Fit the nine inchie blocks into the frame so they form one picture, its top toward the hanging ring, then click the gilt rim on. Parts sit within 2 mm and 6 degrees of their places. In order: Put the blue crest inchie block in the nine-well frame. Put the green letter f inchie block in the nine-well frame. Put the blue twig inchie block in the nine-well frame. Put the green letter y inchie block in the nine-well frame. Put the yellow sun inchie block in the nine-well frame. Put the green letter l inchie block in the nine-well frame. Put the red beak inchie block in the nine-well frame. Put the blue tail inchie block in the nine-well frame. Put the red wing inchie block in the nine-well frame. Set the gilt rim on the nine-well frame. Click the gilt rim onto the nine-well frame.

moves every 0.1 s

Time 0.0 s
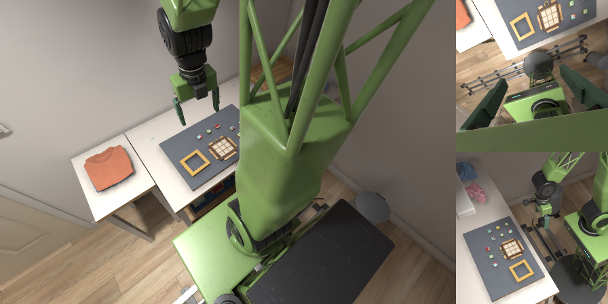C557 R478611357500600500586500551104e515458293

hold
B500502497
B500507490
B500515480
B499523470
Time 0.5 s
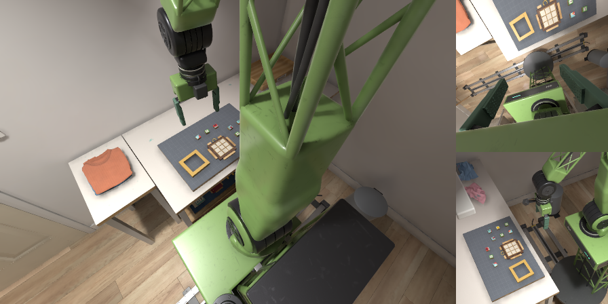C557 R478611357500600500586500551104e515458294

B499531461
B498538452
B495544444
B493549438
B490554432
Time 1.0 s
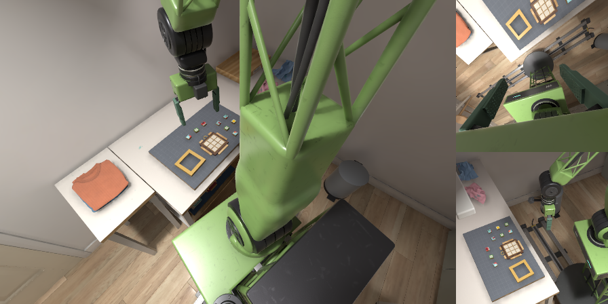C557 R478611357500600500586500551104e516458295

B486558428
B483561424
B479561422
B474560421
B470558421
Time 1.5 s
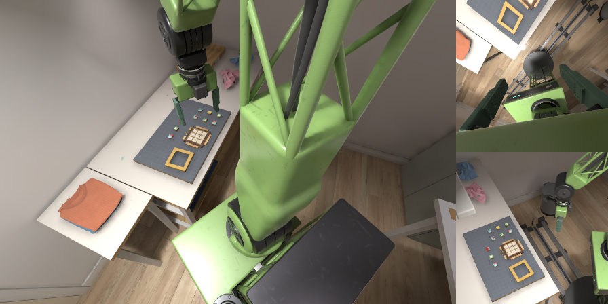C557 R478611357500600499586500551104e515458296

B468555423
B467551426
B466545431
B467539436
B469533442
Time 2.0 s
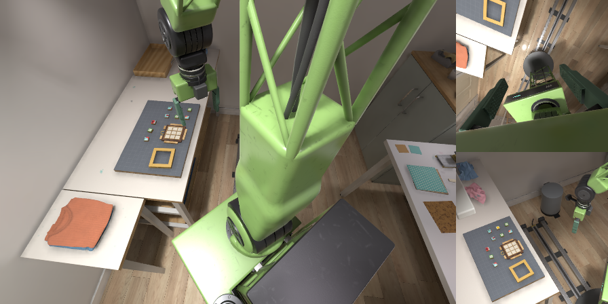C557 R478611357500600500586500551104e514458296

B472527449
B476522458
B480516467
B486511476
B492506486
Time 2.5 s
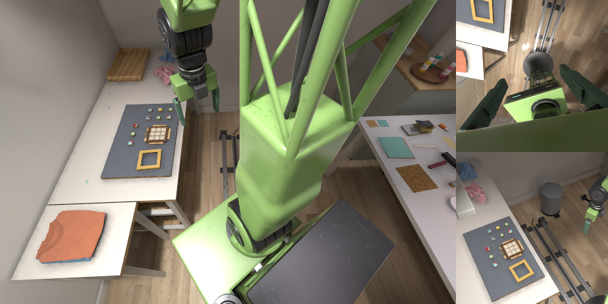C557 R478611357500600500586500551104e514458294

hold
hold
hold
hold
hold
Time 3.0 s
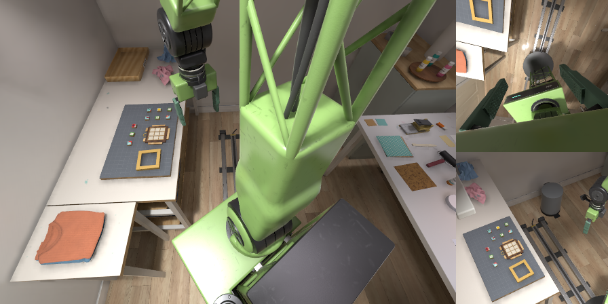C557 R478611357500600500586500551104e514458293

R498502501500499500460
R494504503501497499460
R489507506501495499460
R485511508502493499460
R479516511503491499466
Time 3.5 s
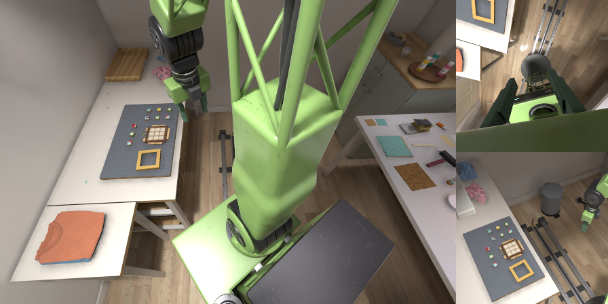C557 R472615360502600502581497558053e510459299

R473520513503488499500
R467524515504486499500
R464527518504485500500
R462528518504486501500
R461529519505486502500
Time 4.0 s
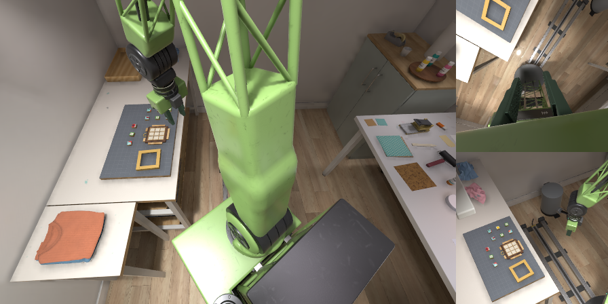C557 R456628368502600509565492576040e491464318

R460529519505486503500
R460529519504487504500
R461530519503488505500
R460530518503488505500
R460530518503488506500
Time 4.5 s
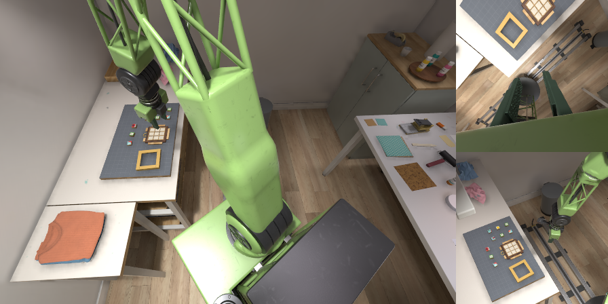C557 R431646379491598515543490590040e469474337

R461531518503488507500
R461531519502489507500
R460531519502490508500
R461530518501490509500
R462530518501490509500
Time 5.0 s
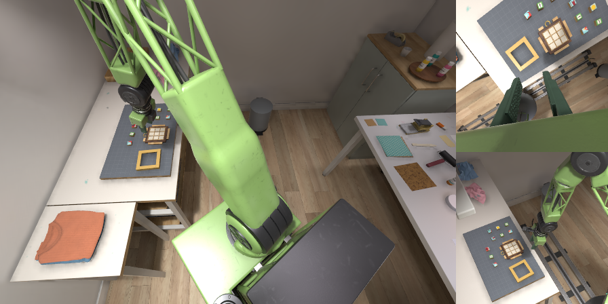C557 R410663389474596515525492596040e450490355

R462531518501490509500
R461531518500490510500
R461531518500491511500
R462532517500491511500
R462533517499491511500
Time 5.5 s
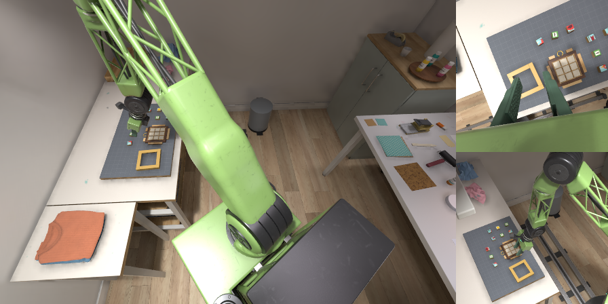C557 R389681397455589508508495600040e435509373

R464532518498491512500
R464532518498492512500
R464533517499492512500
R464533516499491512500
R466532515498491512500
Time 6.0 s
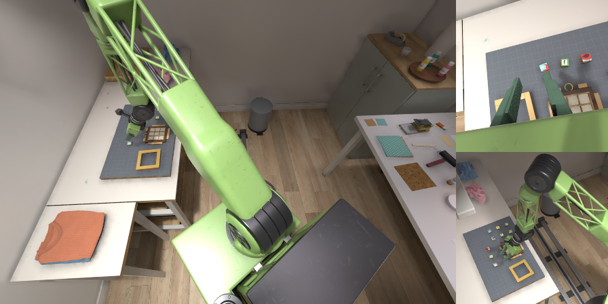C557 R369699406437578496492499600040e424534391

R470530514498493511500
R475528513499494510500
R481523510499495508500
R486519508499496506500
R491514505499498504500
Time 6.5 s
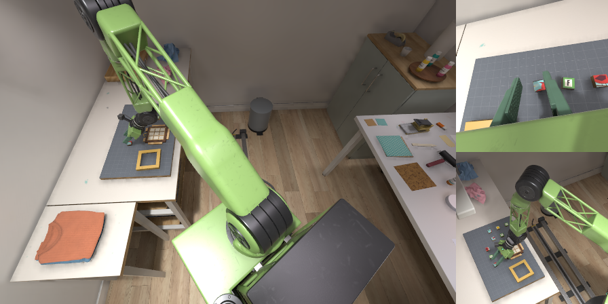C557 R357713411428568486481500598040e418555402

R496509503
R499504501500500501500
hold
hold
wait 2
R499504501
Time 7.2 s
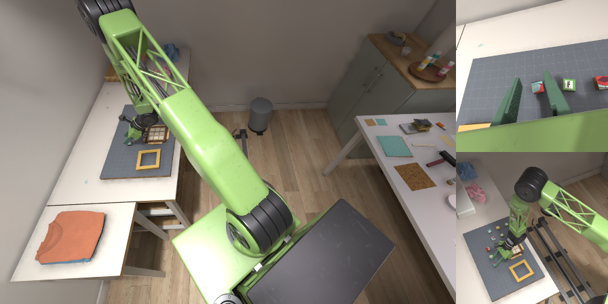C557 R357714411427567486481500598040e417559403

R498509502
R498512503
R499513502
R499514501500501500500
R499513501
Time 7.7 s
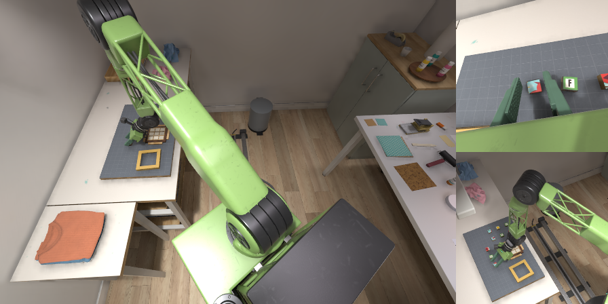C557 R356721412427567486482500598040e415565405

R500509500
R501505500
hold
hold
R500500500500500500481
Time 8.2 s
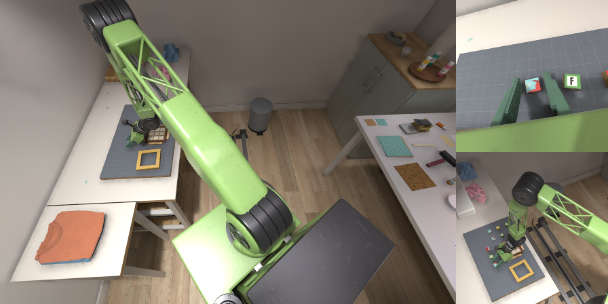C557 R356723412427567487482500598040e415567406

hold
hold
hold
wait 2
R500496500
R501492500
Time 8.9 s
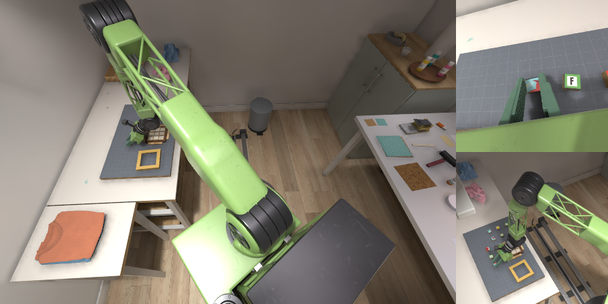C557 R356723412427567487482500598025e415566406

R503486502
R507482504500501500500
R516479509500502500500
R524480515500503500500
R533486519500504500500
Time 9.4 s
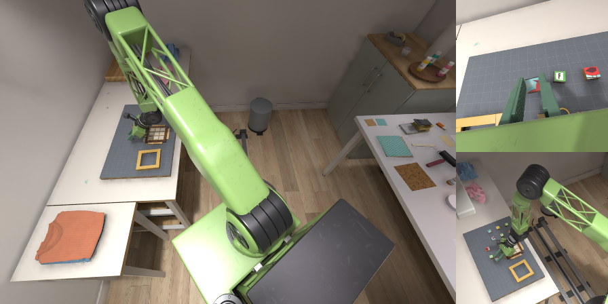C557 R363713416426567489485500599025e422557407

R537493521500505500500
R537500521500505500500
R533504520500504500500
R526508515500503500500
R519509511500503499500
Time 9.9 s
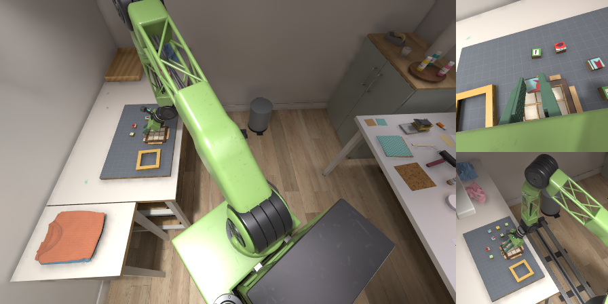C557 R381713426426567495493500600025e436556416

R511509507
R506506503500501500500
R502503501
R500501500
hold
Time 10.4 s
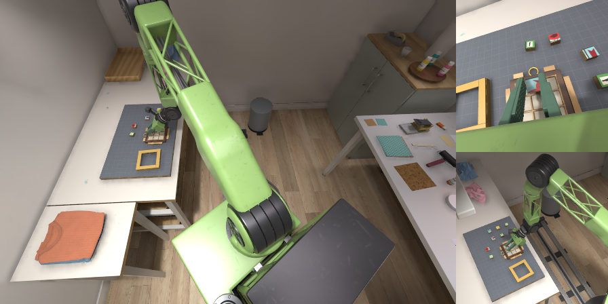C557 R384716428426567496495500600025e438559419

hold
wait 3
R500504501
R499508502500501500500
R499510502
R500509500
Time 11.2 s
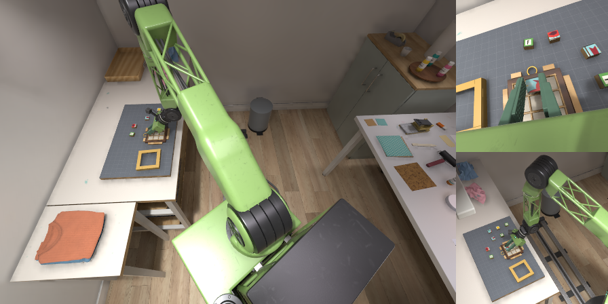C557 R384719429426567497496500600025e438561420

R500506500
R500504500
R500502500
R500501501500500500510
R500500501500500500505
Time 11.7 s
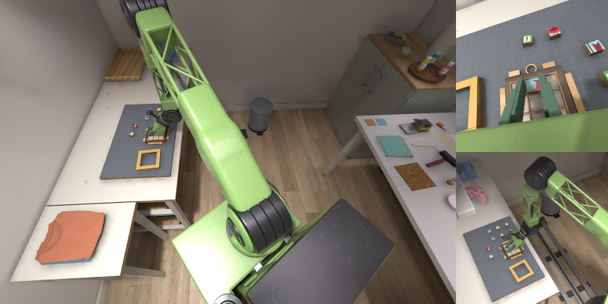C557 R384721429426567497496500600025e437563420

R500500500
hold
hold
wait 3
R499496500500500500503
R498491500500500500510
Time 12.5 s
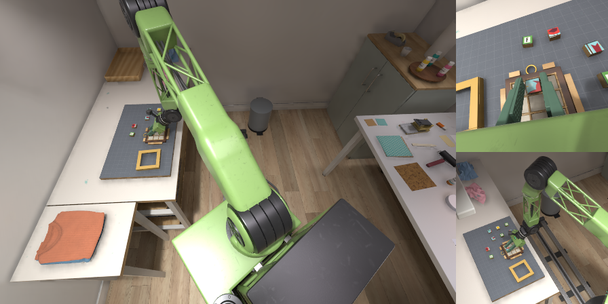C557 R384720429426567497496500600032e437563420

R493484500500501500500
R486480500500502500500
R473482500500505500500
R462488501500507501500
R456497500500507501500
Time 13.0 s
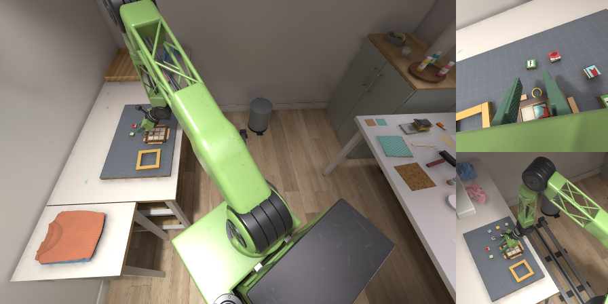C557 R372712429425567502503500600040e431556412

R457504501500507501500
R465509500500506501500
R474511500500505500500
R485510501
R493508500500502501500
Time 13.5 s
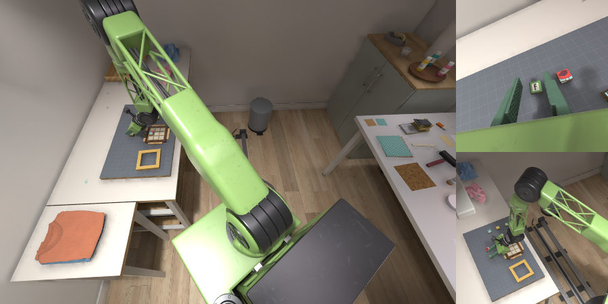C557 R355716429425566509512500599040e418561406

R499505501500501501500
hold
R500500500
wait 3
R500504500
R501509500501500500500
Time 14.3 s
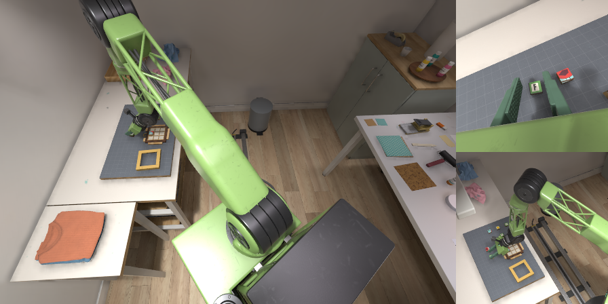C557 R355718430425566509513500599040e417563406

R500512500
R500512500
R500509500
R500505500
R500501500
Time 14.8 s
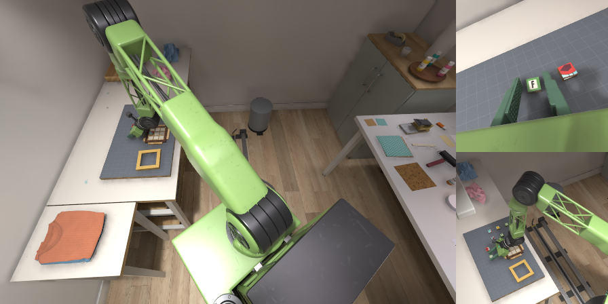C557 R355723429425565510513500599040e416568407

hold
R500500500500500500481
hold
hold
hold
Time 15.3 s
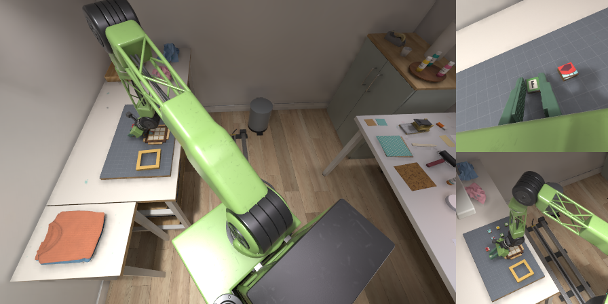C557 R355723429425565510513500599025e416568407

hold
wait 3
R501495500
R502490500
R508483499500499500500
R516480497500498499500
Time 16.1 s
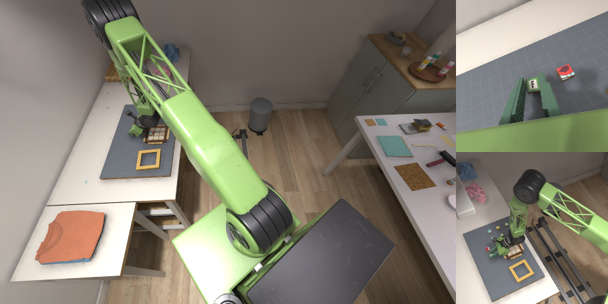C557 R356720429425565510513500599025e418564407

R529479495500496500500
R540482493499495500500
R549490492499494500500
R552495491499494500500
R551501492499494500500
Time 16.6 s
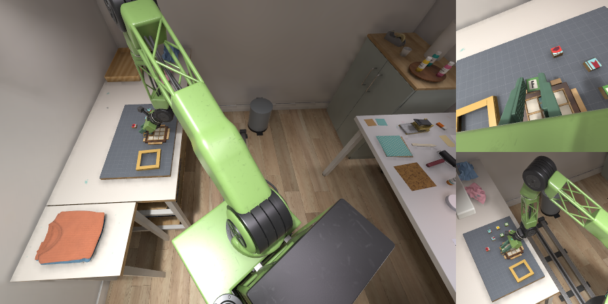C557 R379711425425566503504500600025e433554413

R548504492500494500500
R540508493500495500500
R530509495499496500500
R519509497
R510507498500499499500
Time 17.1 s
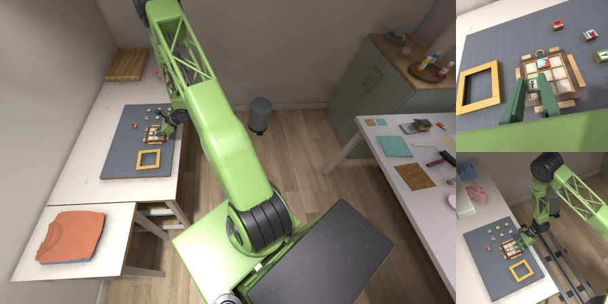C557 R398715422424565497496501600025e447558423

R503504499
hold
hold
hold
hold
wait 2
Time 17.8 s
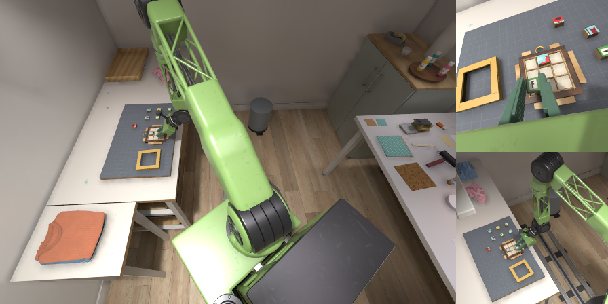C557 R399716422425566497496500600025e447558423

R501505500500500501500
R501509500
R500510501
R500508500
R500506500
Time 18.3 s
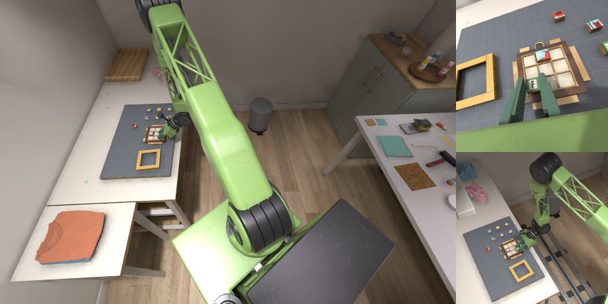C557 R399719422425566497496500600025e447562425

R500504500
R500502500
R500501500500500500510
R500500500500500500505
hold
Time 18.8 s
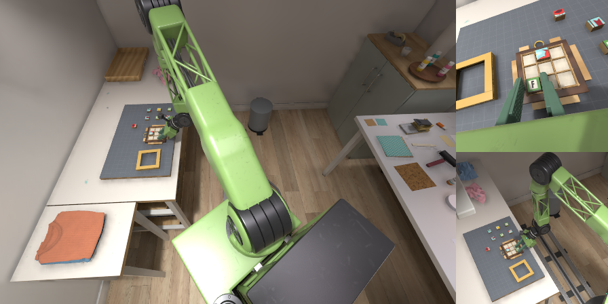C557 R399721422424565497496500600030e446564426

hold
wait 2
R500496501500500500503
R499492502500499500510
R495487508
R491485516
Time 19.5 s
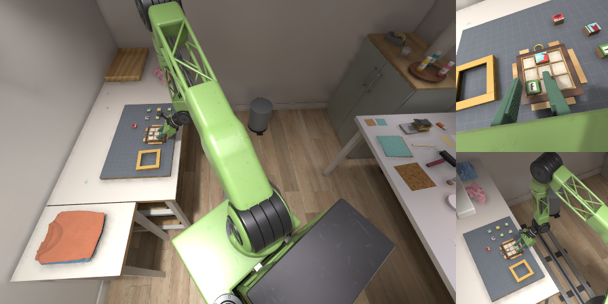C557 R398717424424565496495500600040e447560424

R486485525500499500500
R482487533
R479490539500498501500
R477494543500498501500
R476498545500498500500
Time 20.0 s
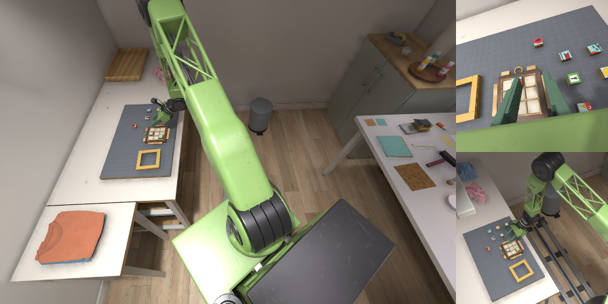C557 R390711440424565494492500600040e448557424

R475500544501498500500
R476501544501498501500
R476504544
R477506541500499501500
R479507537
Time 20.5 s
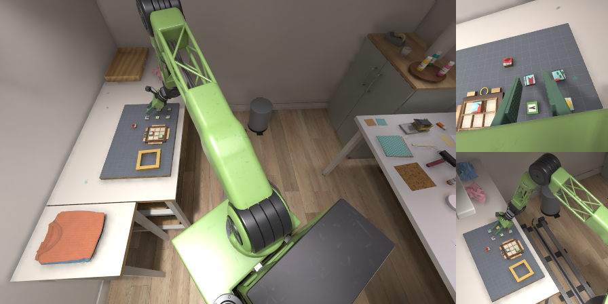C557 R376712464424565491488500599040e446567427

R484508531500499500500
R487509524
R492508514501500501500
R496507507
R499504503
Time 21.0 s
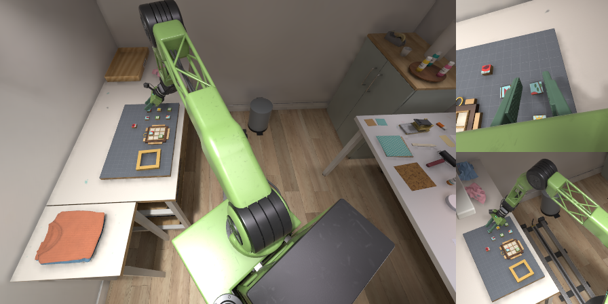C557 R369717478424564490486499599040e445577431

R499502501500500500500
hold
hold
hold
R500504500
R500509500499500500500
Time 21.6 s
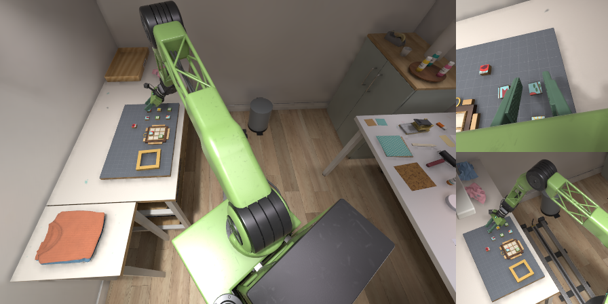C557 R369718478424564490486499599040e444578431

R499512500
R500512500
R500509499
R500506500
hold
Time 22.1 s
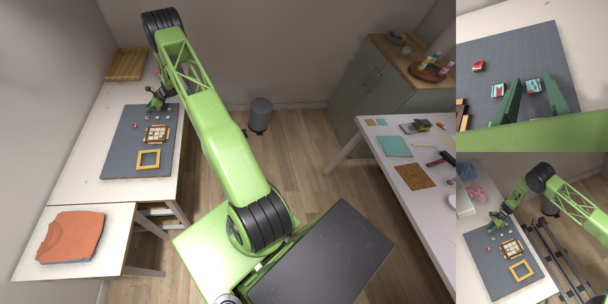C557 R369723478424564489486500599040e444583432

hold
R500500500500500500481
hold
hold
hold
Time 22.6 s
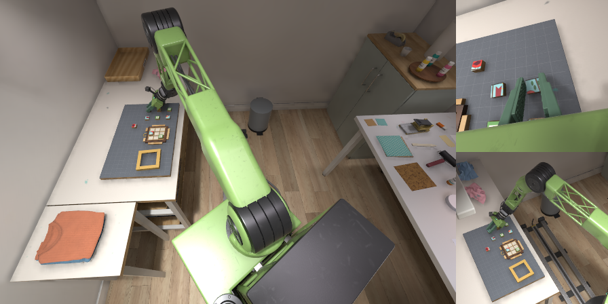C557 R369723478424564489486500599025e444583432

hold
hold
R501495499
R501491499500502500500
R502486496500505500500
R504485493500509500500
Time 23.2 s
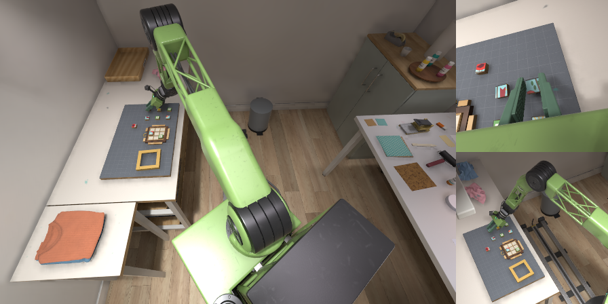C557 R369720477424564491489500599024e444579431

R506484490500513500500
R508486488500517499500
R508490487500519499500
R509493486500519500500
R509495486500518500500
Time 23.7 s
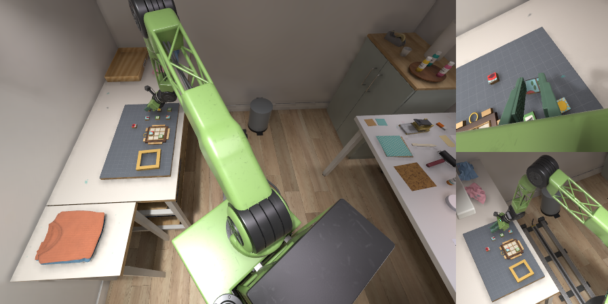C557 R373713470425564516521500598024e442564424

R510496486500518500500
R510496487501519500500
R510498487501520499500
R510499487500519499500
R510499486500519500500
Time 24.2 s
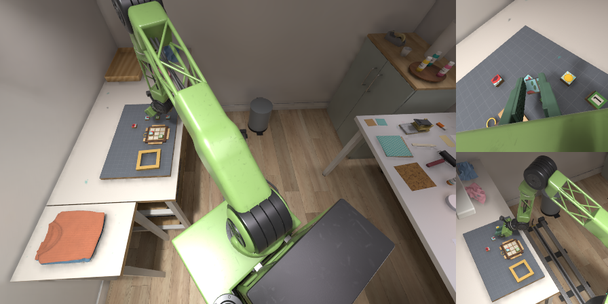C557 R379711463436564541554500584024e434558415

R511499486500519500500
R510500486500519500500
R510500486500520500500
R510501486500520500500
R510502486501519500500
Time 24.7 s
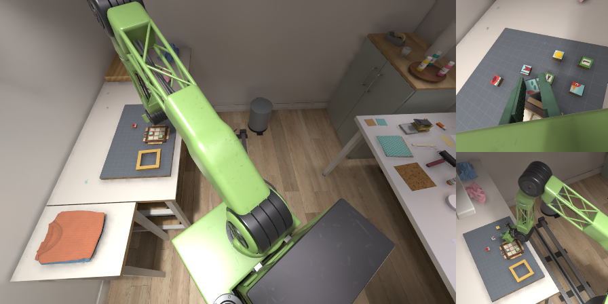C557 R385711456452564560578500562024e422555406

R511503486501519499500
R511503485500520499500
R510503485500520500500
R510504485500519500500
R510505485500519500500
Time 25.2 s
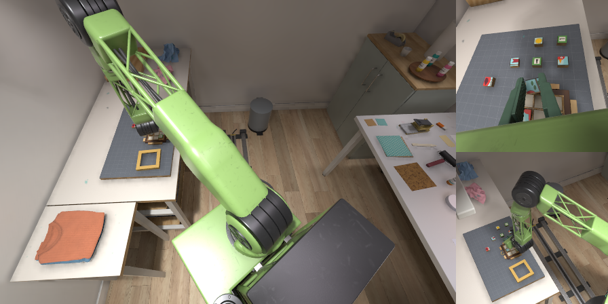C557 R392712446479564574596500527024e410556395

R509506487500517500500
R507506489500514500500
R504506493500509500500
R502505496500505500500
R501503499500503500500
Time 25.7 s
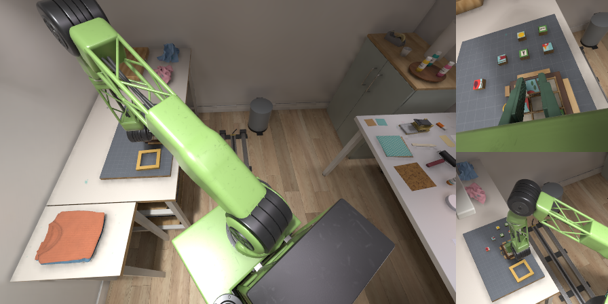C557 R395715441496564576600500505024e402559389

hold
hold
hold
hold
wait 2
R500505501
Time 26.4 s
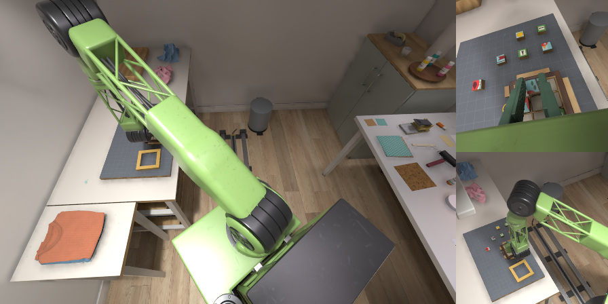C557 R395716441497564577600500504024e402559389

R500509501501499501500
R500510501
R500508500
R500506500
R499504500
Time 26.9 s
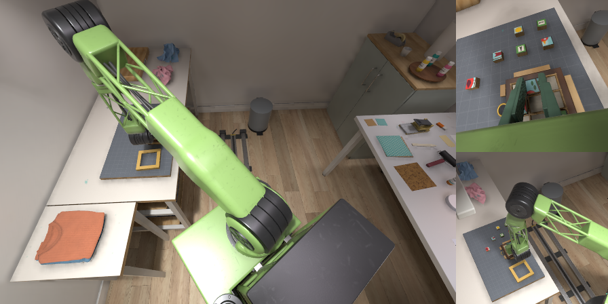C557 R395720442496564577600500505025e401564390

R500502500
R500501500500500500510
R500501500500500500505
hold
hold
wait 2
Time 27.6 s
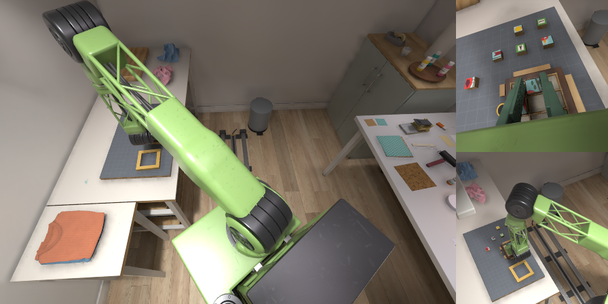C557 R395721442496564577600500505030e400565390

R500496500500500500503
R500492501500500500510
R499485505499500500500
R498481511
R496481522498500500500
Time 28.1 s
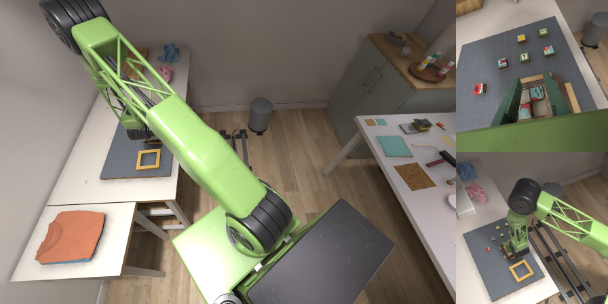C557 R394714445496564576600500505040e403559390

R493487532
R493495538497500500500
R493504537497500499500
R494510531498500499500
R495513522498500500500
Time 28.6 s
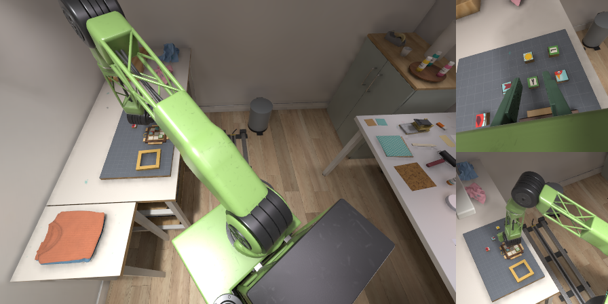C557 R391715463497568573600499505040e411558397

R497510513
R499507506
R500505501
hold
hold
hold
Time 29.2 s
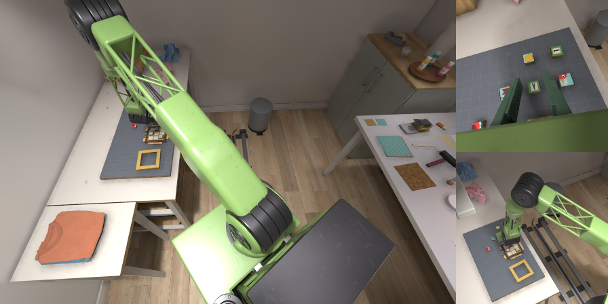C557 R391717466497569573600500505040e411562400

hold
R500504500
R500509499
R500512499
R500512500
R500509500
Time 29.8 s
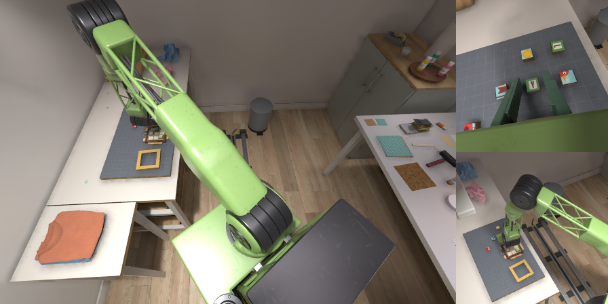C557 R391722466497568573600500505040e410566401

R500505500500501500500
R500502500
hold
R500500500
R500499500500500500481
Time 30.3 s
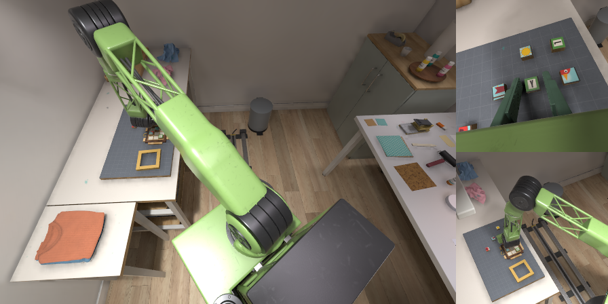C557 R391723466497568573600500504040e409567401

hold
hold
hold
hold
hold
R500496500500499500500
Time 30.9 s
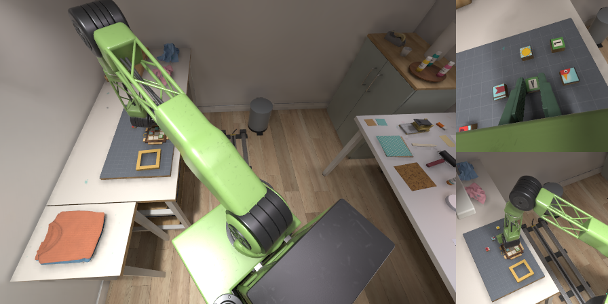C557 R391723466497568573600500504025e409567401

R500492499500498500500
R501487497500495500500
R501485495500492500500
R502484493500488500500
R502486492500484500500
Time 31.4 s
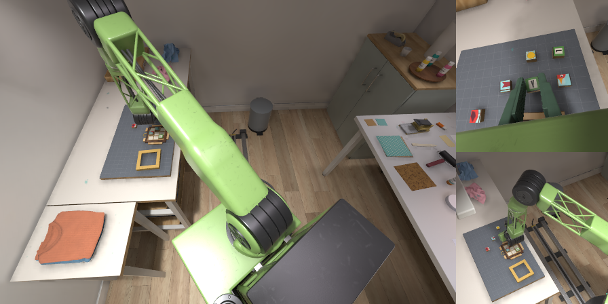C557 R391716464488568572599500516024e414560401

R502490490500482500500
R502492490500482501500
R502494489500482501500
R503496490500482500500
R503498489500482500500
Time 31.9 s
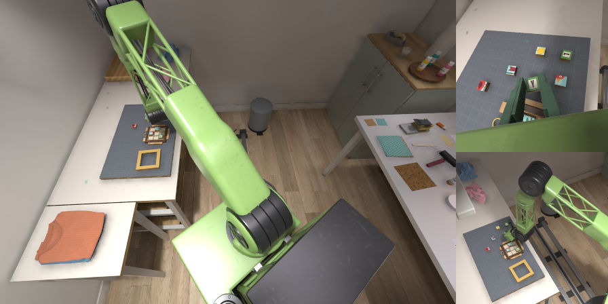C557 R392712458465568564588499548024e423554406

R503498489500482500500
R503498489500481500500
R503499489499481500500
R503500489499482501500
R503500489500482501500
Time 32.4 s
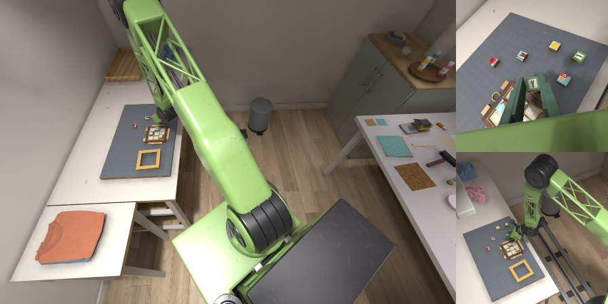C557 R394711451443568547563500577024e434553413

R503500488500482500500
R504500489500482500500
R504501489500481500500
R504502489499481500500
R503503488499482500500
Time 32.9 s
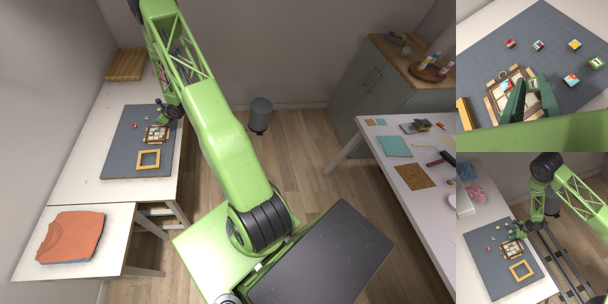C557 R396712444431568524533500594024e444553419

R504503488500482500500
R504504488500482500500
R505505488500482500500
R505506490500484500500
R504506492499487500500
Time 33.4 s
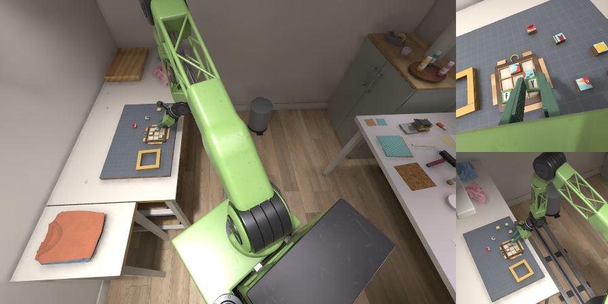C557 R398714438427568503504499600024e450556424

R502505494499491500500
R501505497500495500500
hold
R500501500
hold
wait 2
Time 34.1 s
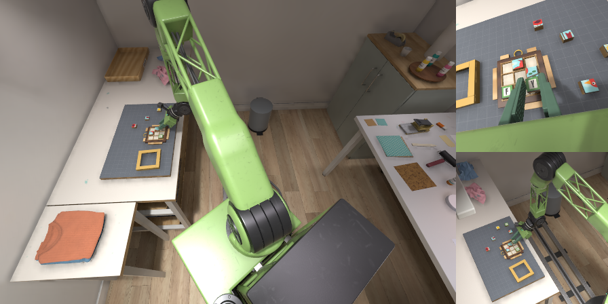C557 R399716437427568496495500600024e451558426

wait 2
R499503500
R499506501
R499508501
R500508500
R500507500
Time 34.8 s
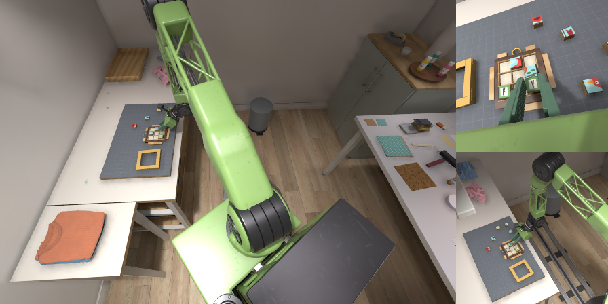C557 R399719437427568497495500600024e451561427

R500505500
hold
R500501500500500500510
R500500500500500500505
hold
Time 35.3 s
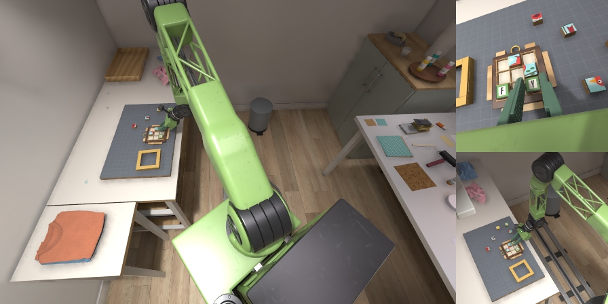C557 R399721437427568497495500600030e450563427

R500500500
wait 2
R500496501500500500503
R499491503500500500510
R497485509
R495482517
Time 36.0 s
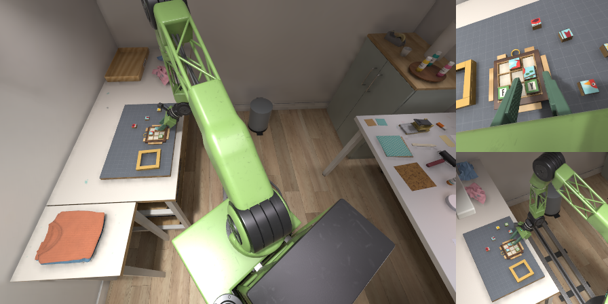C557 R398717439427568497495500600040e451559426

R491483529500500501500
R487487540
R485494546500500501500
R484498549500500502500
R484503548
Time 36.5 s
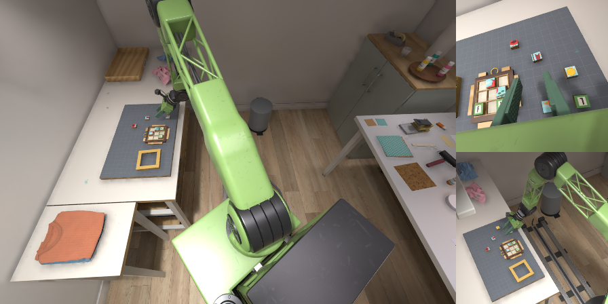C557 R391711461426567496495500600040e454560428

R485507545
R488510536500501501500
R491511528
R494510517500500501500
R497508508
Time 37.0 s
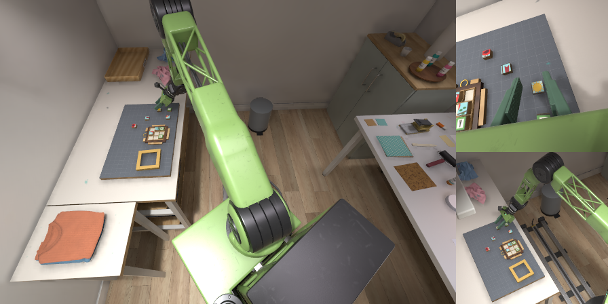C557 R385716478425566496495500600040e454571433

hold
R500501501
R500500500
hold
hold
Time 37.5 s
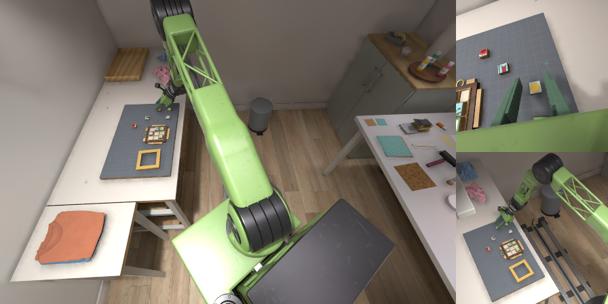C557 R385717479425566496495500600040e454573433

hold
R500504500500501500500
R501509500
R501512499
R500512500
R500509500
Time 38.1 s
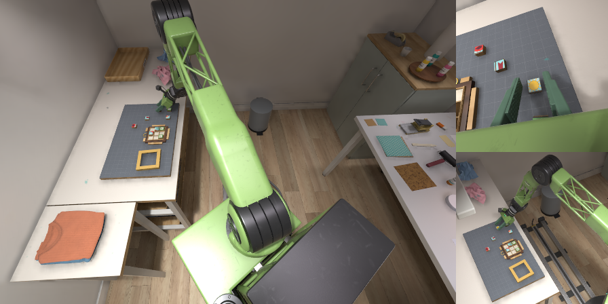C557 R385722479425566497496500600040e453576435

R500505500
R500501500
hold
R500500500500500500481
R500500500
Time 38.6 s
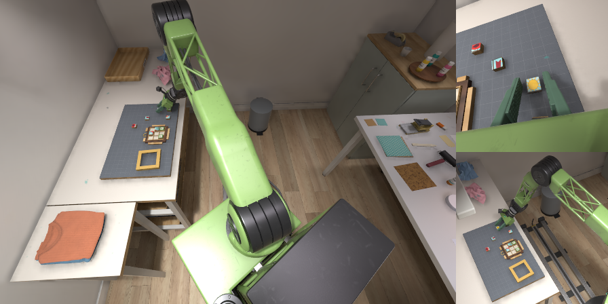C557 R385723479425566497496500600036e453578435

hold
hold
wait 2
R500496499
R500492498500501500500
R500487495500504500500
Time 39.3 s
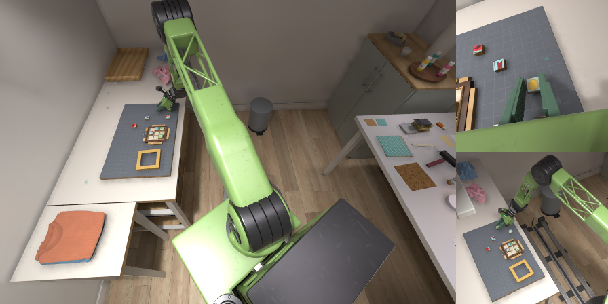C557 R385721478425566497496500600024e453576434

R500485491500508500500
R499485487500512500500
R499486483500515500500
R499490480500517500500
R500492479500518500500
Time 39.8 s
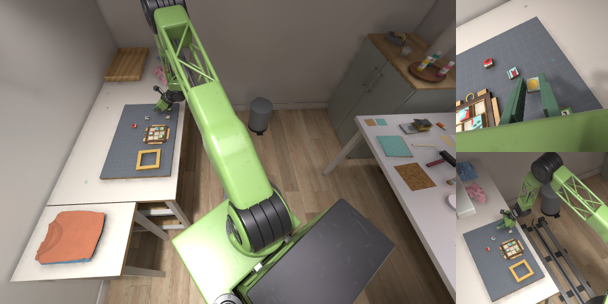C557 R385714472425565513517500599024e449563427

R501494479500518500500
R501495480500518500500
R501497480500519500500
R500498480500519500500
R500498479500518500500
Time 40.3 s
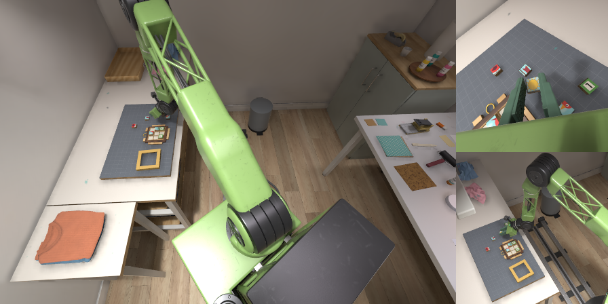C557 R385711459435565539553501585024e437556417

R501499479500518500500
R502500479501519499500
R501501479501519499500
R501501479500518500500
R502502479500518500500
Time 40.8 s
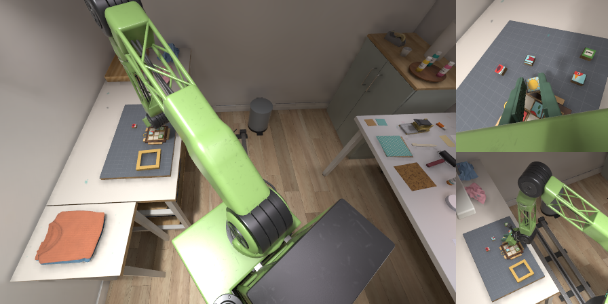C557 R386711447453565559578500562024e421555404

R502502479500519500500
R501502478500519500500
R501503478500519500500
R502504478500518500500
R502504478500518500500
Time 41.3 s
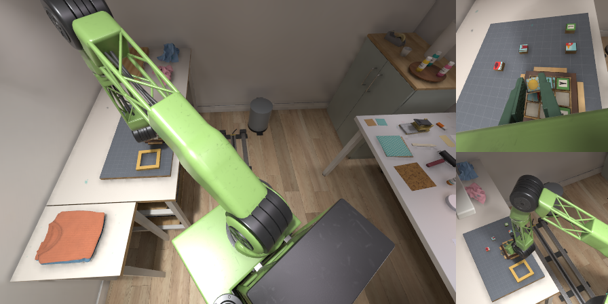C557 R388713435475565572595501532024e404556389

R502505479500518499500
R501506482500515499500
R500506485500512500500
R500505490500508500500
R500505495500505500500
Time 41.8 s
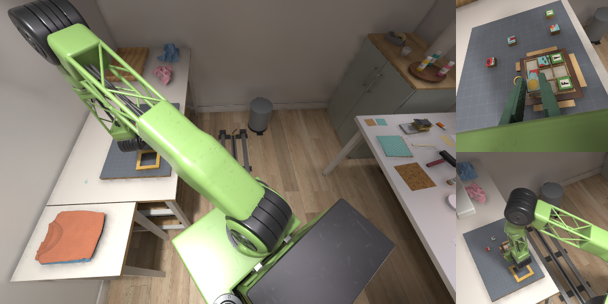C557 R388715427494565575600500508024e393558377

hold
hold
hold
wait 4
R500504499
R499507499499500500500
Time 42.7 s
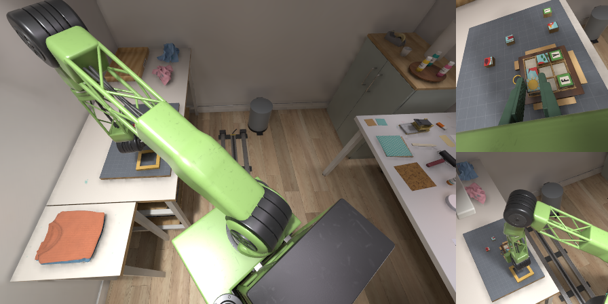C557 R388717426496565576600500505024e392560377

R499508500
R500507500
R500506500
R500505500
hold
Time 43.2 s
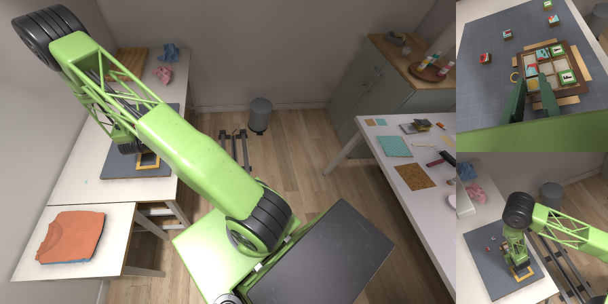C557 R388720426496566575600500505024e391563378

R500501500500500500510
R500500500500500500505
hold
hold
hold
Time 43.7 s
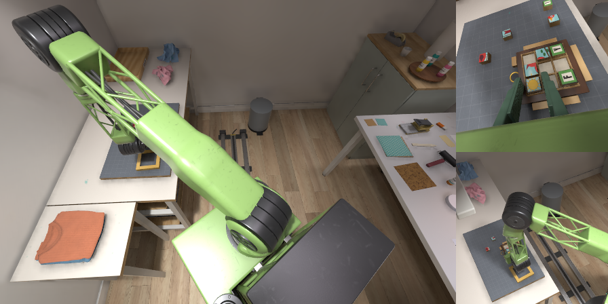C557 R388721426496566575600500505035e391563378

hold
hold
hold
R500496501500501501503
R501492502499501502510
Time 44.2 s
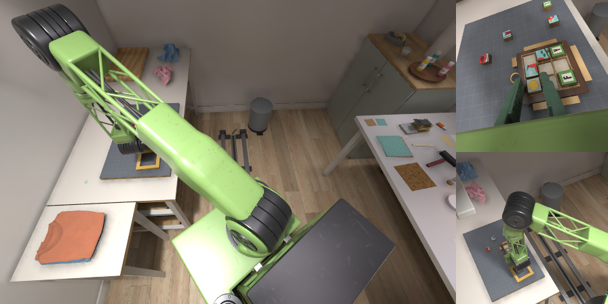C557 R388720426496566575600501505032e391563378

R502489506496501503500
R504487512493501505500
R506488518489501506500
R507490524486502507500
R508494528484502508500
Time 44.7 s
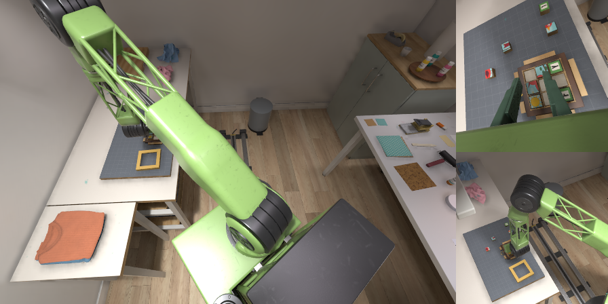C557 R391714435490578562599512500040e405551386

R509496530483502507500
R511497532482501506500
R510498533482500505500
R510501530485500503500
R508502525488499501500
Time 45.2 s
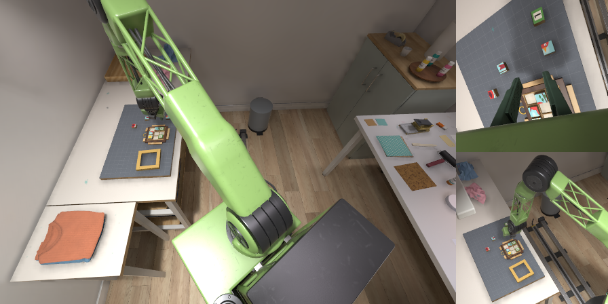C557 R396713452484592536598520494040e426544401

R506502522489499501500
R508502526489499499500
R512505535486498497500
R512507539485496495500
R512508538486496492500
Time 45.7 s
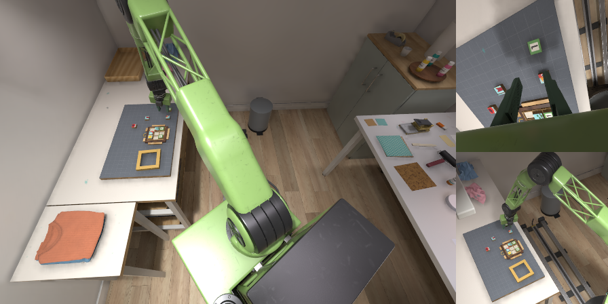C557 R402716469488599511599513494040e438550413

R511508530489497491500
R509509524493498492500
R507509517496499494500
R504508510497499496500
R501506504
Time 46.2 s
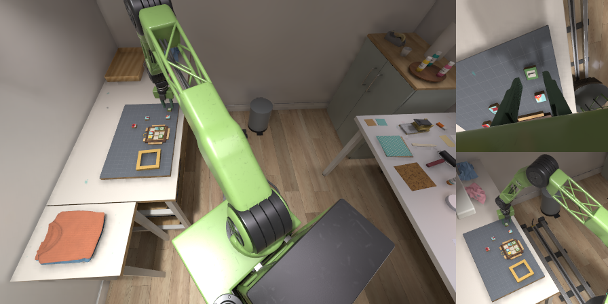C557 R406720479499600500600501496040e440562422

R500503501500500499500
hold
hold
hold
hold
R500504500
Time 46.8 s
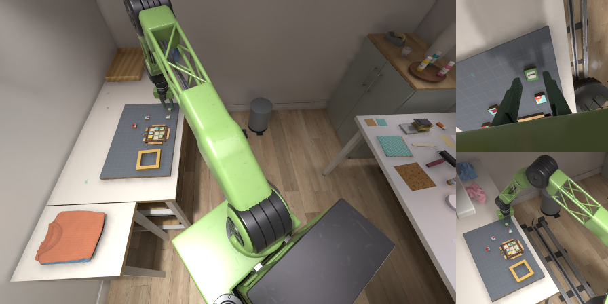C557 R406721480500600500600500496040e440563422

R500509500
R500512500
R500512500
R500509499
R500506499
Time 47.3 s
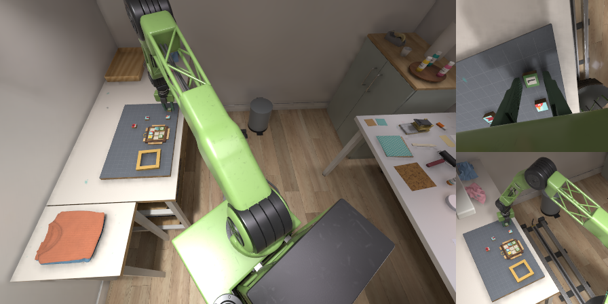C557 R406726479500600500600500496040e439567423

hold
hold
R500500500500500500481
hold
hold
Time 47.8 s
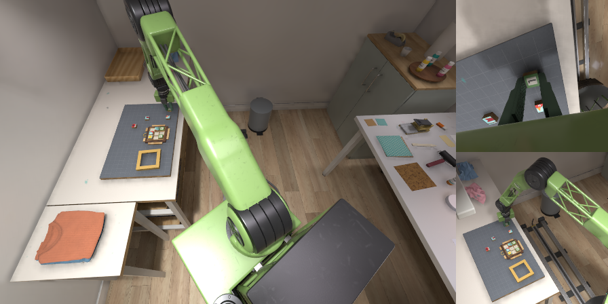C557 R406726479500600500600500496025e439567423

hold
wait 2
R500496500500499500500
R500491499500497500500
R500486495500491500500
R499485491500483500500
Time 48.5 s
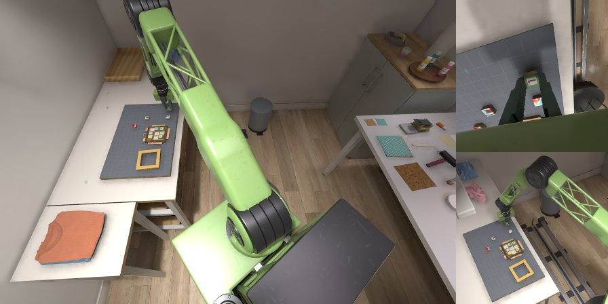C557 R406722478500600500600500507025e439564422

R499485486500474500500
R499486482500467500500
R499489479500462500500
R499492478500459500500
R499494477499458500500
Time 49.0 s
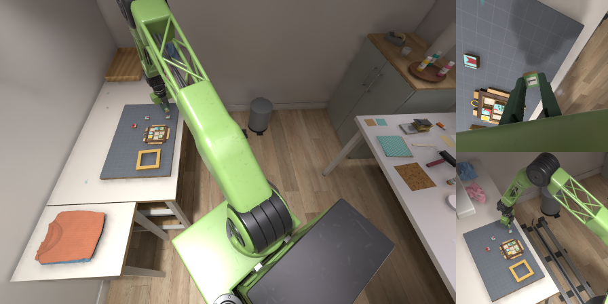C557 R405716467500600500573500568025e438555416

R499495477499458499500
R498496478500458500500
R499497477500457500500
R500499478500457500500
R499500478500458500500
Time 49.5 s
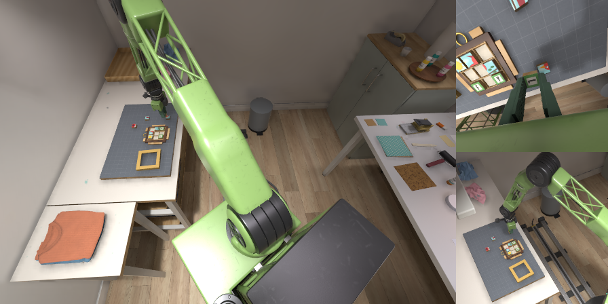C557 R405715455500600500501500600025e435549411

R498500477500458500500
R498500477500458500500
R499501478500458500500
R500502477499458500500
R499502477500458500500
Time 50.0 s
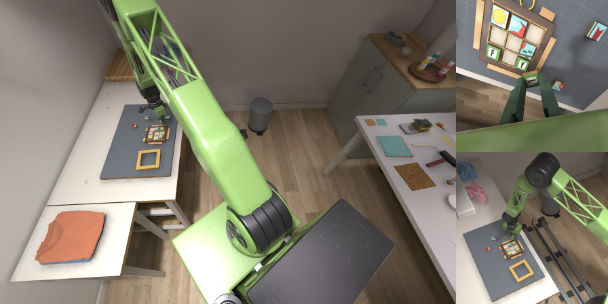C557 R404715442499600500428500570025e432546406

R498503478500458500500
R499504479500459499500
R499505480500462500500
R499505482500468500500
R500505487500475500500
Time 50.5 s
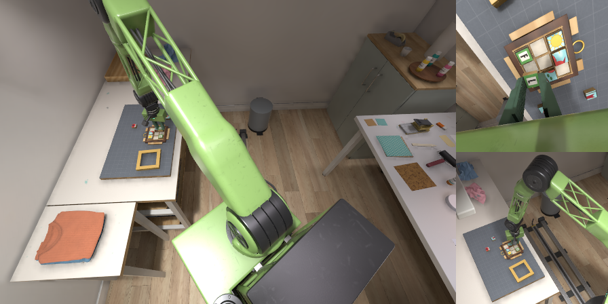C557 R403717431500600500400500507025e427545402

R500506492500484500500
R500505496500491500500
R499503498
hold
R500500500
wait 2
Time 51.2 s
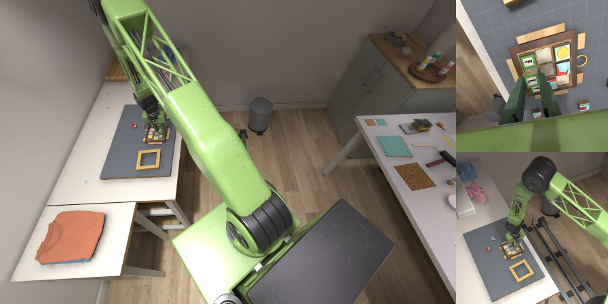C557 R403719430500600500400500495025e426546402

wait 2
R499504500
R499509501500499500500
R499510501
R500508501
R500505500
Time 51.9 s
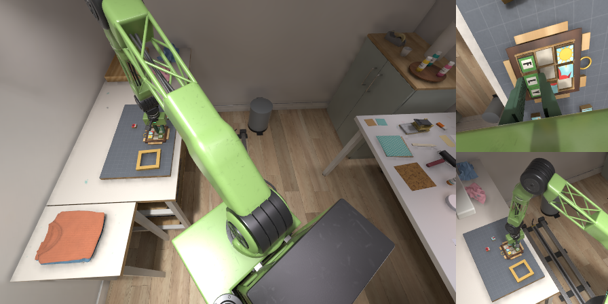C557 R403723430500600500400500494025e424549403

R500504500
R500502500
R500501500500500500510
R500501500500500500505
hold
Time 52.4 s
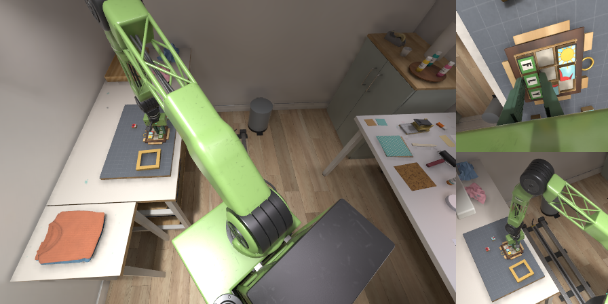C557 R403724430500600500400500495030e424550404

hold
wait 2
R500496500500500500503
R500490502500500500510
R501483509
R502480517
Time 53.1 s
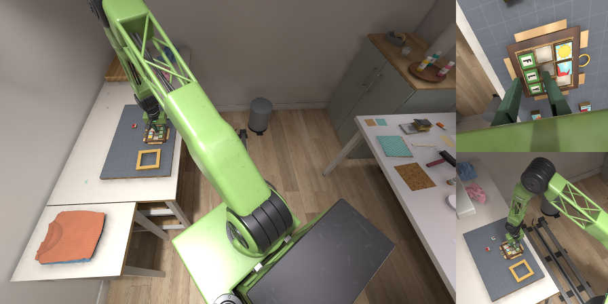C557 R403720432500600500400500494040e426547403

R503483530500501500500
R504488542
R505497548
R505504547
R504510539
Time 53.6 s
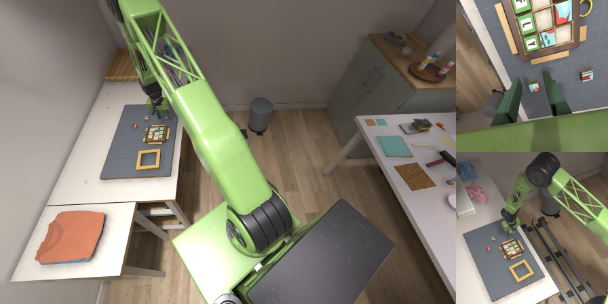C557 R405715451500600500400500495040e434549411

R503511529
R502511517
R500509508
R500505502
hold
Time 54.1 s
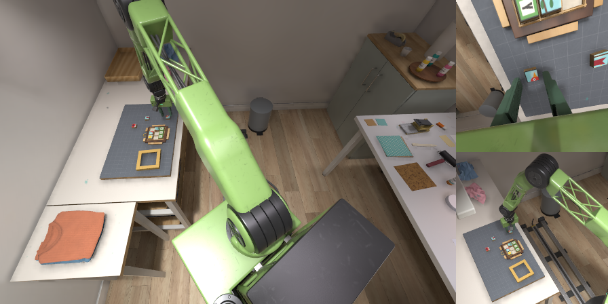C557 R406720462500600500400500495040e436555416

hold
R500500500
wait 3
R500504501
R500508501
R500511501499500500500
R500511500
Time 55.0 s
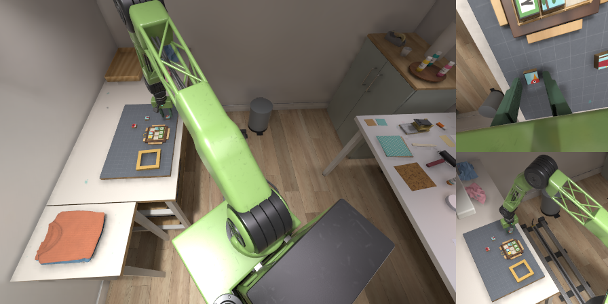C557 R406723462500600500400500495040e436558417

R500508500
R500505500
hold
hold
R500500500500500500481
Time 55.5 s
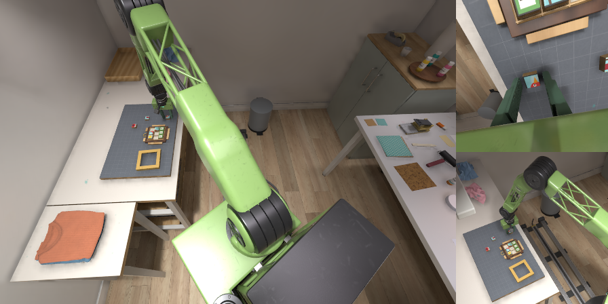C557 R406726462500600499400500495040e435560418

hold
hold
hold
hold
hold
R500496500500501500500
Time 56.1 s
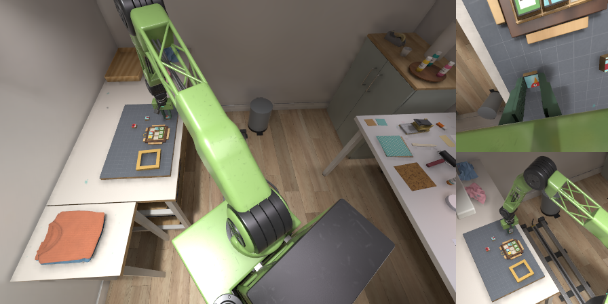C557 R406726462500600499400500496025e435560418

R499492499500503500500
R498487497500509500500
R497484495500516500500
R495484493500525500500
R493486491500533500500
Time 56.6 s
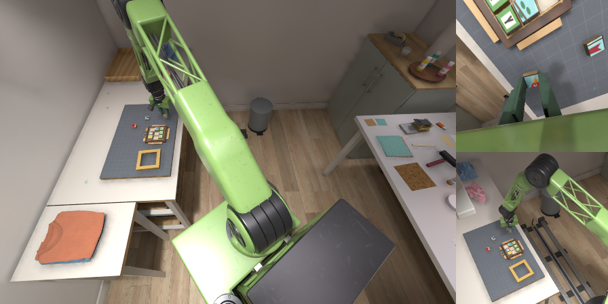C557 R404718460500600500404500527025e435554414

R492490489500537499500
R492491488500538499500
R492494489500538500500
R492496489500537500500
R492497489500537500500
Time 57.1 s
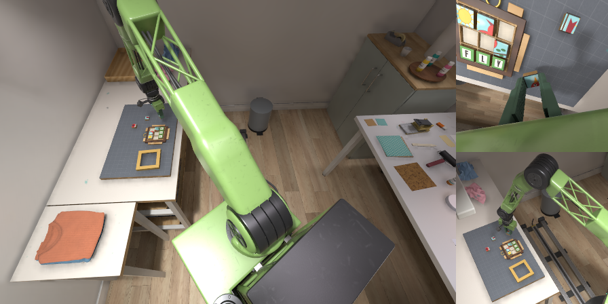C557 R401715454500600500439500579025e432550409

R492497489500537500500
R492498490500537500500
R492499490500538500500
R492499489500538500500
R493500489500537500500
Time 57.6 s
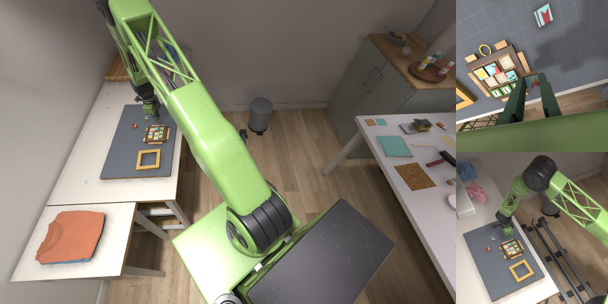C557 R396714448500600500514500599025e428548406

R492501490500537500500
R492501489500537500500
R492501489500537500500
R493502489500537500500
R493504490500537500500
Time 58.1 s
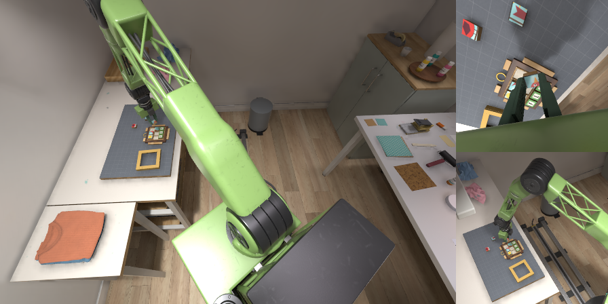C557 R392715442500600500575500566025e424548402

R492504489500538500500
R492504489500538500500
R493505491500533500500
R494506493500527501500
R496506495500519501500
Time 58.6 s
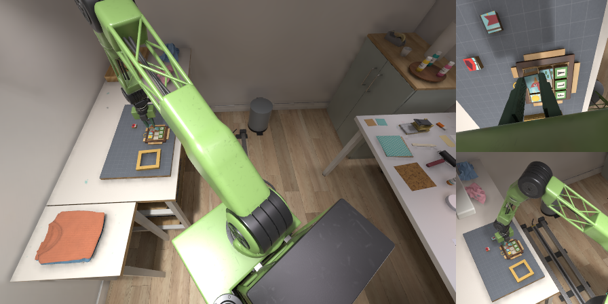C557 R388718437500600500599500511025e420549400

R498505496500511500500
R499503498
R500501499500501500500
R500500500
hold
hold
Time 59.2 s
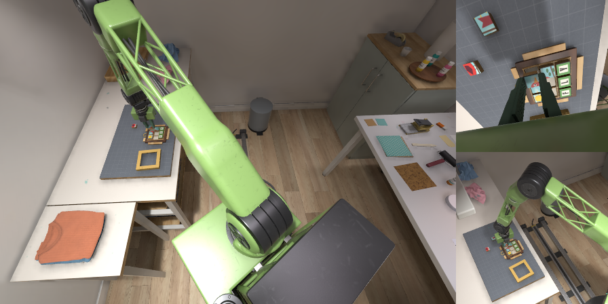C557 R387719436500600500600500505025e419550400

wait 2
R501503500
R502507500499500499500
R501508500
R500507500500500500500
R500504500
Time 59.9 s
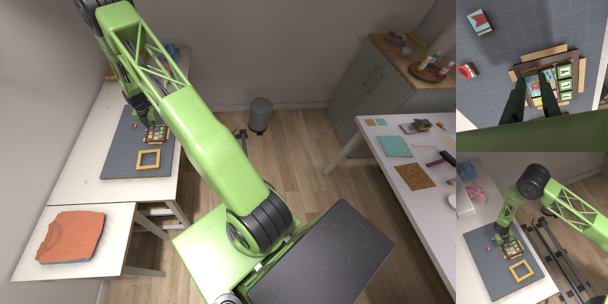C557 R388722436501600499600499505025e419553401

R500502500
hold
R500500500500500500510
R500500500500500500505
hold
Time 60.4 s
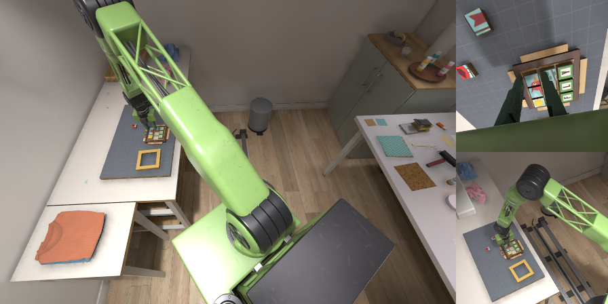C557 R388722436501600499600499505034e418553401

R500501500
hold
hold
R499496501500500500503
R499492501501500501510
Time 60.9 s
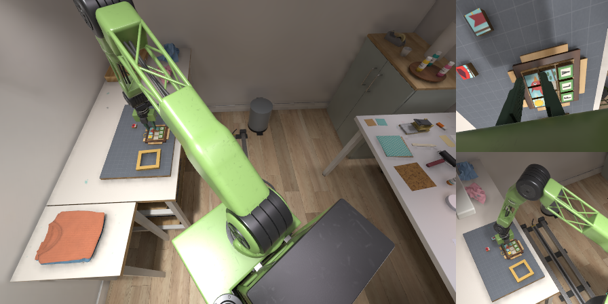C557 R388722436501600499600499505031e419553401

R498488504503500504500
R496485507505500506500
R493485511508500509500
R491486516511500511500
R491490519513500510500
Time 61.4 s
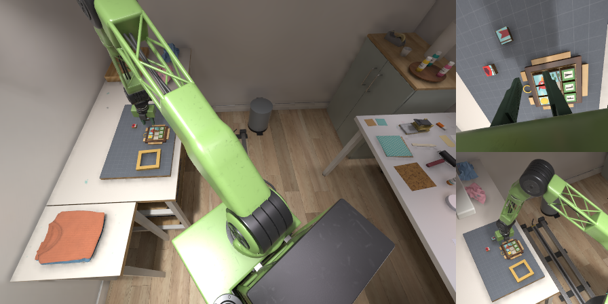C557 R385714441487598512599512506040e422546399

R490493520515500508500
R489496519516500506500
R490497519516500504500
R491500519517500501500
R491501518518500500500
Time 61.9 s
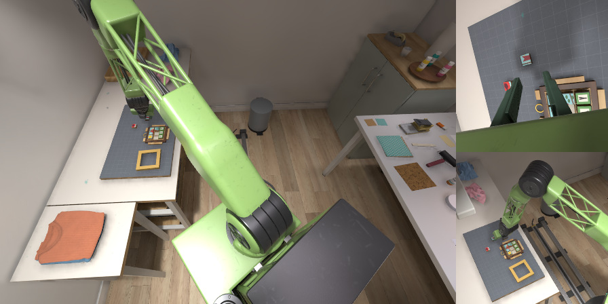C557 R379712452478589540598519511040e419547397

R491502517518500498500
R492502518518500497500
R492504517517501495500
R492506515516501494500
R493507512514501494500
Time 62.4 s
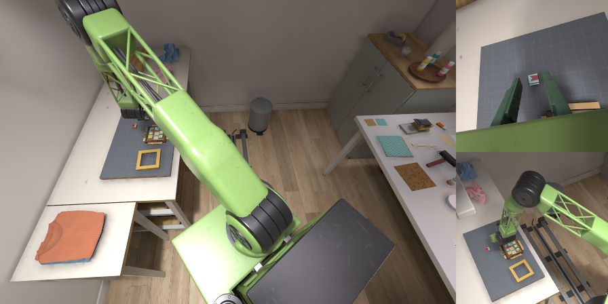C557 R375714462484574566599508515040e410557395

R495508509511502495500
R497507507508501497500
R498506503504500498500
R498503501
R499501500
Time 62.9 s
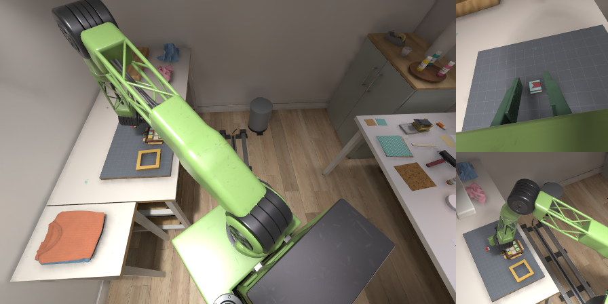C557 R374717465490566574599500514040e404565395

hold
hold
hold
R500505501501501500500
R501510501
R501513501
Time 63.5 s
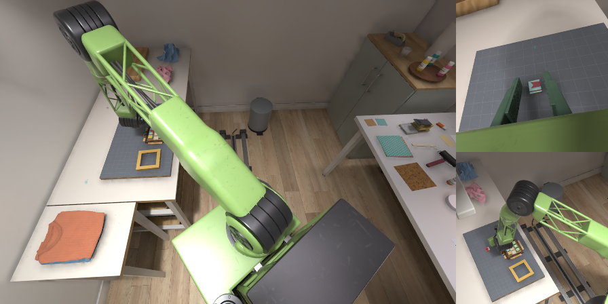C557 R374719465490565575599500513040e404567395

R501511500
R500508500
R499505500
R500502500
hold
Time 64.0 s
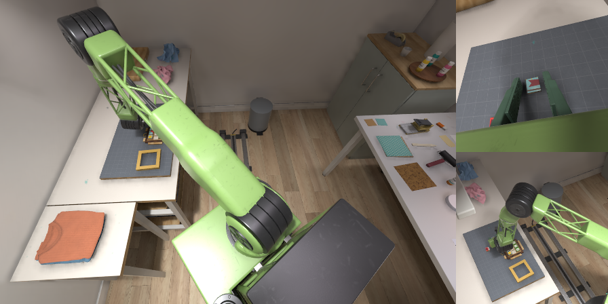C557 R374723465490565575599500513040e402570396

R500501500500500499481
hold
R500500500
hold
hold
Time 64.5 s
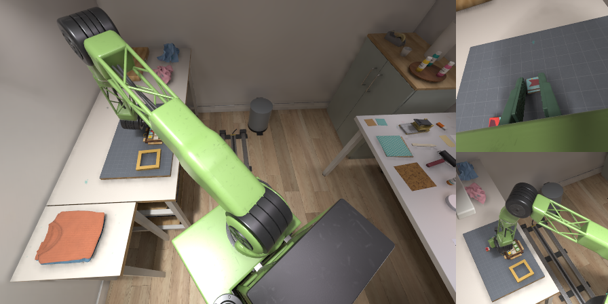C557 R374723465491565575599499513025e402571396

hold
R500496499
R501491498500499500500
R502486495500495500500
R503484492500491501500
R505483489500487501500
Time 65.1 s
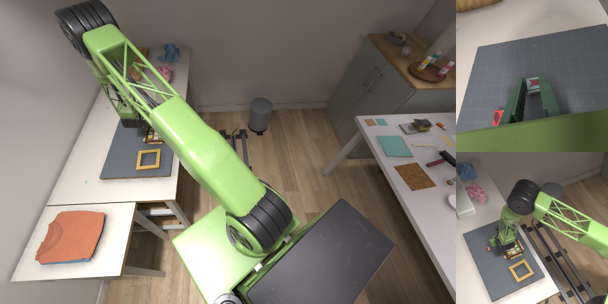C557 R375718463485565574598500520025e405565396

R506486485500484500500
R507489483499482500500
R507493482499481500500
R507495482500481500500
R507496482500481501500
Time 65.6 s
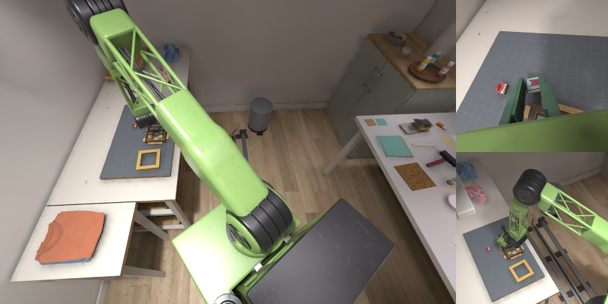C557 R378712454462565565586499551025e414557399

R507497481500481501500
R507498481499481500500
R507499481499481500500
R508499482500481500500
R508501481500481500500
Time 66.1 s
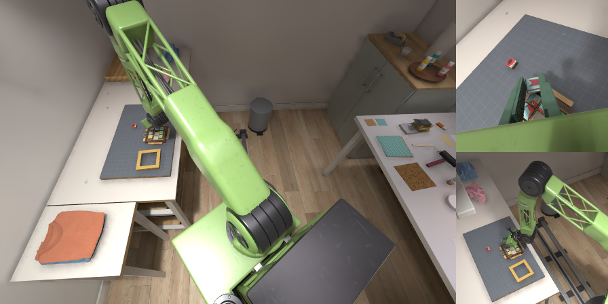C557 R382711443441565548563500578025e424554406

R508501481500481500500
R508501481500481501500
R508502481499481501500
R508503481499480500500
R509504481500481500500
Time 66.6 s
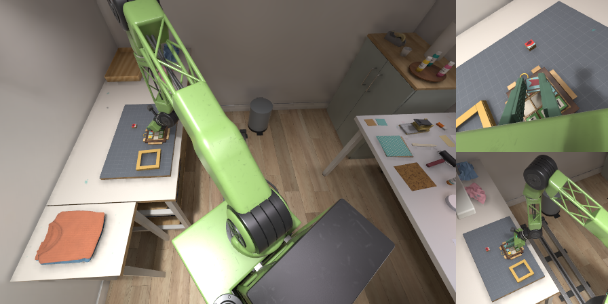C557 R387712432428565524531500595025e434555414

R509505481500481500500
R509506482500481500500
R508506484500483500500
R506506487499487500500
R504506491499491500500
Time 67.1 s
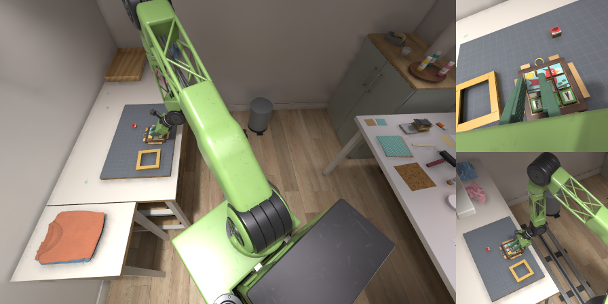C557 R391715422424565500500500600025e441558420

R503505495500495500500
R501503498
R500501499500499500500
hold
hold
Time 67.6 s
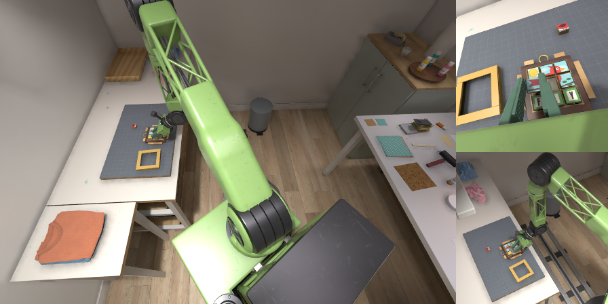C557 R392716421424565496495500600025e441559421

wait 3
R499504501501500500500
R499508502
R499510502
R500509501
R500506501
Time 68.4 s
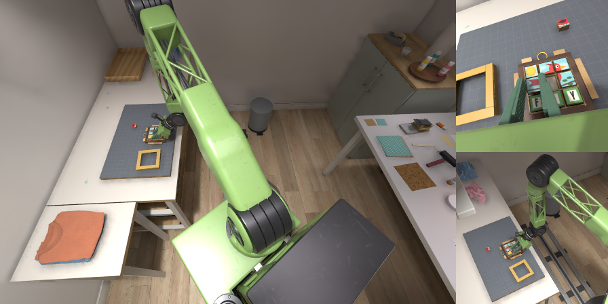C557 R392720422424565496495500600025e440563422

R500504501
R500502500
R500501500500501500510
R500500500500501500505
hold
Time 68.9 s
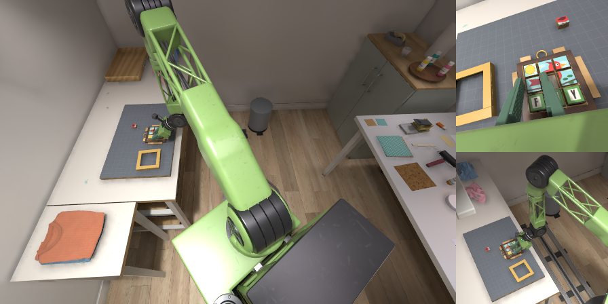C557 R392721422424565497496499600031e440564423

hold
hold
hold
R499496500500499500503
R497491501500499500510
R492485505
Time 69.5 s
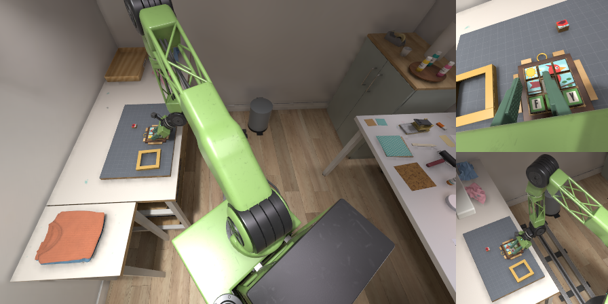C557 R391718422424565497495500600040e440562422

R485482509
R474483515500500499500
R464487521
R458493525500500499500
R457499526
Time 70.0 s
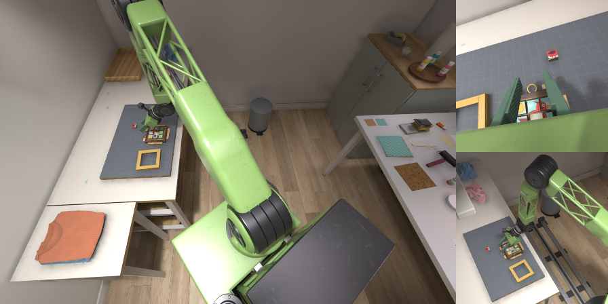C557 R375711431425566496495500600040e435556415

R457503526
R460507524500499499500
R467509520
R476511516
R485510510
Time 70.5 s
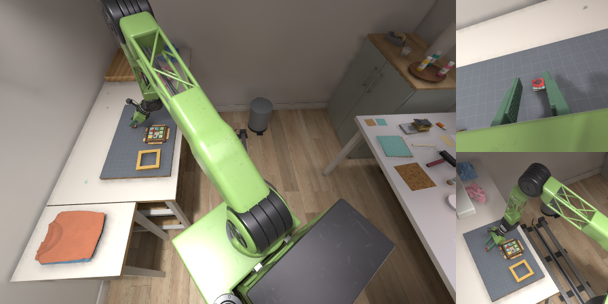C557 R355716444426567495493500600040e426564414

R492508504
R498504501
hold
hold
hold
R500501500
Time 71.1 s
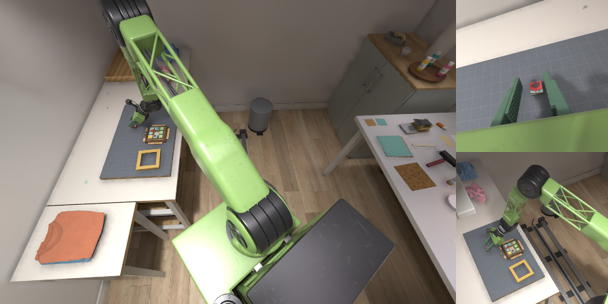C557 R354717444426567495494500600040e425567414

hold
R500500500
hold
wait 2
R501504501500501500500
R501507502
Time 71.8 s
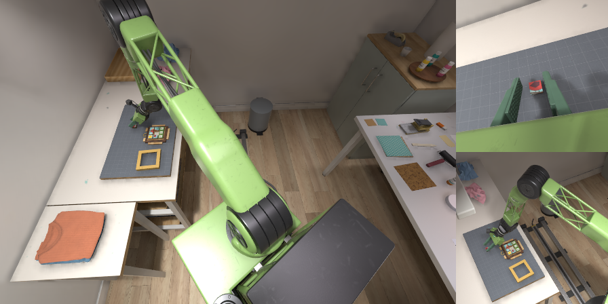C557 R354718445426567496494500600040e425567414

R501511502500501500500
R500511501
R500509500
R500505500
R500502500
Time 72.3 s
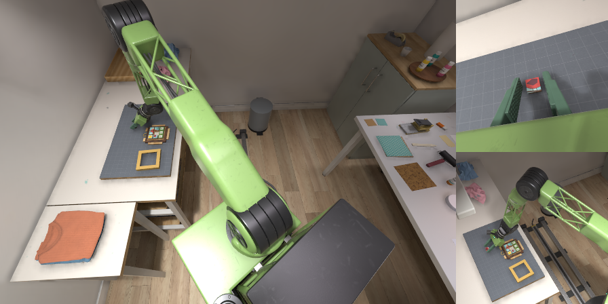C557 R354723445426567496495500600040e424571416

hold
R500500500500500500481
hold
hold
hold
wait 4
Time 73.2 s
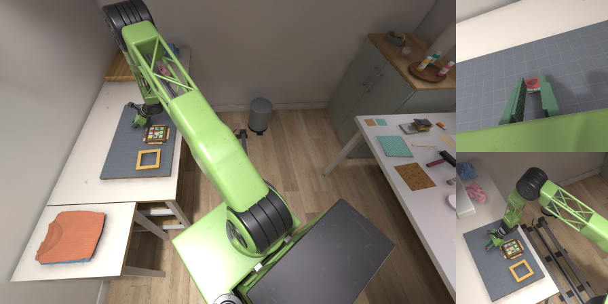C557 R354723445426567497495500600024e424572416

R500496499
R502491499
R506485497
R512480495
R523479490
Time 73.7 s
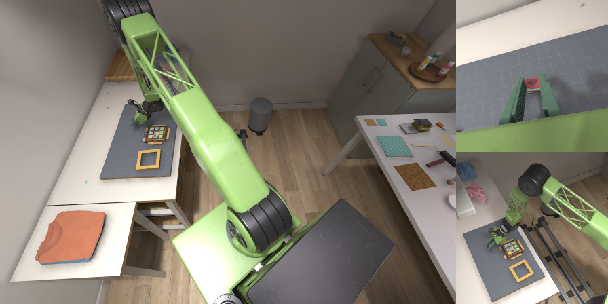C557 R358715443426567497495500600024e427565414

R534481486
R541488483
R545494481
R544500481
R541504482500499500500
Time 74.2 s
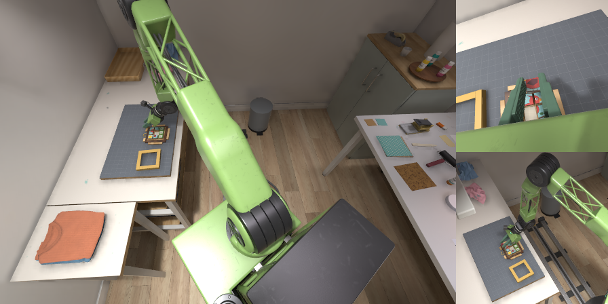C557 R379711435426567497496499600024e438555417

R534508485
R526510489
R516509493
R507507497
R503504499
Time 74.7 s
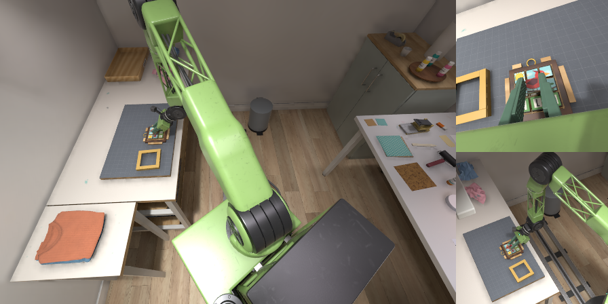C557 R391715429426567496495499600024e444558421

hold
hold
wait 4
R498503500
R497506500
R498508500499501501500
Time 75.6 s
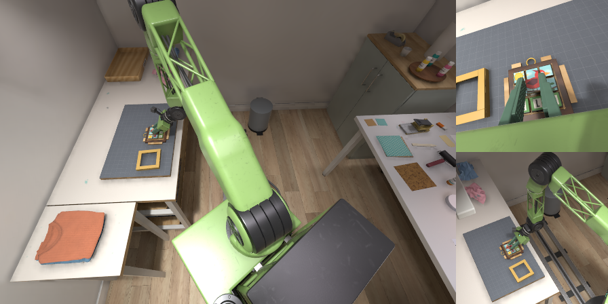C557 R391716429426567496495500600024e443559422

R500507500
R501505501500500500500
R500503501
hold
R500501500500500500510
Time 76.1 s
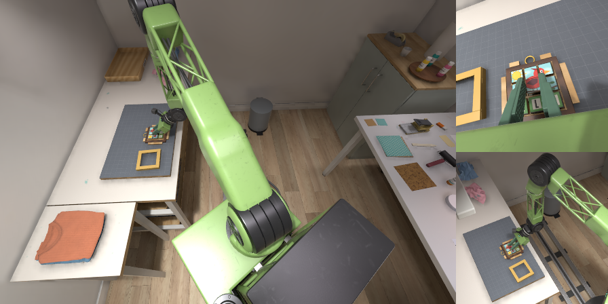C557 R391719429425566496495500600024e443562423

R500501500500500500505
hold
hold
hold
hold
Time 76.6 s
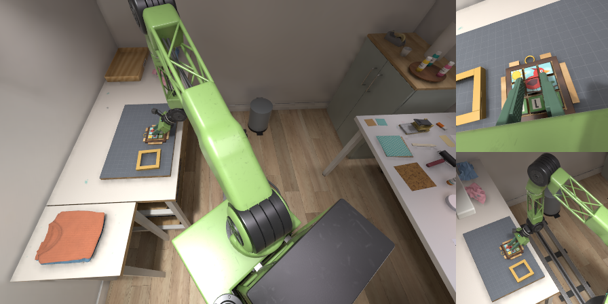C557 R391719429425566496495500600029e443562423

R499496500
R499491500
R496483499500500499500
R493481499500500498470
R487491499500500496500
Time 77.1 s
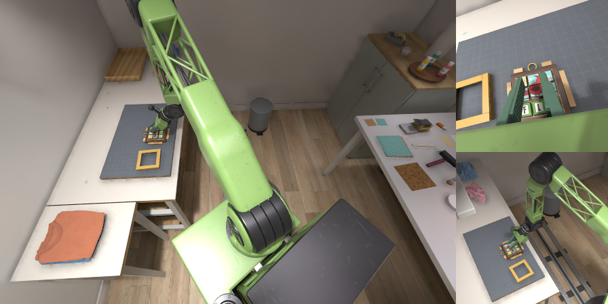C557 R388712429427568496495500600026e442556420

R485505499500500496500
R488511499501499497500
R496509500
R499505500
hold
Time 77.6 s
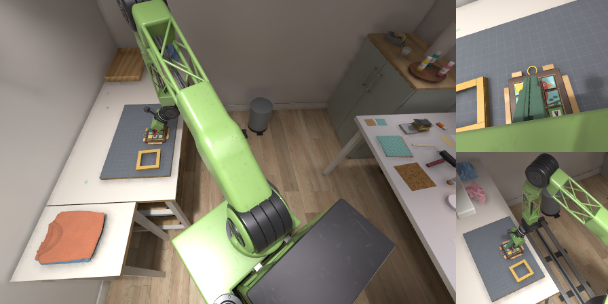C557 R384716429430571496494500600000e438557417

hold
hold
R501505500499501500500
R502509500
R502509500
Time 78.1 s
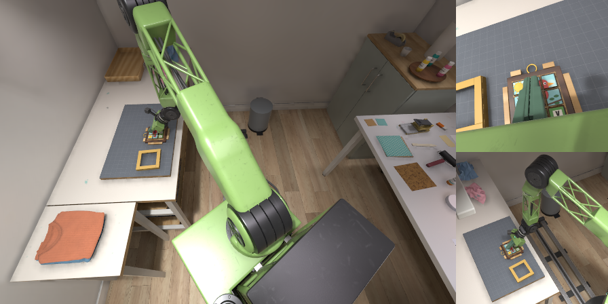C557 R385719429429571496495501600000e437559418

R502506500
R502504500
R503502501
R504500500
R504500500
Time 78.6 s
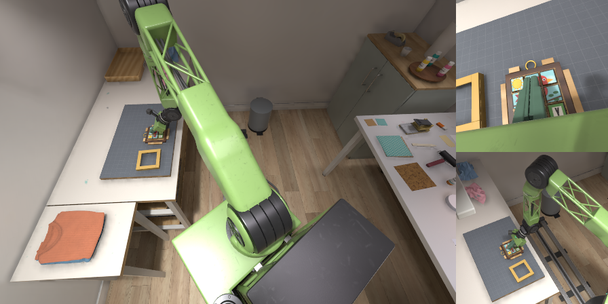C557 R386720429429571496495500600000e438561420

hold
R502500500
hold
hold
R499497500
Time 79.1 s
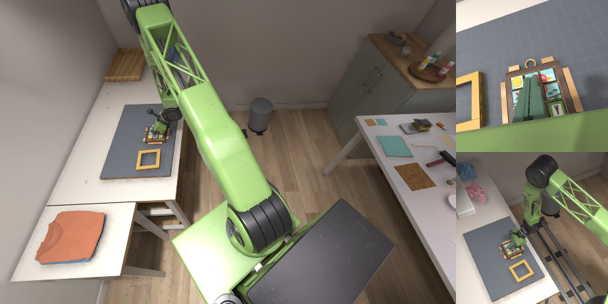C557 R387720429429571496495500600000e439561420

R498493500
R498489500
R499487500
R500489500
R500492500
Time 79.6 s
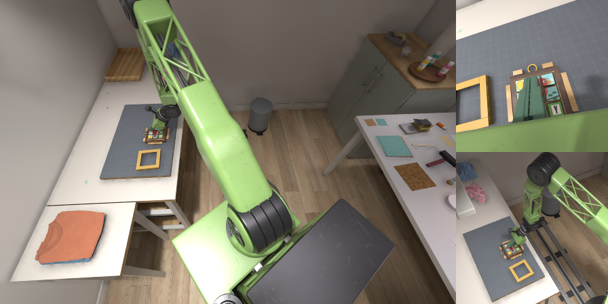C557 R386714429429571496495500600000e439555418

hold
hold
R500500500
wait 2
R500497498500500500534
R500494494
R501493486500499501500
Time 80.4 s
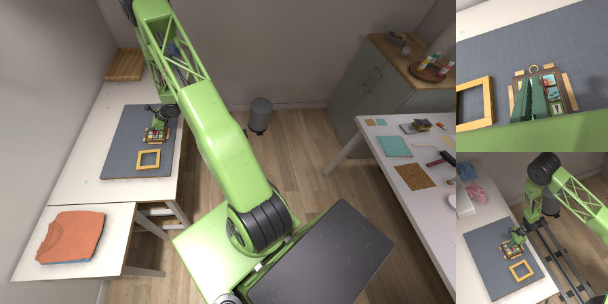C557 R386713428429571496495500600011e439553416

R501494478500498501500
R502497468500498502500
R502499460500497502500
R502503457500497502500
R502506459500497502500
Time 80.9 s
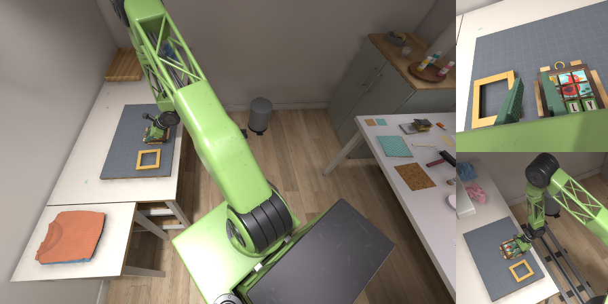C557 R387711412428569494491500600034e434552412

R502509466500497502500
R501510475
R501509484
R500508492
R500505498500499501500
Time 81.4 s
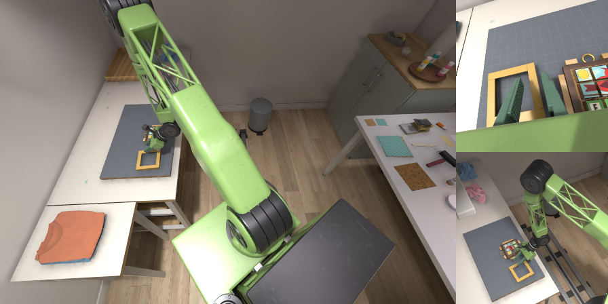C557 R388716397426567492489500599034e428559412

hold
hold
hold
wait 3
R500503499499500499500
R500507499499501499500
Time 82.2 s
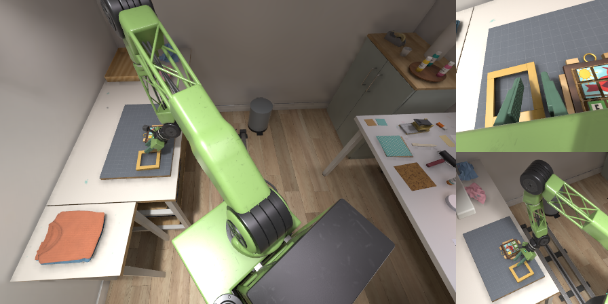C557 R388717397426567491488500599034e428560412

R500511500
R500512500
R500509500
R500505500
hold
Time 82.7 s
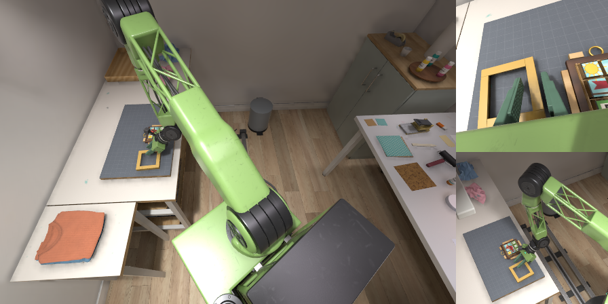C557 R388722397426567491489500599034e426565414

hold
R500500501500500500476
hold
R500500500
hold
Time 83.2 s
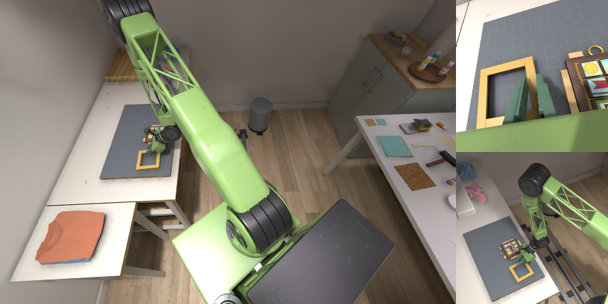C557 R388722397426567491489500599017e427565414

hold
hold
R500496500
R500490502
R500483508
R501479515
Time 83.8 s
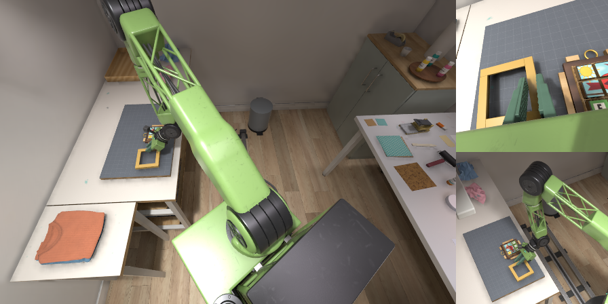C557 R388719398426567491489500599017e428560413

R502478527500501500500
R502480539500502500500
R503486548500502500500
R502491552500502500500
R502495551500503500500
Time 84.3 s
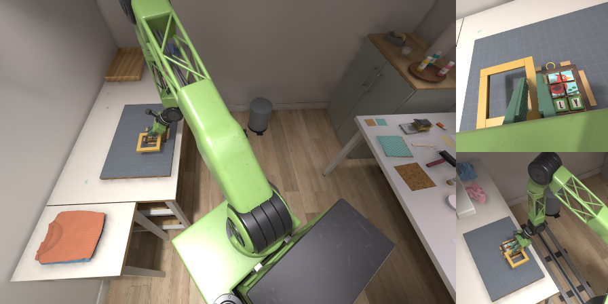C557 R389709420426567493491501600017e441551416

R503497547
R502500540501502501500
R502501532
R501501521500501500500
R501500512
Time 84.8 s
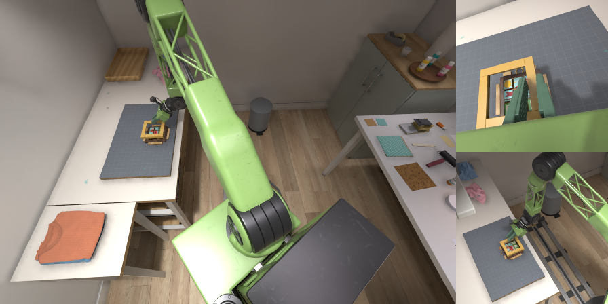C557 R390709440426567496494500600017e448553421

R500500506500501500500
hold
hold
hold
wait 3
R499504500499499499500
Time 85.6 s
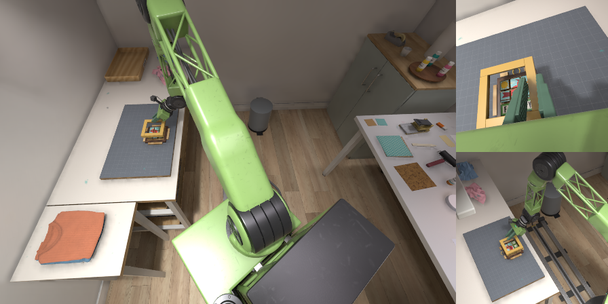C557 R390709442426567496495500600017e449554422

R498509500
R498513501499500498500
R499514501499500498500
R499513501499500499500
R500513501499500499500
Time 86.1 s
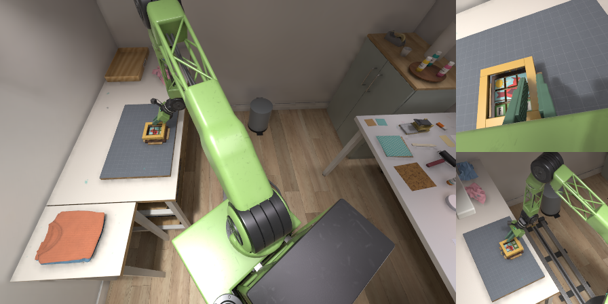C557 R389715442428569494494502600017e447559424

R500510500499500499500
R500507499
R501504499
R502502499
R502501499
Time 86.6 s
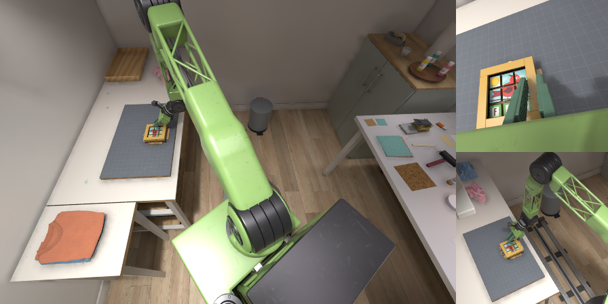C557 R390719442428569494494503600017e446562425

R502501498
R502501498
R502500498
R501500499500500501500
R501500499501500502500
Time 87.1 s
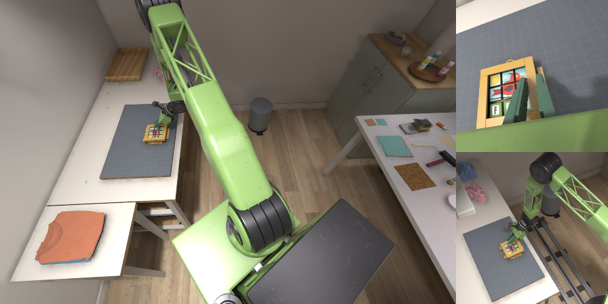C557 R391719441428569494495503600017e447562425

R500501499502500502500
hold
R499500500
R499501500
R499501500500500501500
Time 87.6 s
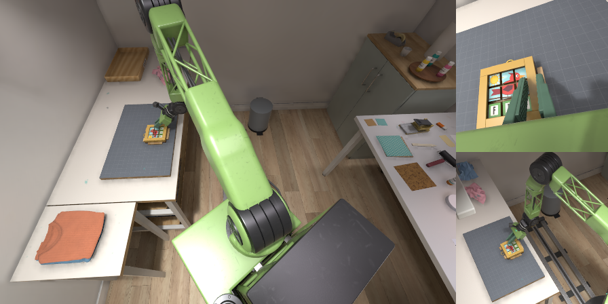C557 R391719441427568495494501600017e447563426

hold
R500501500500500500500
hold
R500500500
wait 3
R500500500500500500510
R500500500500500500506
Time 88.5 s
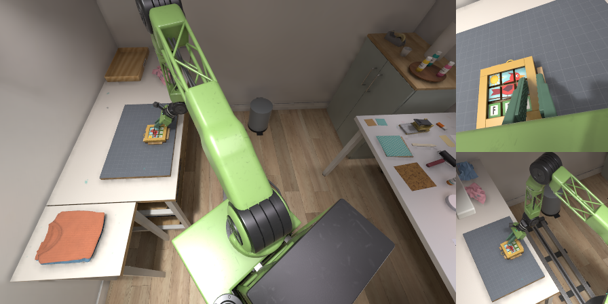C557 R391719441426567496494500600022e447563426

hold
hold
R500500500500500500503
R500497500
R499494500500500500521
R500491498
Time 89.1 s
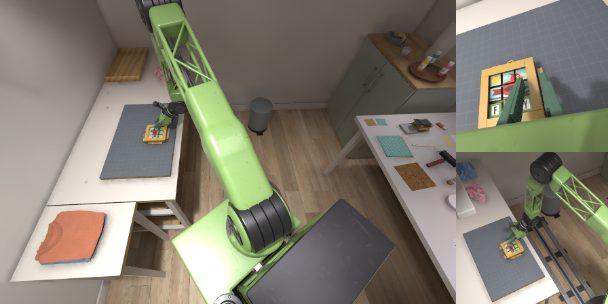C557 R391719441426567496494500600028e447562425

R502490495500500500535
R504489489
R505491482500500500537
R505494479
R505498479
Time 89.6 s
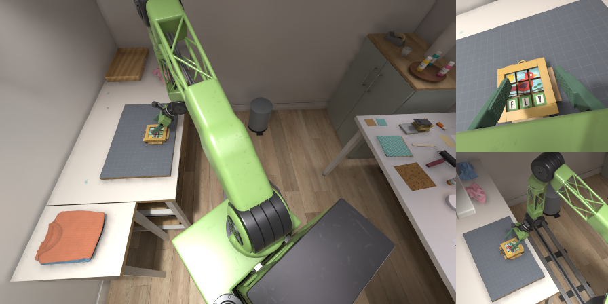C557 R393713434426567496495500600089e447556422

R503502484
R501506490
R500508495
R500508498
R500506499
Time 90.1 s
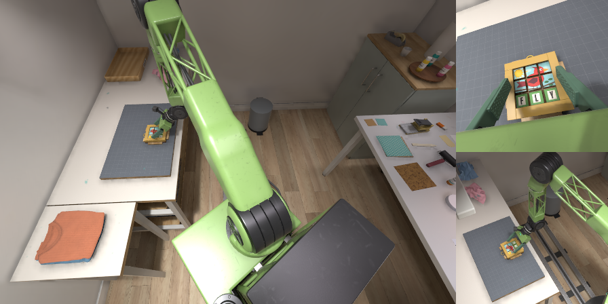C557 R393716429426567496494500600089e445558422

R500505500
R500507500
R500508500
hold
hold
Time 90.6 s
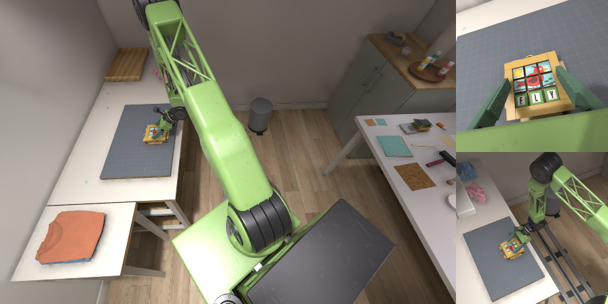C557 R393717429425566496494500600089e445560424

R500504500
R500500499
R500491499
R501480498500500499515
R503469496
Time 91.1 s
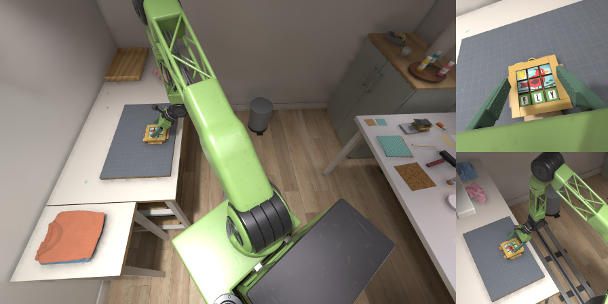C557 R394710428426567496495500600095e446555421

R504464494
R505462492
R506464491
R506470492
R505476494
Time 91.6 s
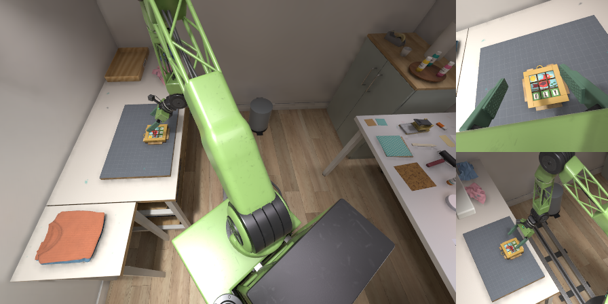C557 R396693425426567496495500600104e451536412

R504484496
R502491497
R501497499
hold
R500500500
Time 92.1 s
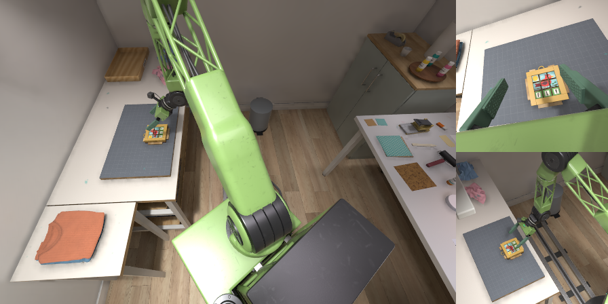C557 R398688423426567496494500600104e453532409

hold
hold
hold
hold
hold
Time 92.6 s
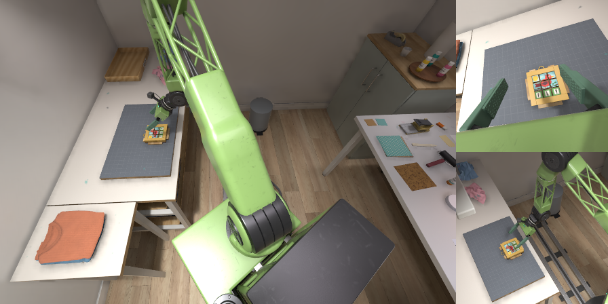C557 R398688423426567496494500600104e453532409

done
